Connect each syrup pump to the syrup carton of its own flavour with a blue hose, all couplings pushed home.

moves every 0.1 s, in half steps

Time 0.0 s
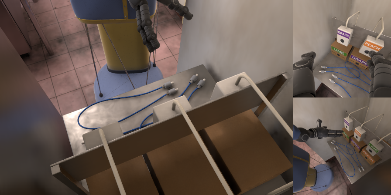C559 R515641401561555443435494424152t500408677i515590678m485590678e382528416

R502498502
hold
R500498500 B499500500
R500498496 B497501501
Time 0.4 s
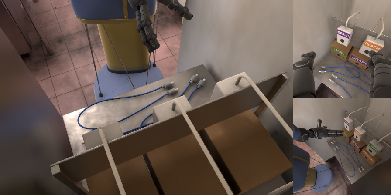C559 R515641400561555444435494424152t500408677i515590678m485590678e381528416

R499498494 B495501501
R499500492 B494501501
R497500488 B493501501
R496498482 B492502501
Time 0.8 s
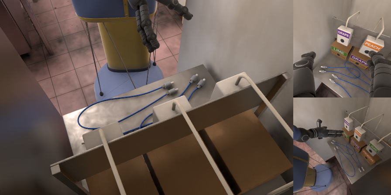C559 R514641401562555444436494424152t500408677i515590678m485590678e379530416

R496498480500502500500 B491502502
R496498480 B489502502
R496498478 B488503502
R494498479e471520489 B487503502
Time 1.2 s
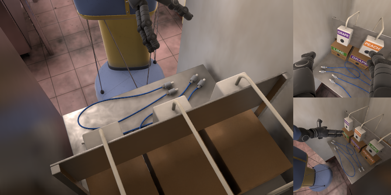C559 R515641400561555444435494424152t500408677i515590678m485590678e376534418

R493498475 B487503502
R491498471500502500500 B486503503
R491500469 B485503503
R493498469 B484503503
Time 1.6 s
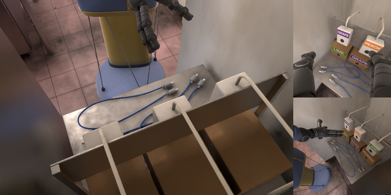C559 R515641400561555444435494424152t500408677i515590678m485590678e373538421

R491496471 B484503502
R491498469498502500500 B484504502
R491498467e471520491 B483504503
R493500467500502500500 B483503503
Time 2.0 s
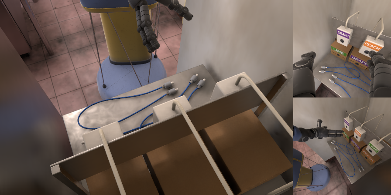C559 R515641400561555443435494424152t500408677i515590678m485590678e369542425

R491498469 B484503503
R489498469 B484504503
R490498465500502500500 B484504503
R493498471 B484503503
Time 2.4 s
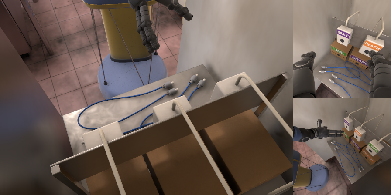C559 R515641400561555443435494424152t500408677i515590678m485590678e366547429

R493498473 B485503503
R491498473e474518497 B486503502
R491498473e478514500 B486503502
R493498475500502500500e479518496 B487503502
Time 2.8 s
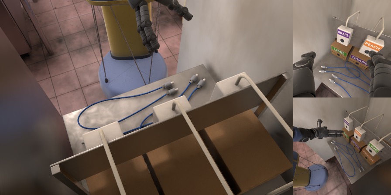C559 R514641400561555444436494424152t500408677i515590678m485590678e363550435

R494498479e481520492 B488502502
R496498478 B489502502
R494498483 B491502502
R497498486 B492502501
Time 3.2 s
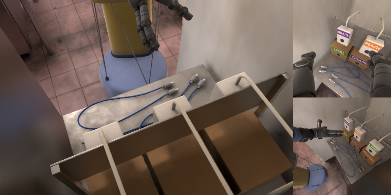C559 R514641400561555444435494424152t500408677i515590678m485590678e362552438

R499498488 B493501501
R499498492 B494501501
R499496494 B496501501
R500498496500502500500 B497501501
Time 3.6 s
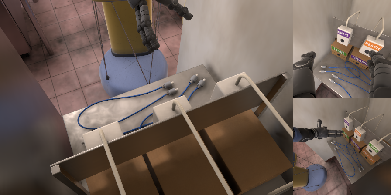C559 R514641400562555444436494424152t500408677i515590678m485590678e361554439

R502498500
R505498506
R502498504 B500501500
R498498500 B499502500
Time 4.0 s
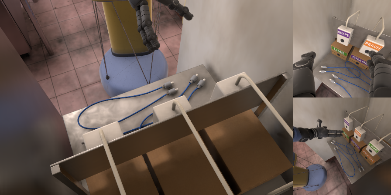C559 R515641400561555443435494424152t500408677i515590678m485590678e361554440

R496496498 B498503501
R492496499 B498504502
R490498497 B497505502
R487500493 B496506502
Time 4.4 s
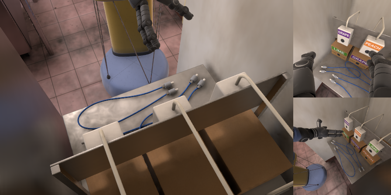C559 R515641401561555444435494424152t500408677i515590678m485590678e361555441

R485498491 B496506502
R483496490e475510507 B496507502
R479498488500502500500e473512507 B495508503
R479498488e471514507 B494509503
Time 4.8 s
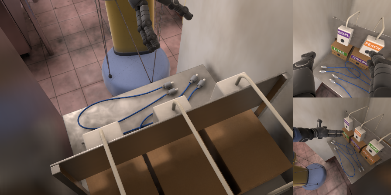C559 R515641401562555444436494424152t500408677i515590678m485590678e360556443

R477498488 B494510503
R474496487498502500500 B494511503
R472500485 B493511504
R472500483500502500500 B493511504
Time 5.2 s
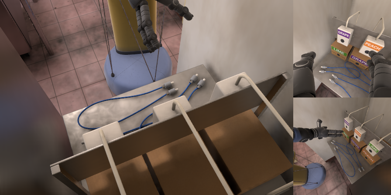C559 R515641400562555443436494424152t500408677i515590678m485590678e359559447

R470498483 B493512504
R468496483500502500500 B492513504
R468498481 B491513505
R468496481500502500500e461516514 B491513505
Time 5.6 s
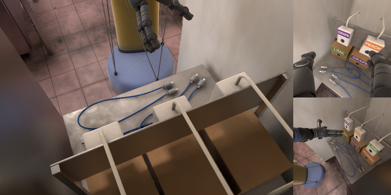C559 R515641400562555444436494424152t500408677i515590678m485590678e358563451

R464498480500504500500 B491514505
R464498480 B492515505
R464500480500502502500 B491515505
R463498478 B491515505
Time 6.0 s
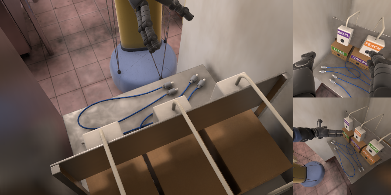C559 R515641400561555444435494424152t500408677i515590678m485590678e358566457

R462496482500502500500 B491514505
R462496482 B491514505
R464498480500502500500e464518518 B491515505
R463498478498504500500 B491515505
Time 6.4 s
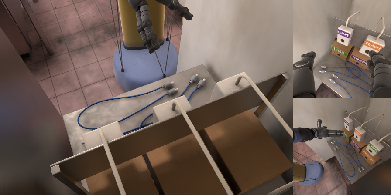C559 R514641400562555444436494424152t500408677i515590678m485590678e357570463

R468496479 B491514505
R464498480500502500500 B491514505
R464498480500502500500 B491514504
R464498482 B491514504
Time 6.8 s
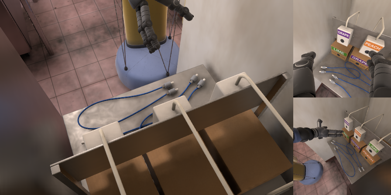C559 R515641400561555443435494424152t500408677i515590678m485590678e357574469

R468496483500502500500 B492514505
R468496481e472514519 B492513505
R472498481500502502500e474512517 B492512504
R468498483e473518515 B492512504
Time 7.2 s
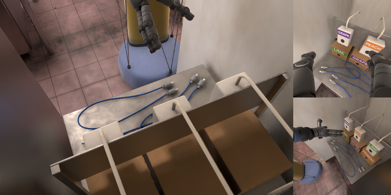C559 R515641400561555444435494424152t500408677i515590678m485590678e359577475

R470498485500502500500e473518515 B493512504
R472498487500502500500e475516515 B494511504
R476498486 B494510503
R476498486500502500500 B494509503
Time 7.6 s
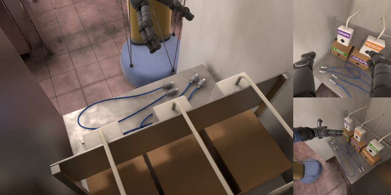C559 R515641400561555444435494424152t500408677i515590678m485590678e360579479

R479496490 B494509503
R481496492 B495508503
R485496491500502500500 B496507502
R487498491 B496506502
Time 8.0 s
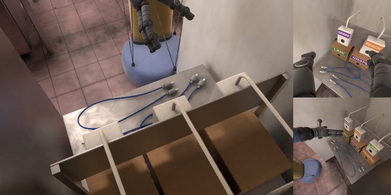C559 R515641400561555443435494424152t500408677i515590678m485590678e360582483

R487498493 B497505502
R490496497 B497504502
R494496499 B498504501
R496498500
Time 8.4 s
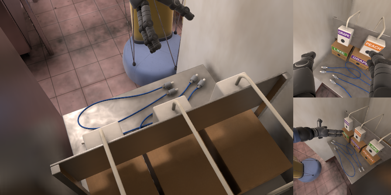C559 R515641400562555444435494424152t500408677i515590678m485590678e361583485

R500498500 B499502500
R500498500
hold
hold
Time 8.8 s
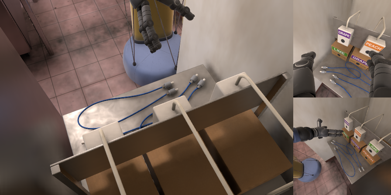C559 R515641400562555444435494424152t500408677i515590678m485590678e361583485

hold
R504504504502504500500t500503500i500497500m500497500
R509512507506508499500t500512500i500489500m500489500
R513524511514514497500i500488500m500488500
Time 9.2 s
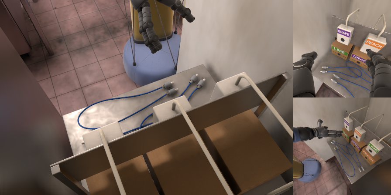C559 R516643401560557443432497426145t500416677i515583679m485583679e363583484

R519536512520522496500t500510499i500489499m500489499
R524550514526530495500t500508499i500490499m500490499
R528560517532534495500t500507500i500489500m500489500e560476460
R528562517532536495500t500506500i500488500m500488500e564476459
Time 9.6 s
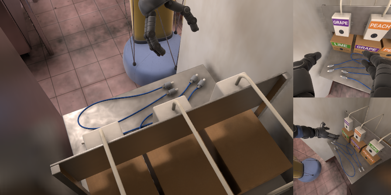C559 R520654403552564444420512441123t500425677i515571678m485571678e373579477

R528560517532536495500t500506500i500488500m500488500e568482457
R526562517531536493500t500507500i500488500m500488500e566490457
R526562517531536493500t500508500i500488500m500488500
R526562517534536494500t500508500i500488500m500488500
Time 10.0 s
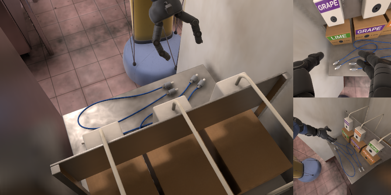C559 R526670407540576449408530473098t500434677i515555678m485555678e387575468

R528562515534536494500t500509500i500488500m500488500
R528562515532536495500t500509500i500488500m500488500
R526562515532536495500t500510500i500488500m500488500e559516464
R526562515533536493500t500510500i500488500m500488500e553522466
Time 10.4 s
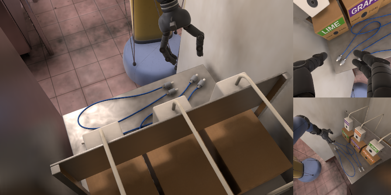C559 R530682409532585458407536502076t500444677i515543678m485543678e401577459

R526562515531536493500t500510500i500488500m500488500
R526564515530534495500t500512500i500488500m500488500
R528566515528530495500t500512500i500495500m500495500
R526562515524524496500t500512500i500495500m500495500
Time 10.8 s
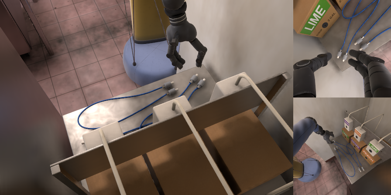C559 R537699413527592472414536536048t500459677i515530678m485530678e411585452

R524554516516518496500t500512500i500497500m500497500e526538477
R517540512508510497500t500501500i500499500m500499500e518528484
R511526509504504500500t500509497i500491498m500491498
R507510505t500504500i500499500m500499500
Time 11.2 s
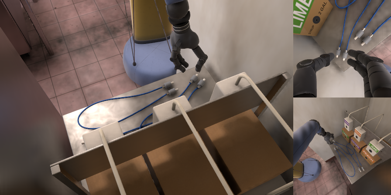C559 R539707415527594477417535545034t500468676i515525677m485524677e416590448

hold
R502498502t500502501
Rt500509497i500493498m500493498
Rt500501500i500501500m500501500
hold
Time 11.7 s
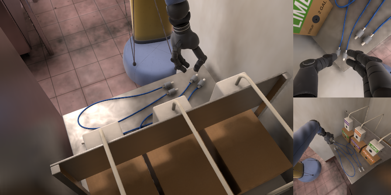C559 R540708414527593477417535544024t500475675i515522677m485522677e417591448

R502496504
R503494506
hold
hold
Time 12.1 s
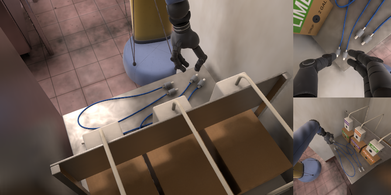C559 R540707415527593476417535544032t500472676i515526678m485526678e417590448

hold
R504506502506500503500
R506516501513500507500
R512530501521500512500
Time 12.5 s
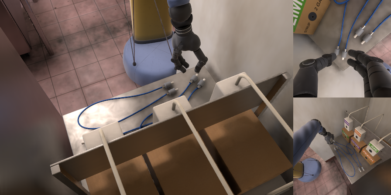C559 R540709415525595481417531546032t500472676i515526678m485526678e419591447

R514540499526500515500
R516544498530500517500
R514544501530498517500
R512542501530498517500e582526479
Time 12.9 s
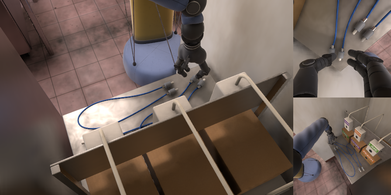C559 R543720415512599505414508550032t500472676i515526678m485526678e434596442

R512544503528500515500e585530481
R510540503521500512500e567532485
R506536501513500507500e545530489
R502528502504500504500
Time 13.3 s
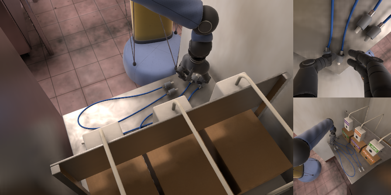C559 R544729415505598519414494550032t500472676i515526678m485526678e447601440

R500518504
hold
hold
R502500502
Rt500504500i500497500m500497500
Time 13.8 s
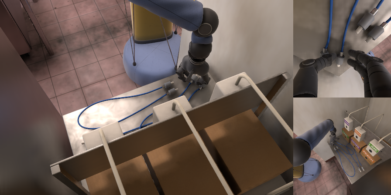C559 R544731415504598518413495550032t500472676i515526678m485526678e448603439

Rt500504500i500496500m500496500
Rt500504500i500496500m500496500
Rt500504500i500496500m500496500
Rt500504500i500496500m500496500
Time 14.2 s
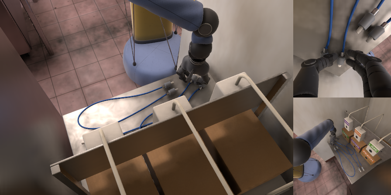C559 R544731415504598518413495550024t500476676i515522678m485522678e448603439

Rt500504500i500496500m500496500
Rt500504500i500496500m500496500
Rt500499500i500496500m500496500
Ri500496500m500501500
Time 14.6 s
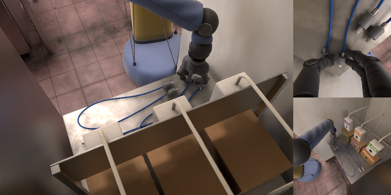C559 R544731415504598518413495550017t500479677i515518678m485519678e448603439

Rt500507497i500496498m500495498
Rt500523491i500486494m500484494
Rt500535482i500476488m500473488
Rt500536480i500473487m500470486
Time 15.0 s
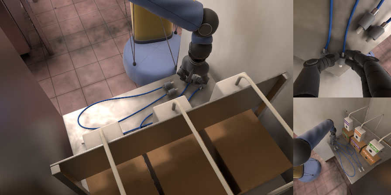C559 R544731415504598518413494550013t500482675i515517677m485519678e448603439

Rt500535480i500472487
hold
hold
R500486504500502500500
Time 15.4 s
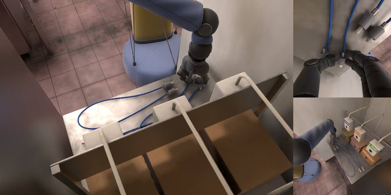C559 R544731415504598518414494550013t500482675i515516677m485518678e448603439

R499474506498506500500
R497462506498518500500
R496458504496530500500
R497466494496540498500
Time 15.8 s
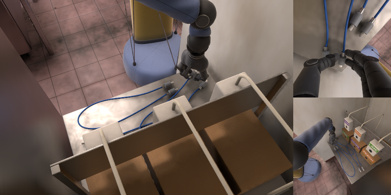C559 R544723416507599515423496563013t500482675i515516677m485518678e443600440

R501476486496546498500
R502486480498550498500
R506490477498550496500
R506494477498550496500
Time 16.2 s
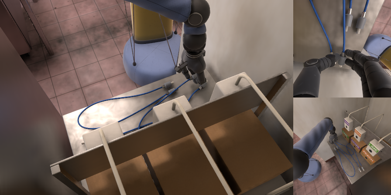C559 R544721411514598510451499587013t500482675i515516677m485518678e436604440

R506494477500548496500e476520500
R507492475499548494500
R507492475501550494500
R506494477503550494500
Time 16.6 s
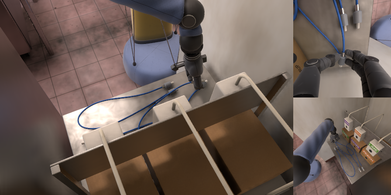C559 R545720405521598504486499599013t500482675i515516677m485518678e431608440

R505496475505548491500
R507496475507548491500
R505498475509548491500
R505500475511548491500e480530500
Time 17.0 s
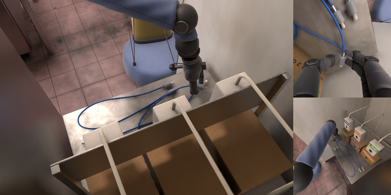C559 R546720399528596502521492597013t500482675i515516677m485518678e426615440

R505500475513548491500
R507500475513548491500
R505500475515546490500
R505502475517546490500
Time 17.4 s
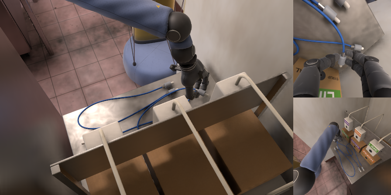C559 R547720393535594502553479582013t500482675i515516677m485518678e422621440

R505500473517546490500
R507502475519546490500
R507500473519544490500
R511500467517536492500
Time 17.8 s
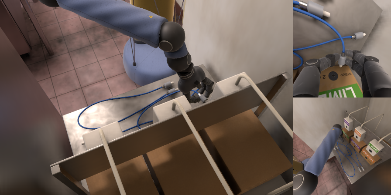C559 R549721388542591502572465560013t500482675i515516677m485518678e420630440

R514498460512528495500e517518494
R517498468506516497500e521506492
R514496478502506498500
R507496489
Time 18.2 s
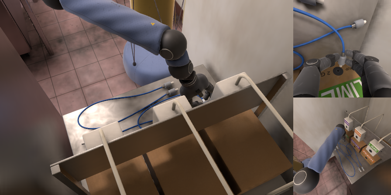C559 R552721380545589502578460547013t500482675i515516677m485518678e424631439

hold
hold
hold
hold
R502498498500502500500
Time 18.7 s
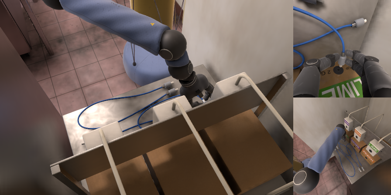C559 R551721380545589502578460547013t500482675i515516677m485518678e424631439

R503498494
R503498492
R503498492500502502500
R503498492
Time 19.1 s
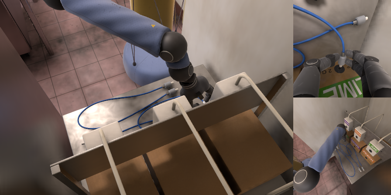C559 R552721378545589502579459547013t500482675i515516677m485518678e425631439

R505496491498502500500
R505496491
R505498493
R505498493
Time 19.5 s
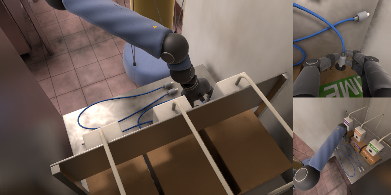C559 R553721375545589501579460546013t500482675i515516677m485518678e427631439

R505498491
R505496491
R505496491
R505496489
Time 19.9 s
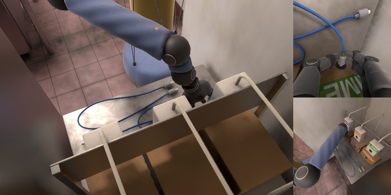C559 R553721373545589501579460546013t500482675i515516677m485518678e429631438

R507496489
R507496489
R507496487
R509496485
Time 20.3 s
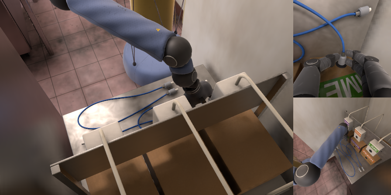C559 R554722372545590501579460546012t500483675i515516677m485519678e431631438

R508496483
R508496483
R508494481
R508494481498502500500
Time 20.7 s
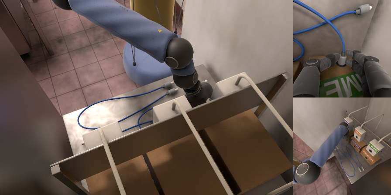C559 R554722371544590502579460546012t500483675i515516677m485519678e433631438

hold
R507496487
R505496491
R504496496
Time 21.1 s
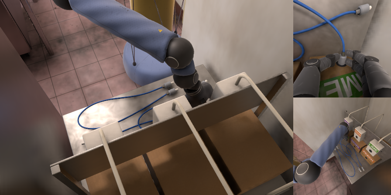C559 R554722371544590502580460545012t500483675i515516677m485519678e433631438

R502496498
R500496502
R499496506
hold
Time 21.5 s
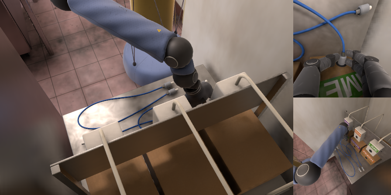C559 R554722371544590501580460545012t500483675i515516677m485519678e431632438

hold
Ri500473487
Rt500526487i500480491m500478490
Rt500508497i500495498m500492497
Rt500495501i500505500m500503500
Rt500493502i500506501m500504501
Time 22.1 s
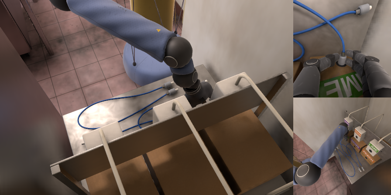C559 R554721371544590501580460545014t500482675i515517677m485519678e431631438

Rt500493501i500506501
R500496504t500493501i500506501m500505500
R497490506t500495500i500505500m500505500
R489480511498496500500
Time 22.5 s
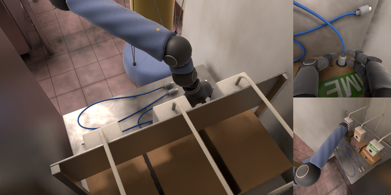C559 R553721372544590501580460545030t500473677i515525678m485525678e430631438

R478468520490488503500t500499500m500502500
R469462527483480506500e465462510
R464470538475470509500
R464480542471464511500
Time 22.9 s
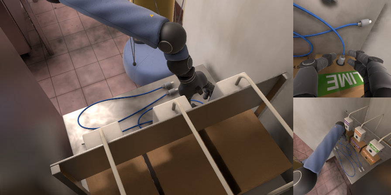C559 R547715377541591496573470561032t500472677i515527678m485527678e421624440

R464486544469460513500
R467490546469460515500
R467492546472460517500
R465492546474460517500
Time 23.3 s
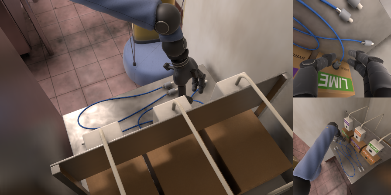C559 R539713386534593485554494584032t500472677i515527678m485527678e413617443

R465492546476458517500
R467494546478458516500e475468513
R466496544480458516500
R465498546482458516500
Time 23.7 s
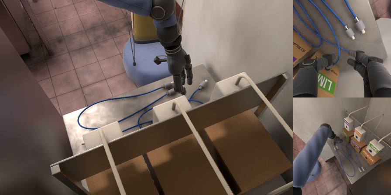C559 R532712394529593479529513595032t500472677i515527678m485527678e407609447

R465504546484458516500
R464504544483458514500
R464502544485458514500
R464502544487458513500e466488518
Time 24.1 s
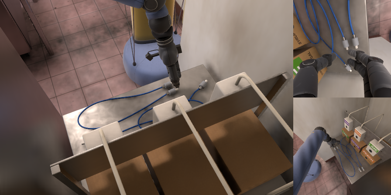C559 R523713405526593474492529595032t500472677i515527678m485527678e399607450

R466508542489456513500e466490518
R466512538489456513500
R467520530489460511500
R474524523491464509500
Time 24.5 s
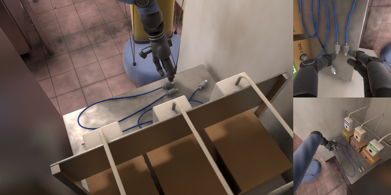C559 R515717412526593474460535585032t500472677i515527678m485527678e393606454

R483520512495476507500
R492514505497486506500
hold
hold
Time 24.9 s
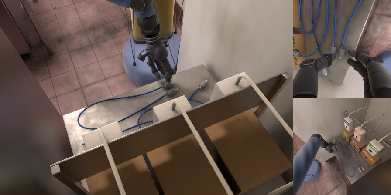C559 R513720414525593475448535578032t500472677i515527678m485527678e391607454

R502496502500500500500
hold
hold
R502502498508500501500
R503506494517500506500
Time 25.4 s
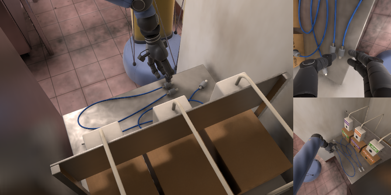C559 R513721413525594477448533578032t500472677i515527678m485527678e392607454

R505510487525498509500
R507514485533498513500e556494474
R504516483537498512500
R504516483535498512500
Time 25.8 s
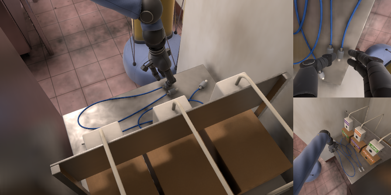C559 R513724410518598499445510583032t500472677i515527678m485527678e403606449

R503522488527498511500
R503526494519500508500
R502522500
R502518502502500502500
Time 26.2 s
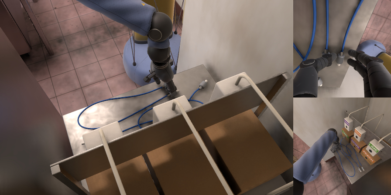C559 R514729409512598515444495583032t500472677i515527678m485527678e413609445

R500510504
hold
hold
Rt500504500i500496500m500495500
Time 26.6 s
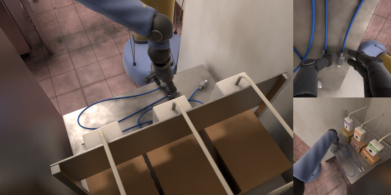C559 R514731409512598514444495583032t500472676i515527678m485527678e413610444

Ri500495500m500494500
Rt500504500
Rt500504500i500495500m500494500
Rt500504500i500495500m500494500
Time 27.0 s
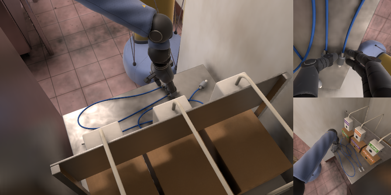C559 R514731408512598514444495583023t500476676i515522678m485521678e413610444

Rt500504500i500495500m500494500
Rt500499500i500495500m500498499
Rt500499500i500495500m500500499
Ri500495500
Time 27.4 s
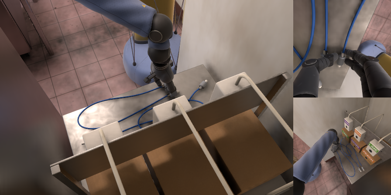C559 R514731409512598514444495583018t500477676i515517678m485518679e413610444

Rt500507498i500496498m500493498
R502502502t500522491i500485493m500482493
Rt500535483i500475488m500472488
Rt500537480i500472486m500470486
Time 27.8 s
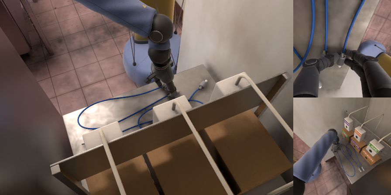C559 R514731409512598515444494583013t500480675i515515677m485516678e413610444

hold
Rm500470485
hold
hold
R499490506500502500500
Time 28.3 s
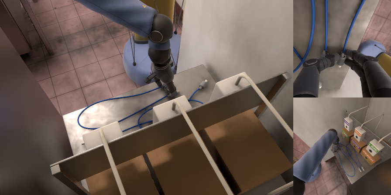C559 R514731409512598515444494583012t500481675i515515677m485517678e413610444

R497476506498506500500
R494460501494516501500t500532482i500473487m500471486
R489454493492528501500t500528486i500477490m500475489
R486460477490538499500t500524489i500480492m500478491e463488516
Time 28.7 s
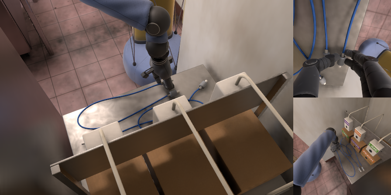C559 R513726409513599511451496587012t500481675i515515677m485517678e408607446

R484470463490544497500
R485482455490546497500t500526487i500478490m500476489
R485488453489548495500t500529485i500475488m500473487
R485492451491548493500t500533482i500472486m500470485
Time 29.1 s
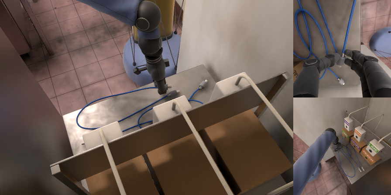C559 R509720399517599498487505599013t500481675i515515678m485517678e401608449

R483492452493546493500t500534481i500471486m500469485
R483492452497546490500
R487494451501546488500i500471485e477524506
R489498451507544485500e482528504
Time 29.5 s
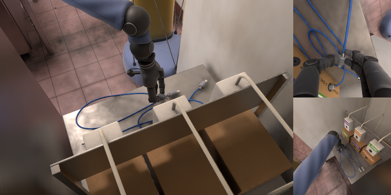C559 R505719387522597490522505597012t500481675i515515678m485517678e396612451

R490500447508544483500e488532501
R490502447512544483500e488534501
R493502448516542482500
R492502446522542482500
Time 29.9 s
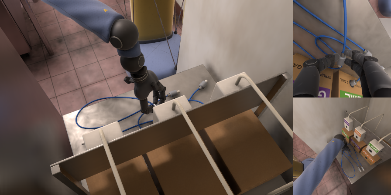C559 R503720375531595491551491585012t500481675i515515678m485517678e394618451

R490502447524542481500
R492502446524540483500
R494502446524540483500
R502500445521532486500
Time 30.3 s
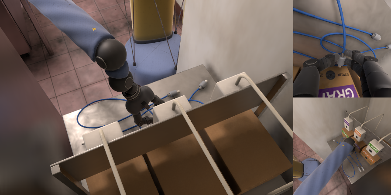C559 R501721363542591498572469562012t500481675i515515678m485517678e397626449

R509500449517526490500
R512498461510516495500t500532483i500473487m500471486
R511496475504506498500t500527486i500477489m500475488
R507494489t500524489i500480491m500477490
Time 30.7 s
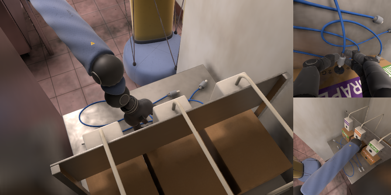C559 R503721354546589501577459550012t500481675i515515678m485517678e404629446

hold
hold
R500496502
hold
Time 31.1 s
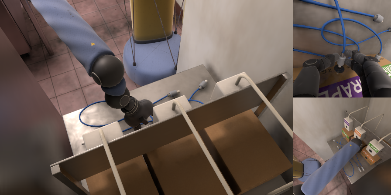C559 R503721354546589501577459550013t500481675i515515678m485517678e405629445

R504498498498500502500
R508498495
R509496493500500502500
R507496493
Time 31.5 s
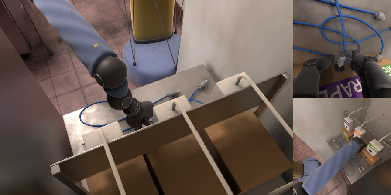C559 R504721352545589501577460550013t500481675i515515678m485517678e407628445

R505496493
R505496493e521496494
R507496491
R507496491t500526487i500478490m500476489
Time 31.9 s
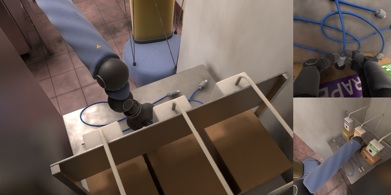C559 R505721350545589501577460550013t500481675i515515678m485517678e410627444

R507498491
R507498489t500529485i500475488m500473487
R507498489t500533482i500473486m500470485
R509496489t500534481i500471485m500469484
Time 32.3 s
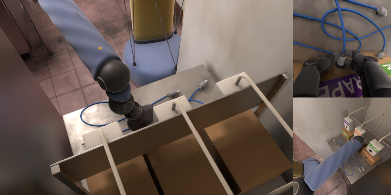C559 R505721349545589501577460550012t500482675i515515678m485517678e412627443

R510496485
R510498483
R512498481
R510496485
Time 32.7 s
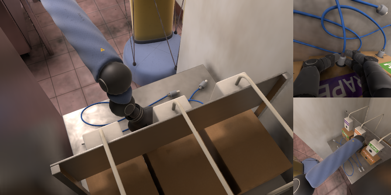C559 R506721347545589502577460550012t500482674i515516678m485517678e415627442

R510496483
R510496485
R509496489
R505496493
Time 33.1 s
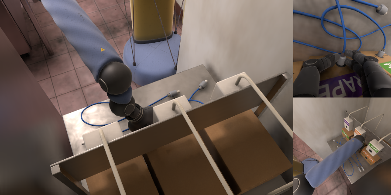C559 R506721348545589502577460549012t500482674i515516678m485517678e416627442

R504496498
R504496500
R502496504
R501496508
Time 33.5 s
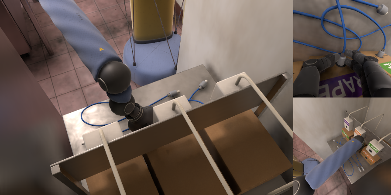C559 R506721348545589501577460550012t500482674i515516678m485517678e413627442

hold
hold
Rt500533482i500472486m500469485
Rt500525488i500479490m500477489
Rt500508498i500495497m500493497
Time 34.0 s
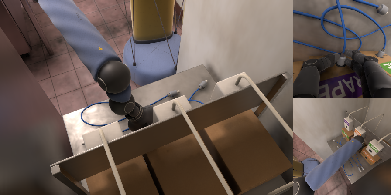C559 R506721348545589500577460550012t500482674i515516678m485517678e412627443

Rt500496502i500506500m500504500
Rt500494502i500507500m500506500
Rt500494502i500507501m500506500
Ri500504501m500504500
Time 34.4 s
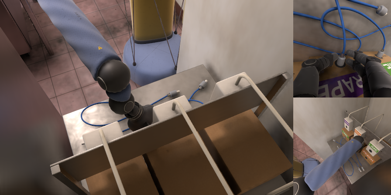C559 R506721348545589501577460550024t500476677i515522678m485523678e412627443

Rt500499500i500501500m500501500
R500496504t500497500i500504500m500503500
R495488507m500503500
R487478509500504502500t500497500
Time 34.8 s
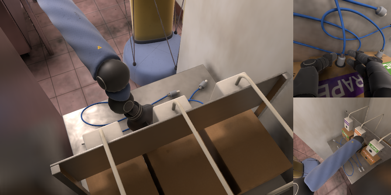C559 R505720349545589501577461550030t500473677i515526678m485526678e411627443

R475468513501512506500
R463460514501522510500
R457462509499532514500
R452470503500538516500
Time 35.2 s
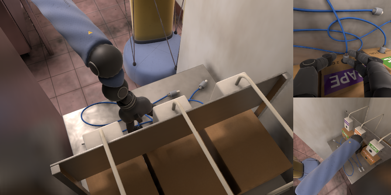C559 R496713350537592493588467534032t500472677i515527678m485526678e404623446

R452480499499542514500
R449486495497544514500e479486510
R449490495495544515500
R449494495493544513500
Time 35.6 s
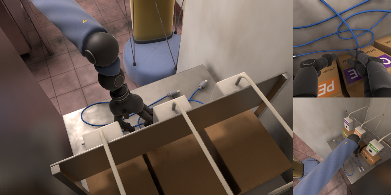C559 R485711349524595481597476503032t500472677i515527678m485526678e397620449

R449500495493544511500
R449502493495544509500
R449502493495542507500
R447502493494542505500
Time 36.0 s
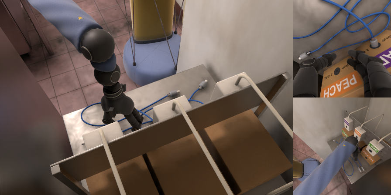C559 R473712347511595471594481473032t500472677i515527678m485526678e393621451

R447502493496544502500
R447502493496544502500
R449502493496542502500e498504500
R449500493498542500500e496502502
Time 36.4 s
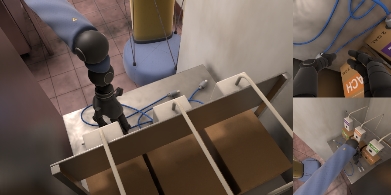C559 R461713345501595467581480445032t500472677i515527678m485526678e390622453

R449502491498542500500
R447504489498542500500
R449508489498542500500
R453512489496542498500e508502495
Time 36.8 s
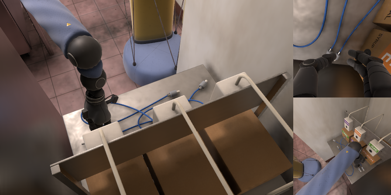C559 R449716342492594468559479422032t500472677i515527678m485526678e389623453

R459516488494540499500e513490493
R464514486494534501500e515498492
R477512488496524500500e517506490
R487510491498514500500e515512490
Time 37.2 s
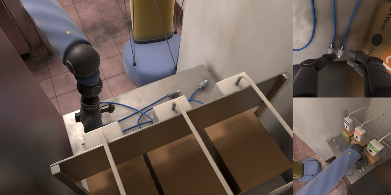C559 R442719339485593468541476412032t500472677i515527678m485526678e391622452

R498504496
hold
hold
hold
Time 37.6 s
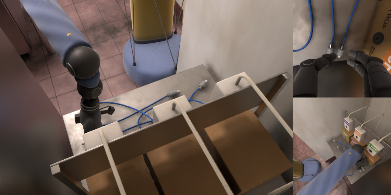C559 R442720338485593467540476411032t500472677i515527678m485526678e392622452

R502494502500502500500
R502496502
R504502498506502499500
R505510493514502501500
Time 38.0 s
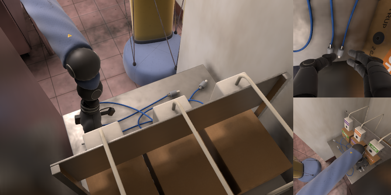C559 R442721338485594471538478410032t500472677i515527678m485526678e393623451

R509522487522504500500e583502463
R509528485526506499500e606500457
R509526487520504498500e597504462
R507526493512502499500e572504474
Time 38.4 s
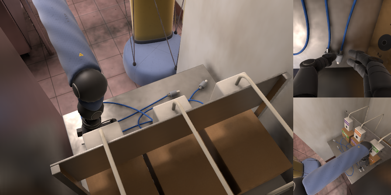C559 R444728335485598487535493407032t500472677i515527678m485526678e411622443

R500522500e541504486
R500512502e527504489
R498506504
R502500502500500500500
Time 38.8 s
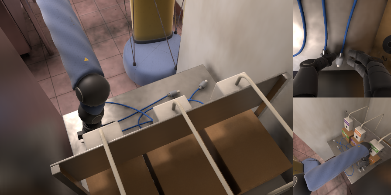C559 R443730335485598488535494407032t500472677i515527678m485526678e415621442

hold
Rt500504500i500495500m500495500
Rt500505500
Rt500505500i500495500m500495500
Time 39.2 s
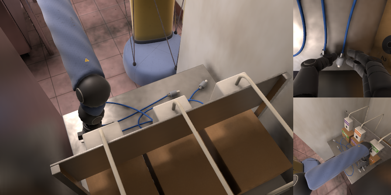C559 R444731334485598488535494407025t500475677i515524678m485522678e416621442

Rt500505500i500495500m500494500
Rt500505500i500495500m500495500
Rt500505500i500495500m500495500
Rt500500499i500495500m500499500
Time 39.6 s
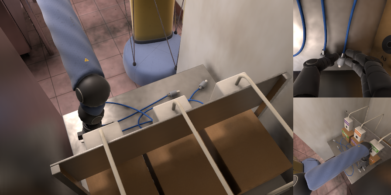C559 R444730334485598488535494407017t500479677i515519678m485519679e416621442

Rt500499500i500495500
Ri500495500
Ri500494500
Rt500507497i500495498m500493497
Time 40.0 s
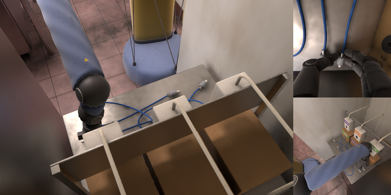C559 R444730334485598488535494407018t500477677i515516679m485519679e416621442

Rt500523490i500485493m500482493
Rt500535481i500475487m500473487
Rt500538479i500472485m500470485
hold
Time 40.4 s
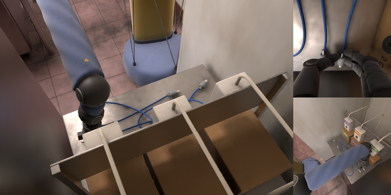C559 R443731334485598488535494407012t500481675i515514677m485517678e416621442

Rt500535480i500472486
hold
R500498504
hold
R500496504
R501486506498498500500e504488500
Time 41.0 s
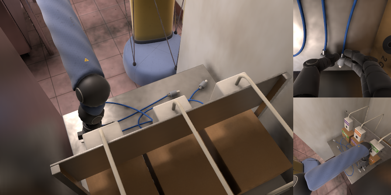C559 R443731334485598488535494407012t500481675i515514677m485517678e415621442

R501472512498494500500t500533482i500474487m500471487e496468504
R508450523496482498500t500528486i500478490m500475489
R517434532492470499500t500525488i500481491m500478491
R528430539490460499500t500527487i500479491m500476490
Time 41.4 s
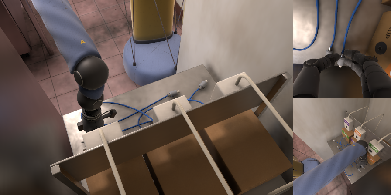C559 R445722338487598483547491412012t500481675i515514677m485517678e407611446

R541430544488452499500t500530484i500476489m500474488
R547434545486450501500t500534482i500473487m500471486e438458539
R549434545484452502500t500535480i500472486m500469485e441470536
R553436543486452503500e455480529
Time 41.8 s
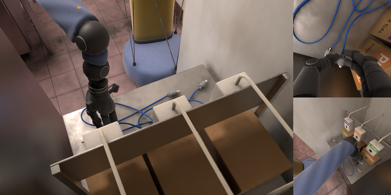C559 R456706348496594467577482439012t500482675i515514677m485517678e392602455

R556438540489452507500
R562440536491452511500
R564444532495454513500
R565444529499456514500
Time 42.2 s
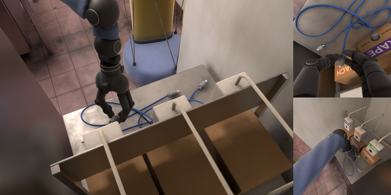C559 R469694355500592461595488471012t500482675i515514677m485517678e389595459

R568444531502456516500e534460494
R568444531506454517500e552440495
R567444529510454519500t500532483i500475488m500472487e565438491
R571444521512456519500t500528486i500478490m500475489e577448486
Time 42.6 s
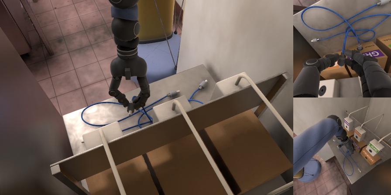C559 R484683361500594465600501505012t500482675i515514677m485518678e399583458

R574448512514456519500t500532483i500475488m500472487
R575450502514456519500t500535480i500472486m500469485
R574454494514456519500
R564462481514462515500
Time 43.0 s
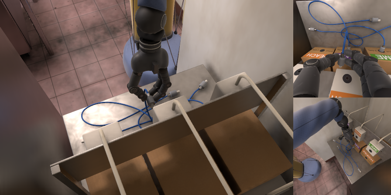C559 R499674361497597474592512537012t500482675i515514677m485517678e418574455

R553472472511470511500
R533486472507482505500e567498485
R518494478t500533482i500474487m500471486
Rt500528486i500478490m500475489
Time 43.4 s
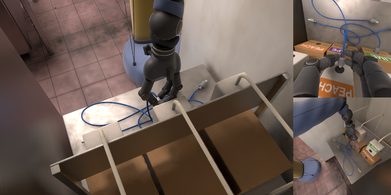C559 R505671355497598478587514548012t500482675i515514677m485518678e433571452

R502496500498500500500t500525488i500480491m500478490
hold
hold
R502496502
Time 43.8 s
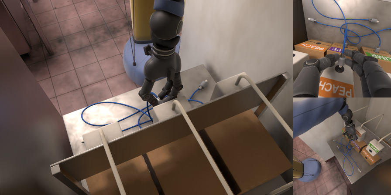C559 R505671355497597478587514548012t500481675i515514678m485518678e433572452

R502496498
R504494496
R505494493500502502500
R507496493
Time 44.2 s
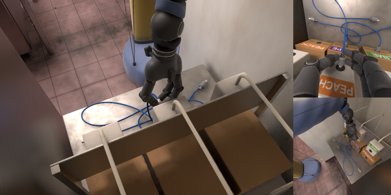C559 R506671353496597478587514547012t500481675i515514678m485518678e435572451

R507496493
R505498493
R505498493
R505496491t500528486i500477490m500475489
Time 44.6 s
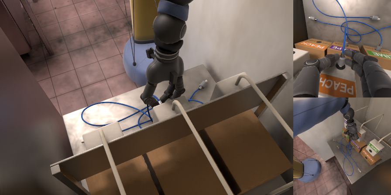C559 R507671352496597478587515547012t500482675i515514678m485518678e438572451

R507496489t500532483i500474487m500472487
R509496489t500535480i500472485m500469485
R509498489i500475487m500469485
R510498485t500533481
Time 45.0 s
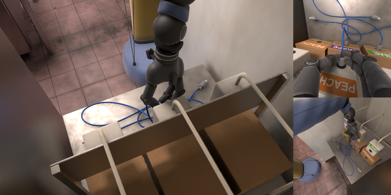C559 R506670351495598478587514547008t500484674i515511676m485518678e439573450

R512500483
R514500478
R515500474
R504500500500500500500
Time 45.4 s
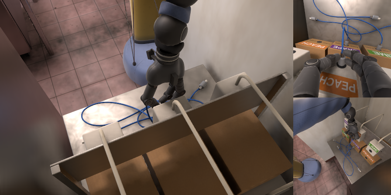C559 R507670350495598479587514547008t500484674i515511676m485518678e442574450

R504500502
R504500500498498498500
Rt500527485
hold
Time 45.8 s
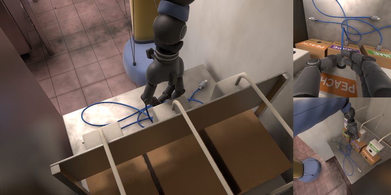C559 R506670351496598479587514547001t500488672i515507675m485516678e439573450

hold
R508500501
R505500506t500528484
R501502514
R496500523
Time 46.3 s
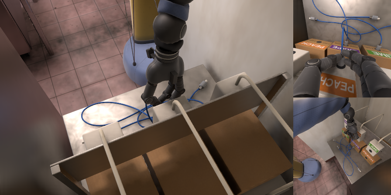C559 R507670352496597478587514547000t500488673i515506675m485514677e437573450

R495500525500498500500
R494498519
R493502511t500520488i500486493m500477489
Rt500515491i500487494m500484493
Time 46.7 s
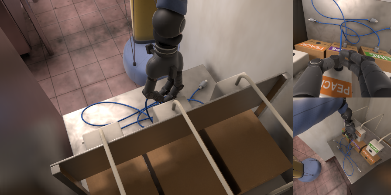C559 R507670355496597478587514548000t500496670i515503673m485506674e434572451

Rt500512494i500489496m500487495
Rt500509495i500492497m500489495
Rt500506497i500494498m500492497
R502498502500500500500t500503499i500497499m500494498
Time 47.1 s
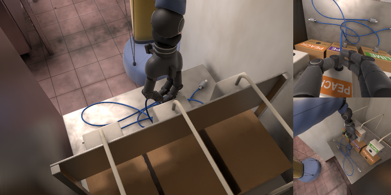C559 R506670355497597478586514548000t500495671i515503673m485506675e433572452

Rt500500501i500499500m500497499
R500498502t500496501i500503501m500500501
Rt500493502i500506502m500503501
Rt500491502i500507503m500504501
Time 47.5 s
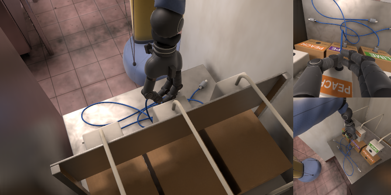C559 R506670355497597478586513549000t500493672i515504674m485507676e433572452

Rt500492503i500507503m500504501
Rt500497502i500502502m500501501
Rt500501500i500499500
Rm500498500
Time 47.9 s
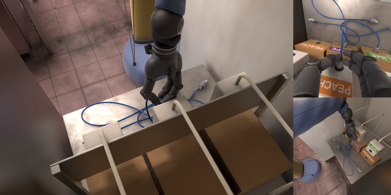C559 R506670355497598478587514548003t500485675i515511677m485511677e433572452

Rt500501502i500497501m500498501
Rm500498501
Rt500501502i500498501m500497501
Ri500501500m500503500
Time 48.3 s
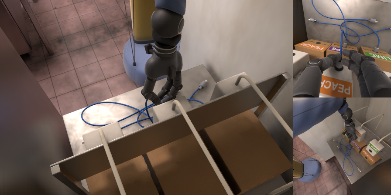C559 R506670355497598478587514548000t500486677i515508678m485509678e433572452

Rt500491500i500513500m500514500
Rt500484499i500517500m500521499
Rm500515500
Rt500493500m500507500
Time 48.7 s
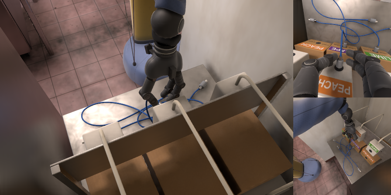C559 R506670355497598478587514548027t500474676i515522678m485525677e434572452

Rt500499500m500500501
hold
R502498498t500501500
R505500489
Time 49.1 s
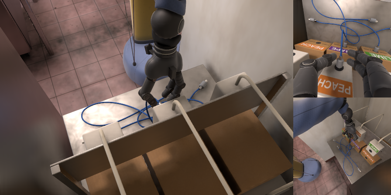C559 R506670355497597478586514548030t500473676i515525678m485525678e434572451

R506502483
R506504481500502502500
R505502487
R504498496
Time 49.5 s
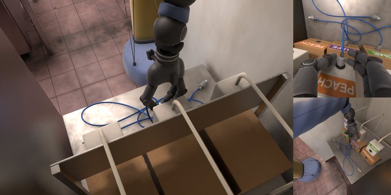C559 R507671351496598479587514548029t500473676i515525678m485525678e438574450

hold
Rt500504500i500495500m500494500
hold
Rt500504500i500495500m500494500
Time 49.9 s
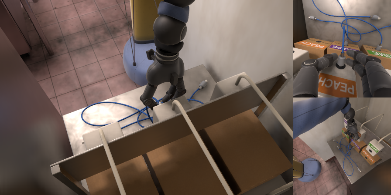C559 R507671351496598478587514548022t500476676i515521678m485520678e438574450

Rt500504500i500495500m500494499
Rt500504500i500495500m500494499
Rt500499500i500495500m500499499
Ri500495500
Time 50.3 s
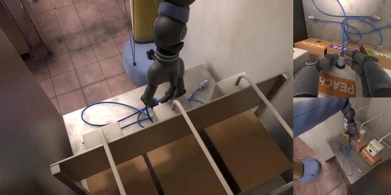C559 R507671351496598478587514548018t500477677i515516678m485519678e438574450

Ri500495500
Ri500495500
Rt500509497i500494497m500493498
Rt500523491i500484492m500483494
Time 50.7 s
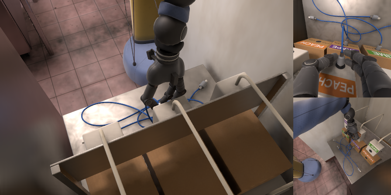C559 R507671351496598478587514548016t500477676i515513679m485518678e438574450

Rt500533484i500476487m500475489
Rt500532483i500475487m500475488
Rt500531484i500477488m500476489
Rt500526487i500480491m500479491
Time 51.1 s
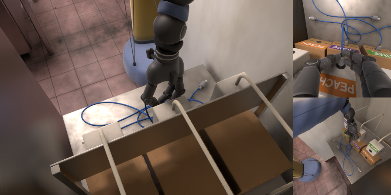C559 R507670351496598478587514547001t500488672i515508675m485514676e438573450

Rt500518492i500486494m500483493
hold
R502498500500500500500
hold
R502500500t500517492i500485493m500483493
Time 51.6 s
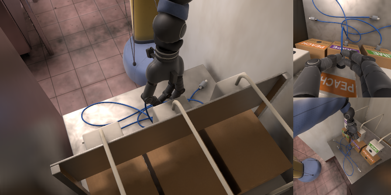C559 R507670352496598478587514547000t500488673i515507676m485513676e438573450

hold
Rt500518491i500485492m500482492
Rt500512494i500491495m500488495
Rt500499500i500505499m500500499
Rt500488504i500515502m500509502
Rt500486504i500518502m500511502
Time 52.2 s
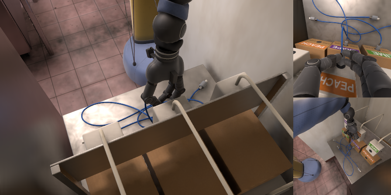C559 R507670351496598478587514547004t500486673i515511676m485515676e438573450

Rt500485504m500512502
Ri500506501m500506501
Rt500498500m500502500
Rt500501500m500499500
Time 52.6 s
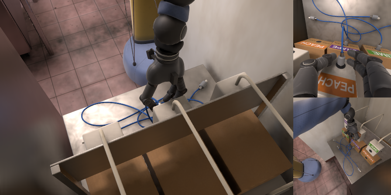C559 R507671351496598478587514547030t500472677i515524678m485525678e438573450

R506506499t500502500
R509516493500498500500t500504500i500497500m500497500
R507514493t500505500i500495500m500495500
Rt500501500m500495500
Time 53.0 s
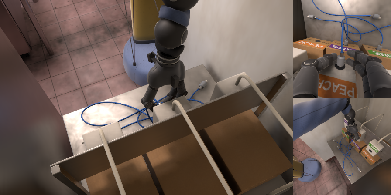C559 R508673350496598478587514548026t500475677i515523678m485523678e439575449

Ri500495500m500495500
Ri500495500m500495500
Ri500495500m500495500
Ri500495500m500495500
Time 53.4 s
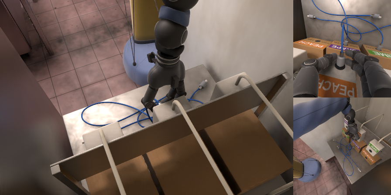C559 R508673350496598478587514548021t500474677i515517678m485518678e439575449

Ri500495500m500500499
Ri500495500
Ri500495500m500501499
Rt500502500i500499500m500499500
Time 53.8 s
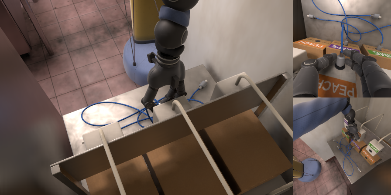C559 R508673350496598478587514548018t500474677i515512679m485518678e439575449

Rt500515495i500490496m500489497
Rt500529487i500480489m500478491
Rt500539478i500471483m500470485
Rt500538479
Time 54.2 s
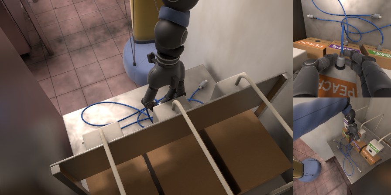C559 R508673350496598478587514548013t500478676i515510677m485516677e439575449

Ri500472485
hold
hold
R506496499504504504500
R510494495509508505500e568500493
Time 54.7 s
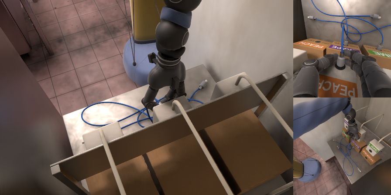C559 R508673350495598480587514547013t500478676i515510677m485516677e441575449

R513494493506508503500e564492497
R511494491e544496497
R509496487
R509496485
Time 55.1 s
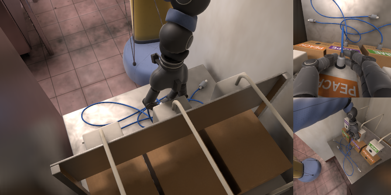C559 R508673349493598483589514544013t500478676i515510677m485516677e449573449

R510496481498498500500
R512496481
R511494487
hold
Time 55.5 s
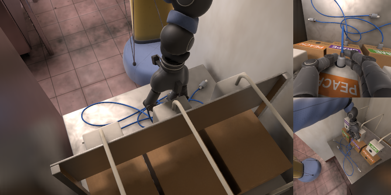C559 R509673348493598483589514544012t500478675i515511677m485516677e451574449

R509494491
R508494495
R506494499
R504494504
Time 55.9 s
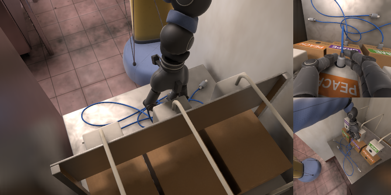C559 R509673348493598483589514544012t500478675i515510677m485516677e450574449

R503494508
R503494510
R503494510
hold
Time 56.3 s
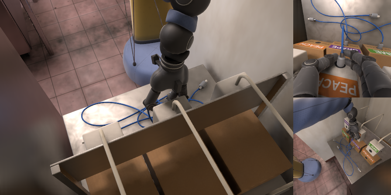C559 R509673348493598482589514544012t500478675i515510677m485516677e448573449

hold
R500494504500500500500
hold
R501496506
hold
R500496504
hold
hold
hold
R500496504
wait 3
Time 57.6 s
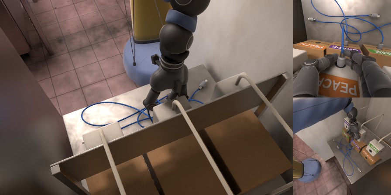C559 R509673348493598482589514544012t500479675i515510677m485516677e448573449

Rt500536481
Rt500528486i500480489m500478490
Rt500511496i500499497m500495497
Rt500496500i500514500m500508500
Rt500493502i500516501m500510501
R502496504t500492502i500516502m500510501
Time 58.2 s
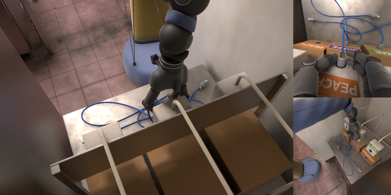C559 R508673348493598482589514544027t500474676i515523678m485524678e448573449

Ri500507501m500506501
R502498502t500499500m500502500
R500498504i500499500m500499500
R499488510m500499500
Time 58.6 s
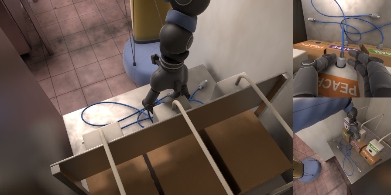C559 R508673348493598483589514544033t500471677i515527678m485527678e448573449

R498476520498502500500i500499500
R487462531494512497500
R470454539491522493500
R444460544487532487500
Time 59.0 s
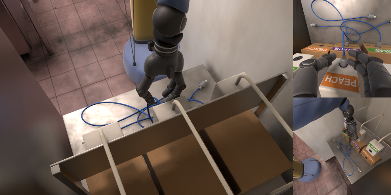C559 R504665355494597478593513533033t500472677i515527678m485527678e438569453

R426480542482538484500
R415510531482542480500e360522529
R417536519482542478500e372540523
R419556510484542478500e383556518
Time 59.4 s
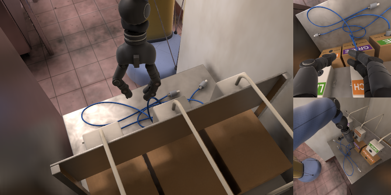C559 R486669360500594465600501501033t500472677i515527678m485527678e409571459

R420564506488542479500e397562517
R420566506490542481500e411562517
R420566504492542483500e421560516
R422564502496542484500e437558513
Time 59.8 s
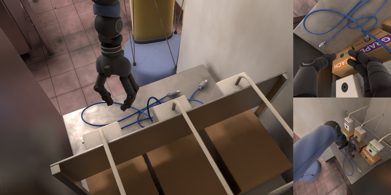C559 R468684360501591459595486471033t500472677i515527678m485527678e389583463

R425566498499542486500e452554507
R429572491501542490500e472552499
R432572483503544492500e489550489
R435574479505544493500e502550482
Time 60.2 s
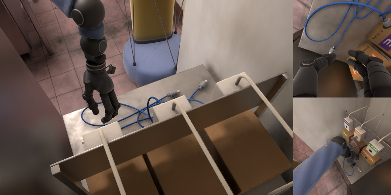C559 R452700357495592461579479442033t500472677i515527678m485527678e382593464

R435576479504544496500e508548479
R441574478502542496500e510548479
R451564477502538498500e518546476
R466548481502528498500e520536478
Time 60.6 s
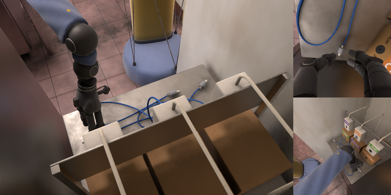C559 R440716352487594467557479421033t500472677i515527678m485527678e384603460

R485530488500516500500
R493510495498508500500
R500500502
hold
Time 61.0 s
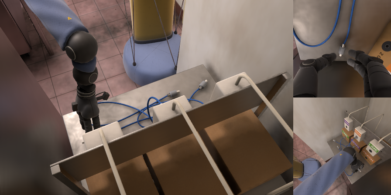C559 R438719350486593467553479418033t500472677i515527678m485527678e385605458

hold
R504504498506500499500
R505514493512502499500
R509526489520504500500
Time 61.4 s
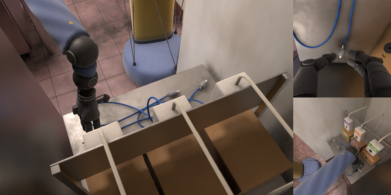C559 R439722349487595473552484416033t500472677i515527678m485527678e388606456

R511532489526504499500
R511534491520502498500
R506530497510502499500
R500522502504500500500
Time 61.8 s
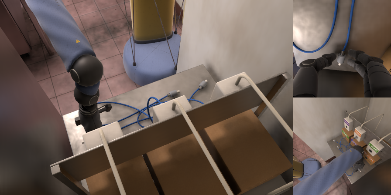C559 R440730348487598486550494414033t500472677i515527678m485527678e399611450

R502512502
hold
Rt500504500i500495500m500496500
Rt500505500m500495500
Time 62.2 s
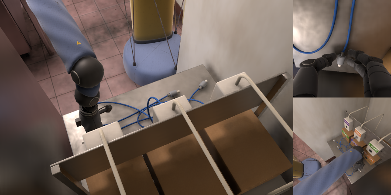C559 R440731347487598486551494414029t500473677i515525678m485525678e400612449

Ri500495500m500495500
R500502504t500505500i500495500m500495500
Rt500505500i500495500m500495500
Rt500505500i500495500m500495500
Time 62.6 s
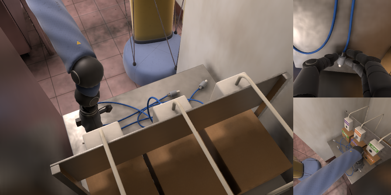C559 R441731347488598486551494414019t500479677i515521678m485520678e399612449

Rt500501500i500495500m500498500
Rt500499500i500495500m500500499
Ri500495500
Ri500494500
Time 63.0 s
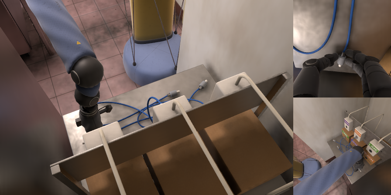C559 R441731347488598485551494414018t500478677i515518678m485520678e399612449

Rt500501500i500499500
Rt500516494i500489496m500489497
Rt500530486i500479490m500478491
Rt500538478i500470485m500470486
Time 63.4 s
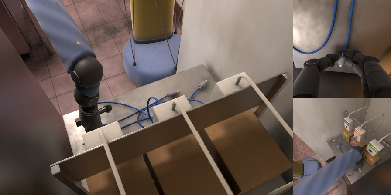C559 R440731347488598485551494414013t500482676i515517678m485519678e399612449

Rm500470486
hold
hold
R499490506500498502500t500534480
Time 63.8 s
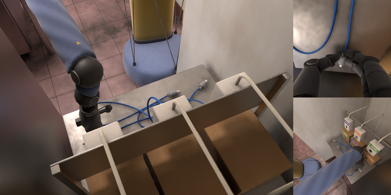C559 R440731348488598486551494414012t500483675i515517678m485519678e399612449

R499478508502494500500e504490500
R501464508502484498500t500533482i500472487m500472487
R503456506504472498500t500528486i500476490m500476490
R508464501506460495500t500526487i500477490m500477490
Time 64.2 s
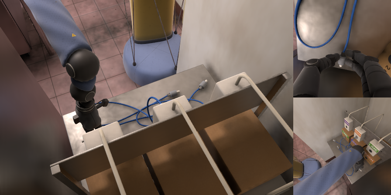C559 R440725349490599486561494421013t500483675i515517678m485519678e397608451

R513480493505454493500t500530484i500474488m500474488
R517490486505452493500t500533482i500472487m500471487e514498495
R519492486503452492500t500535480i500470485m500470486e515498492
R521490486501450492500
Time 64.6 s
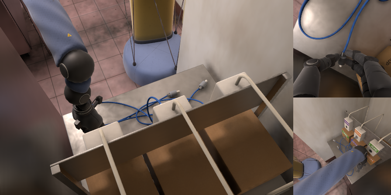C559 R444722345501599488586493450012t500483675i515517678m485519678e398606451

R519492486501450492500t500534480
R519494486499450492500
R521496488497452490500e509526489
R519494488497452490500t500531483i500473487m500473488e505530491
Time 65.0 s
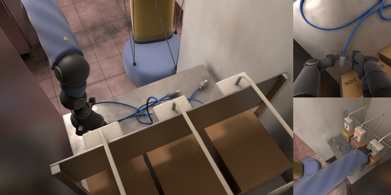C559 R448722342511599490598487485012t500483675i515517678m485519678e399607450

R519496488497450490500t500534480i500470485m500470486e513520491
R521494488495450490500t500531483i500473487m500473488e519508490
R521496488493452491500e521506490
R521494486491452489500t500527486i500476489m500476490
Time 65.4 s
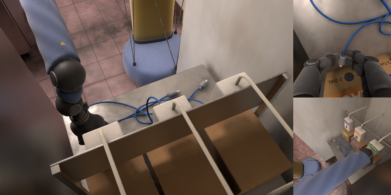C559 R453722339521597492596481522012t500483675i515517678m485519678e401608449

R520496484491454489500t500524488i500479491m500478491e523524486
R520496476493462493500e536530480
R523498467493470495500e552532475
R519496470496484496500e552526477
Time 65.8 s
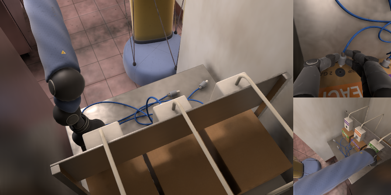C559 R457721333528596494586478545013t500483675i515517678m485519678e407611446

R514496480498494498500e542520482
R505496491e525514489
R502494498
hold
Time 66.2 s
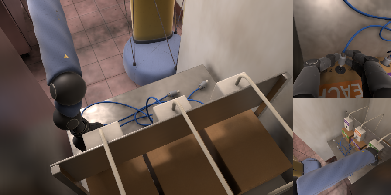C559 R458721330529595494585477548013t500483675i515517678m485519678e411612445

hold
hold
hold
R504496500
R506494495500500498500
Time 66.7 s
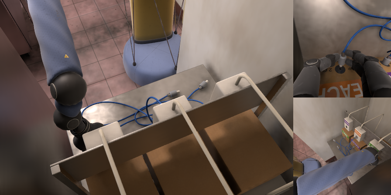C559 R458721330529595493585477548013t500483675i515517678m485519678e412612444

R505494493
R503494494500500498500
R505494493
R505496493
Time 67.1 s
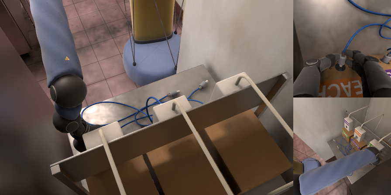C559 R459721328531595494584476548013t500483675i515517678m485519678e414613443

R505496493500500500500
R505496493
R505496493
R507496493500500500500t500528485i500476489m500475489
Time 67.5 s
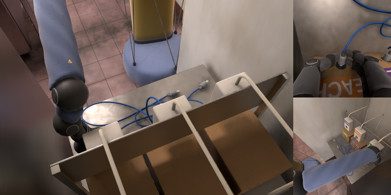C559 R460721326531595494584476548013t500483675i515517678m485519678e418614442

R507496493t500531483i500473487m500472487
R507496491t500534480i500470485m500470485
R507496491m500470486
R509494491
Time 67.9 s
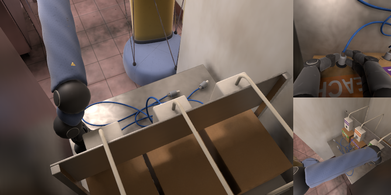C559 R460721324531595494584475547012t500483675i515517678m485519678e422616441

R509494489
R510496485
R510496485
R510494485
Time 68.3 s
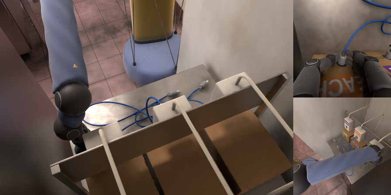C559 R461721323531595494584475547012t500484674i515517678m485519678e425617440

R510494485
R502498502500500500500
R502496504
hold
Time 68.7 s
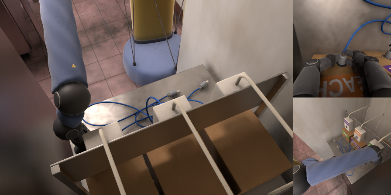C559 R461721323532595494584475547012t500484674i515517678m485519678e424617440

hold
R508496499
R508496499
hold
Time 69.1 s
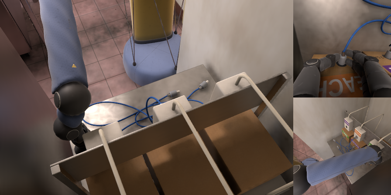C559 R461721323531595494585475547012t500484674i515517678m485519678e424617440

R505494506
R501494514
R500494516
hold
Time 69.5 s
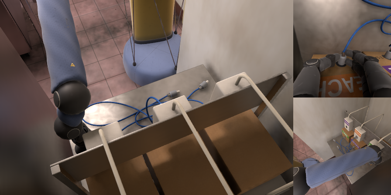C559 R461721324531595494585475547012t500483674i515517678m485518678e421616441

hold
R503492506500500500500
hold
hold
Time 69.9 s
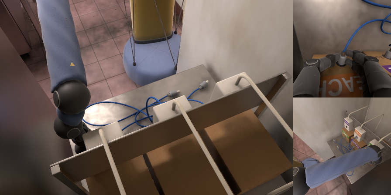C559 R461721324531595494585475547012t500483674i515517678m485519678e421616441

hold
hold
R502496504
hold
hold
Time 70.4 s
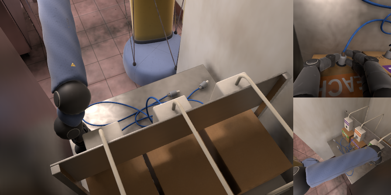C559 R461721323531595494585475547012t500483674i515517678m485519678e422616441

hold
hold
R502496504
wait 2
Rt500533482i500471486
Rt500523489i500480491m500479491
Rt500505498i500495497m500494497
Rt500494502i500505500m500503500
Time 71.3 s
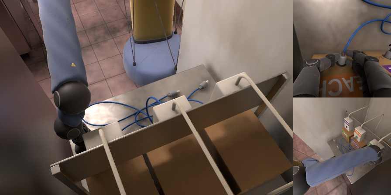C559 R461721323531595494585475547014t500482675i515518678m485519678e422616441

Rt500493502i500506500m500504500
Rt500493502i500506500
R499496506t500491501i500507500m500506500
R491488515498498502500t500495500i500505500
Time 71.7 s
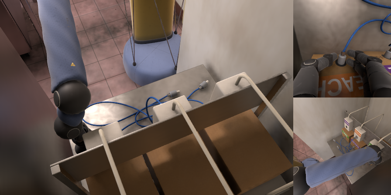C559 R461721324531595494585475547029t500473677i515525678m485524678e422616441

R487476526496494502500
R490460541490486505500m500501500
R502454554485480508500
R524454572477472512500e412470539
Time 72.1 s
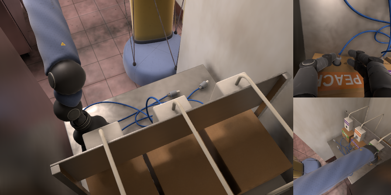C559 R460714331529595489581482556032t500472676i515527678m485527678e407607447

R541460586473464515500e408492542
R550460593472460519500e422488540
R552462595472460521500e443474536
R558462598472460521500e459462532
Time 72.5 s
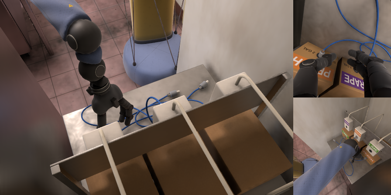C559 R470705352519595473560510579032t500472676i515527678m485526678e389602457

R556468599476460523500
R558470596478460522500
R562478590480460522500
R571492581484460522500e524472496
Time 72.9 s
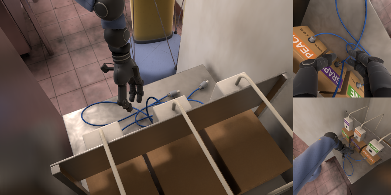C559 R483700372512591462531533589032t500472676i515527678m485526678e385593461

R582504576490460519500e545476483
R590512569492460519500e554482476
R591518567494460519500e559490472
R591520565495460515500e560492474
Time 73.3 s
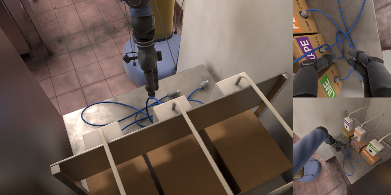C559 R502704386511591459498541591032t500472676i515527678m485526678e397588457

R589518565499458512500e558494476
R589518565503456510500e556500476
R589518563505456508500e554506476
R591520565507456505500e548508479
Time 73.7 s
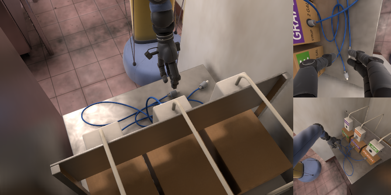C559 R519708398516592464470539587032t500472676i515527678m485526678e410586452

R591518563506456503500e546512479
R591520559504456502500e548516479
R592526553502456502500e552522477
R586534537502458500500e552528477
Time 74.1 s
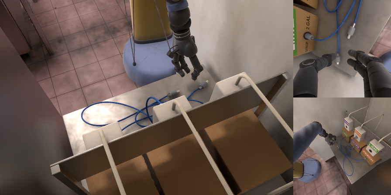C559 R541715412524593474439536571032t500472676i515527678m485526678e422588447

R577538522502462500500e548530479
R553530511502474498500
R532520503502484498500
R514506501
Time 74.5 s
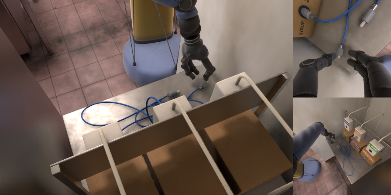C559 R552721413528594480428535560032t500472676i515527678m485526678e430593444

hold
hold
hold
R504500496504500504500
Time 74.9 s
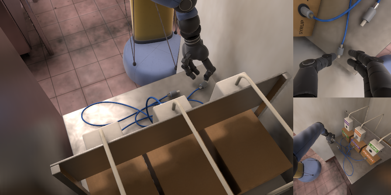C559 R552721413529594480428535560032t500472676i515527678m485526678e431593444

R505504491511500507500
R509508489519498512500
R510510485524498516500
R510510481528500517500
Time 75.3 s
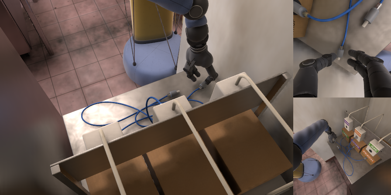C559 R553723411522597492425522562032t500472676i515527678m485526678e439594442

R510510483528500517500
R512512483528498515500
R512514485526498515500
R509518489517500512500
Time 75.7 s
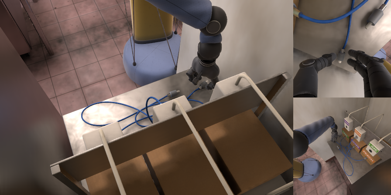C559 R555726407510599513423499564032t500472676i515527678m485526678e455597440

R506522495509500507500e544518495
R500520500e520516496
R500514504e512512497
hold
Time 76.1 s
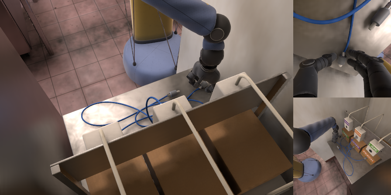C559 R555731406507598517423494564032t500472676i515527678m485526678e460599440

hold
R502502502
Rt500503500i500497500m500496500
Rt500504500i500496500m500495500
Rt500503501i500496500
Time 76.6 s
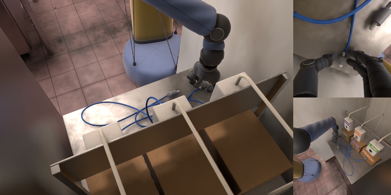C559 R555731406508598517423495564029t500474676i515526678m485525678e460599440

Rt500504500i500496500m500495500
Rt500504500i500496500m500495500
Rt500504500i500496500m500495500
Rt500504500i500496500m500495500
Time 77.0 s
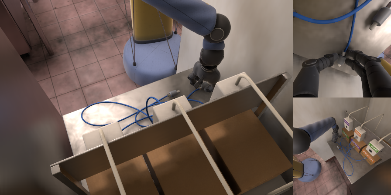C559 R555731406508598517423495564020t500478676i515521678m485519678e460599440

Rt500499500i500496500m500501500
Rt500501500i500501500m500499500
Rt500514494i500490496m500488495
Rt500529487i500480492m500477490
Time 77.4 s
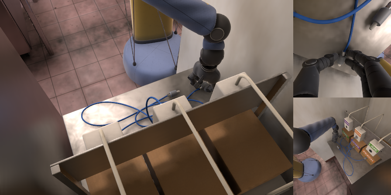C559 R555731406508598517423495564017t500479676i515519678m485518678e460599440

Rt500537479i500471486m500469485
hold
hold
R497488506498502500500i500473487
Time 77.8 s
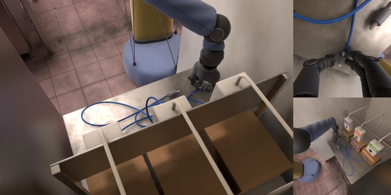C559 R555731406507598517423495564014t500481675i515517677m485517678e461599440

R491472509496506500500
R474450505490516501500
R456436501482526502500
R433430491476534500500
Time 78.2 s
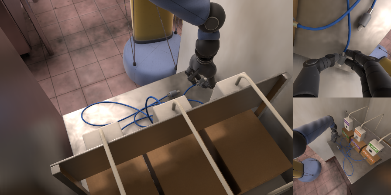C559 R550722407508599509431500572014t500481675i515517677m485517678e450593441

R416432485472540499500
R409432479472544497500e388460530
R409434479471542495500e395464533
R411436475473542491500e395474535
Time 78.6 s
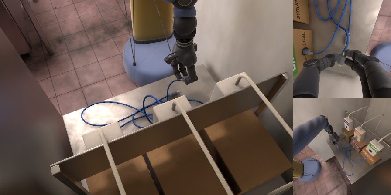C559 R531708402510598485457518588014t500481675i515517677m485517678e426584448

R413440471473542489500e397482537
R410446463477542488500e405490536
R411452457481540490500e415498533
R412452451487540489500e425500532
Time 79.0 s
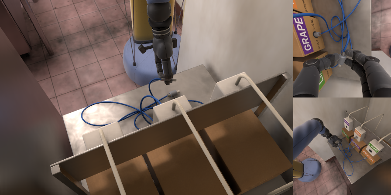C559 R511696393512593465488537592014t500481675i515517677m485517678e405581456

R414454451491540491500e433500531
R412454449493540491500e441504528
R412454449495540490500e447504528
R414454445499540492500e462500522
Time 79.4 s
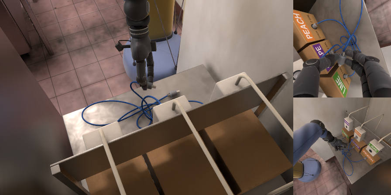C559 R494688383508590458515541590014t500481675i515517677m485517678e391581463

R418454442504540496500e481496512
R427458433510540497500e504496500
R434462422512540499500e527496487
R439466414512542499500e546496475
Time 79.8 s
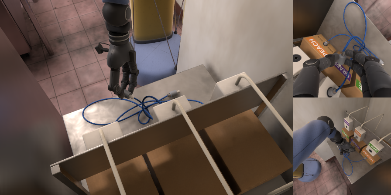C559 R474679367500593463546533582014t500481675i515517677m485517678e391579464

R442466409510544501500e559500468
R446468409508542503500e574502462
R450470409506542503500e586504459
R465474415504536504500e594508458
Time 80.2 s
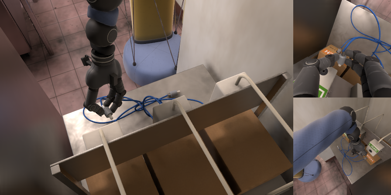C559 R461673347490595472570527566014t500481675i515517677m485517678e405579457

R485482429502528504500
R501490450500516504500
R509494471
R507496489
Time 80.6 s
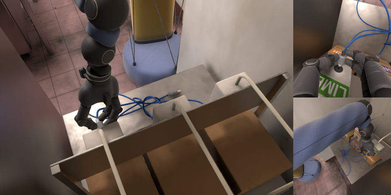C559 R459671335486596476578526557014t500481675i515517677m485517678e420581451

R502494500498500502500
hold
hold
hold
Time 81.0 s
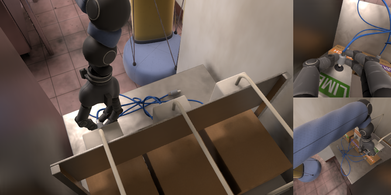C559 R460671334485596475578527556014t500481675i515517677m485517678e421581451

hold
R504498500498502500500
R506498495498504500500
R505498493498504500500
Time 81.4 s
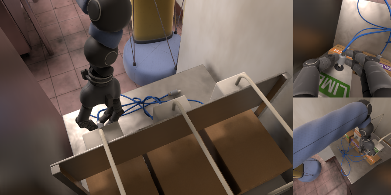C559 R460671334484596475579527555014t500481675i515517677m485517678e422581450

R507496493
R507496493
R507496493
R505496493
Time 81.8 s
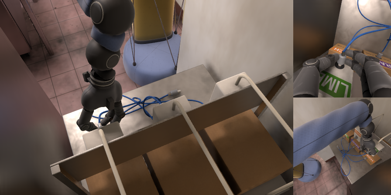C559 R461671331484595475579528554014t500481675i515517677m485517678e424582449

R505496491
R505496491
R507498489
R507498489
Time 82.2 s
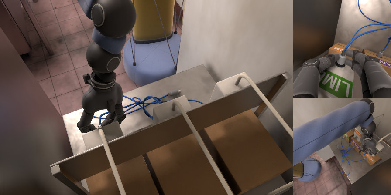C559 R462671330484595475579527554014t500481675i515517677m485518678e427583448

R507496489
R509496487
R510496483
R512498481
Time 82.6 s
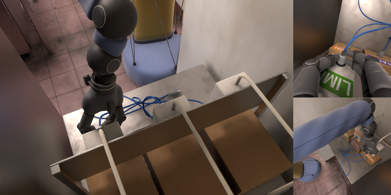C559 R462671329484596475579527554013t500482675i515517677m485518678e430584447

R510498483
hold
hold
R507496489
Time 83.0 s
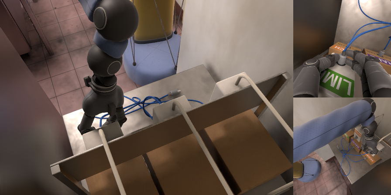C559 R462671328484596475580527554013t500482674i515518677m485518678e431584447

R505496493
R504496498
R504496502
R503496506
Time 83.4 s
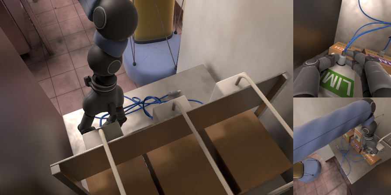C559 R462671328484595475580528554013t500482674i515518677m485518678e429584447

R501496508
hold
hold
Rt500533482m500470486
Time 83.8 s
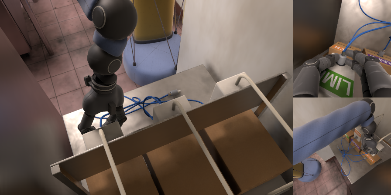C559 R462671328484595474580528554013t500482674i515518677m485518678e427583448

Rt500525488i500480491m500477490
Rt500508498i500494498m500492497
Rt500496502i500504501m500503500
R501496506500500500500t500494502i500505501m500505500
Rt500494501i500505501m500505500
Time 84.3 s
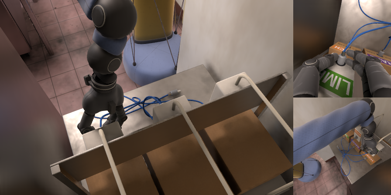C559 R462671329484595474580528554022t500477677i515521678m485521678e427583448

R501496506t500494500i500505500m500506500
R501488510500498500500t500495500i500505500m500505500
R504478518500496500500t500497500i500503500m500503500
R510470539498486498500t500499500
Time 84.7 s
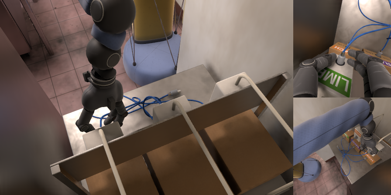C559 R462669331485595474578528556032t500472677i515526678m485526678e425581449

R518472560496476498500e433472531
R531486583494468499500
R549506600492460499500
R559522604490456499500
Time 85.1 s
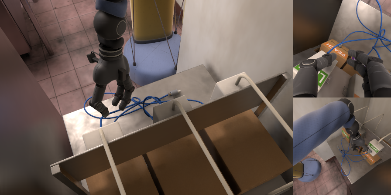C559 R470668349493593465562532572032t500472677i515526678m485526678e407576458

R561530602490456501500
R565542600492456501500e442514522
R564552594494456503500e457518514
R565558588496456502500e470524505
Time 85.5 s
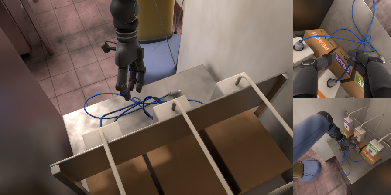C559 R484678369503591458535539585032t500472677i515526678m485526678e394577463

R565564588498456502500
R565562584500458504500
R567566584502456504500
R566566578504456504500e504530483
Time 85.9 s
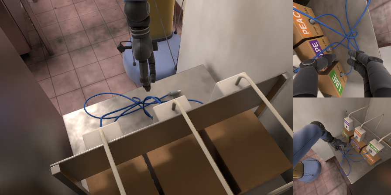C559 R498692387513591460505540592032t500472677i515526678m485526678e392582462

R566570574506456503500e512530481
R569576565508456503500e521538474
R570582555508456501500e525548469
R567582543506460499500e525550469
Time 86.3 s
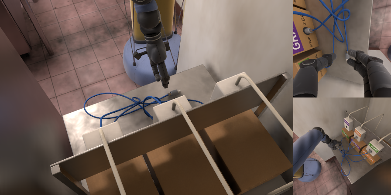C559 R513709400522593470475535590032t500472677i515526678m485526678e398588456

R560576536506464497500e525548471
R542556522504472498500
R525530507502484498500
R511514505
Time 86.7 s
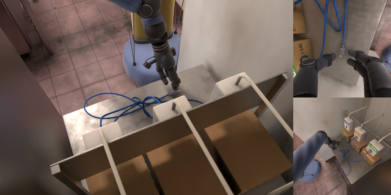C559 R520720404527593476460533585032t500472677i515526678m485526678e402595452

R504502502500498500500
hold
hold
R502502498506500503500
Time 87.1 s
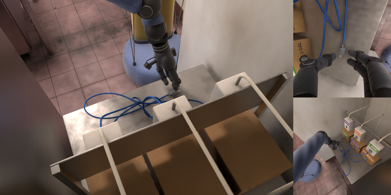C559 R521720404527594477459533585032t500472677i515526678m485526678e403596451

R503506492515500507500
R505510485525498509500
R502516482533498511500
R504518481535498512500
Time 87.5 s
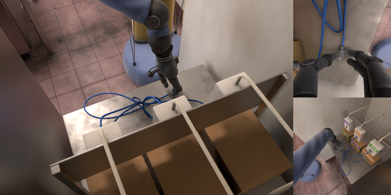C559 R521724400521598496456512589032t500472677i515526678m485526678e411597448

R504518481533498513500
R505520485525498511500
R503526492517498508500
R502522500e531514489
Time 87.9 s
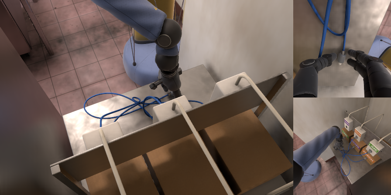C559 R521729398514598513455495589032t500472677i515526678m485526678e425600443

R500516502
R500508502
hold
hold
Rt500503500i500496500m500496500
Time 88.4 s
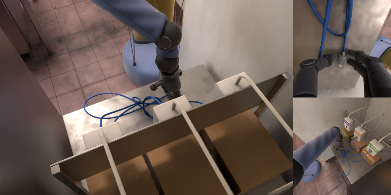C559 R521731398514598513455495589031t500473676i515526678m485526678e426601443

Rt500504501i500495500m500495500
Ri500495500
Rt500504500i500495500m500495500
Rt500505500i500495500m500495500
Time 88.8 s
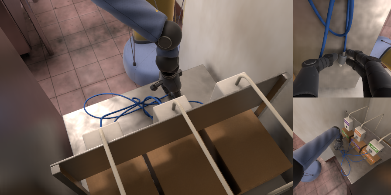C559 R522731398514598513455495589023t500476677i515521678m485522678e426601443

Rt500505500i500495500m500495500
Rt500505500i500495500m500495500
Rt500499500i500495500m500500499
Rt500515494i500489496m500488496
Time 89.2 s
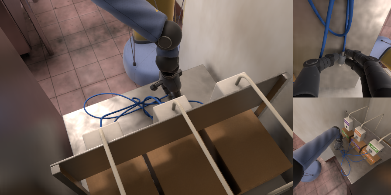C559 R521731398514598513455495589017t500479677i515517679m485519679e426600443

Rt500529486i500478490m500477490
Rt500539478i500470485m500469486
hold
hold
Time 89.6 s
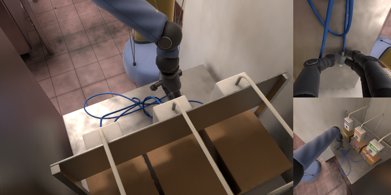C559 R521731398514598513455494589013t500481676i515516678m485517678e427601443

R499490506498502500500
R499474510498508500500
R503450510492518501500t500534481i500473487m500471487
R507432509488530501500t500530485i500476489m500475489
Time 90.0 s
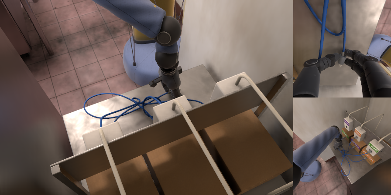C559 R521728399514598512459495591012t500482675i515516678m485517678e423598444

R515422507484540502500t500528486i500478490m500476490
R520426502482546500500e482466516
R528426497482548498500t500532483i500475488m500474488
R529428493483548496500t500535480i500472486m500471486
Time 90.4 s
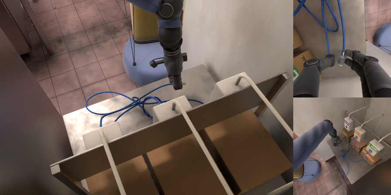C559 R525710399515599493492508599013t500482676i515516678m485518678e419591448

R533430487487548493500t500536479i500471485m500469485
R534434482491548491500
R536432480495548488500
R536434480499546488500
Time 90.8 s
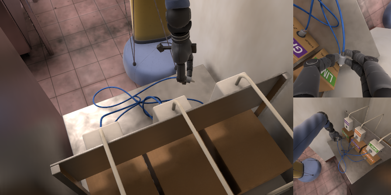C559 R532696394517597480529514595012t500482675i515516678m485518678e420587449

R534434480505544489500e524484500
R536436478509544489500e530486497
R537438472513544489500e534492494
R536442464517544488500
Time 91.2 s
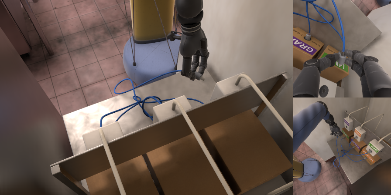C559 R539683389519596481559505581012t500482675i515516678m485518678e426583448

R538446458519546490500
R538452456519544492500
R537462452515538492500
R533474452512528495500e560494494
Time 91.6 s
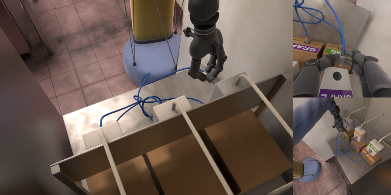C559 R547673379521597488581489558012t500482675i515516678m485518678e437583446

R522484462508516497500e552486499
R513490474502508498500e534486500
R507498489t500534481i500473486m500471486
Rt500530485i500476489m500475489
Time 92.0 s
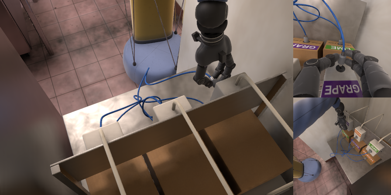C559 R550671373522597491585486550012t500482675i515516678m485518678e444580446

R500496502t500526488i500479491m500478491
hold
hold
hold
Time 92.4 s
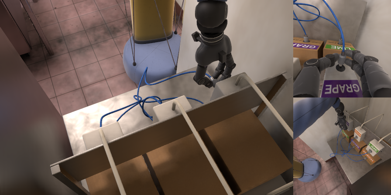C559 R550671372522597490585486551013t500481676i515516678m485518678e444580446

R506496499498502500500
R508496497498504500500
R510498495
R508498495
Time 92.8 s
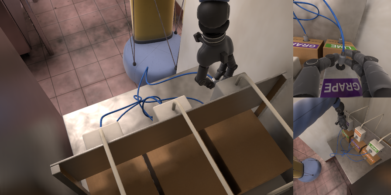C559 R552671371522597489586486549013t500481676i515516678m485518678e445580446

R507496493
R505496493
R505498493
R505498493
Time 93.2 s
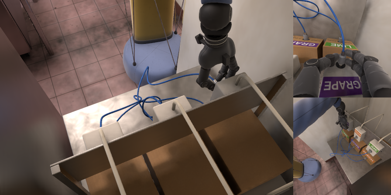C559 R552671369522597489586486549013t500481676i515516678m485518678e447581446

R507498491t500530485i500476489m500475489
R507498489t500533482i500474487m500472487
R507498487t500537479i500471485m500469485
R507496489
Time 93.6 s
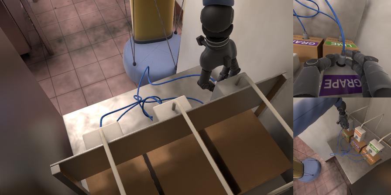C559 R553671368522597489586486549012t500482675i515516678m485518678e449581446

R509498487
R510498485
R510498481
R510498483
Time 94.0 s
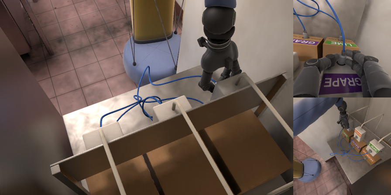C559 R554671367521597490586486549012t500482675i515516678m485518678e452582445

hold
hold
R507498489
R505498493
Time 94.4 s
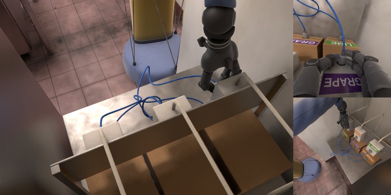C559 R554671367521597489586486549012t500482675i515516678m485518678e452582445

R504496498
R502496502
R501496506498500500500
R499496508
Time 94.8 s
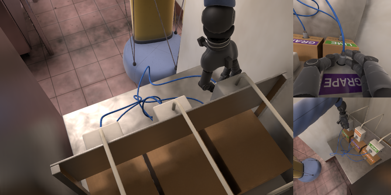C559 R553671367521597489586487549012t500482675i515516678m485518678e450581445

R499496510
hold
hold
R500494504500500500500
hold
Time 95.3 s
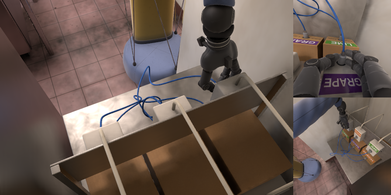C559 R553671367522597488586487549012t500482675i515516678m485518678e449581446

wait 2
Rt500534481i500473487m500471486
Rt500522489i500483492m500482492
Rt500504498i500499498m500497498
Rt500494501i500506500m500504500
R501496506t500494501i500507500m500505500
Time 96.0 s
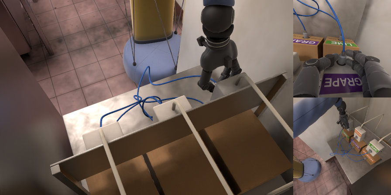C559 R553671367522597488586487549016t500480676i515518677m485520678e449581446

Rt500494501i500506501
R499496506t500493501i500507501m500506500
R495488511t500496500
R488476519496500500500i500503500m500503500
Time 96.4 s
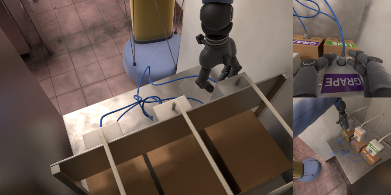C559 R552669368522597488586487549031t500472677i515526678m485526678e448581446

R473460535490500503500
R455452549486502503500t500494500i500506500m500506500
R436458565480502504500t500485500i500514500m500515500
R419476575479502506500t500478500i500522500m500522500e397472533
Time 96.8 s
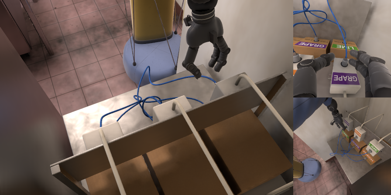C559 R541661379519595475587495549049t500463677i515535678m485535678e432574451

R412488578481502506500t500477500i500523500m500523500e397478537
R411496574483502506500e401488536
R412502567487502507500e411496533
R426500558491502507500e429492532
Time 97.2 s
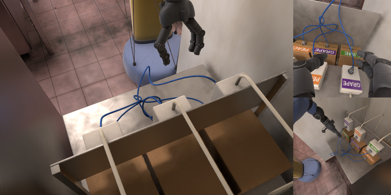C559 R521661394514592463588505547087t500444677i515554678m485554678e410570459

R448498542494502505500e455476533
R472498525e479470526
R491496511500500502500
hold
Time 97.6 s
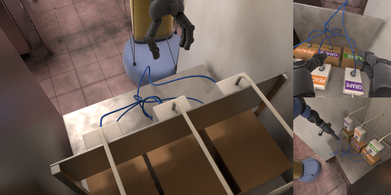C559 R516661398513591461588508547088t500444677i515554678m485554678e404565465

hold
R500498502
hold
hold
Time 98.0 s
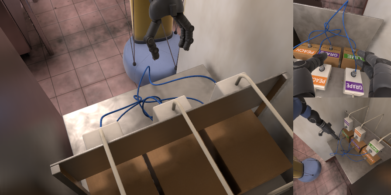C559 R515661398513591461588507547088t500444677i515554678m485554678e404565465

hold
hold
hold
hold
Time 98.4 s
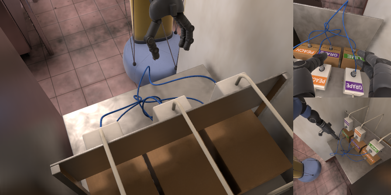C559 R515661398513591461588508547088t500444677i515554678m485554678e404565465

hold
hold
hold
hold
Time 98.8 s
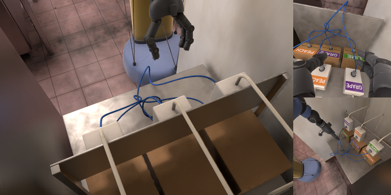C559 R515661398513591461588507547088t500444677i515554678m485554678e404565465

done
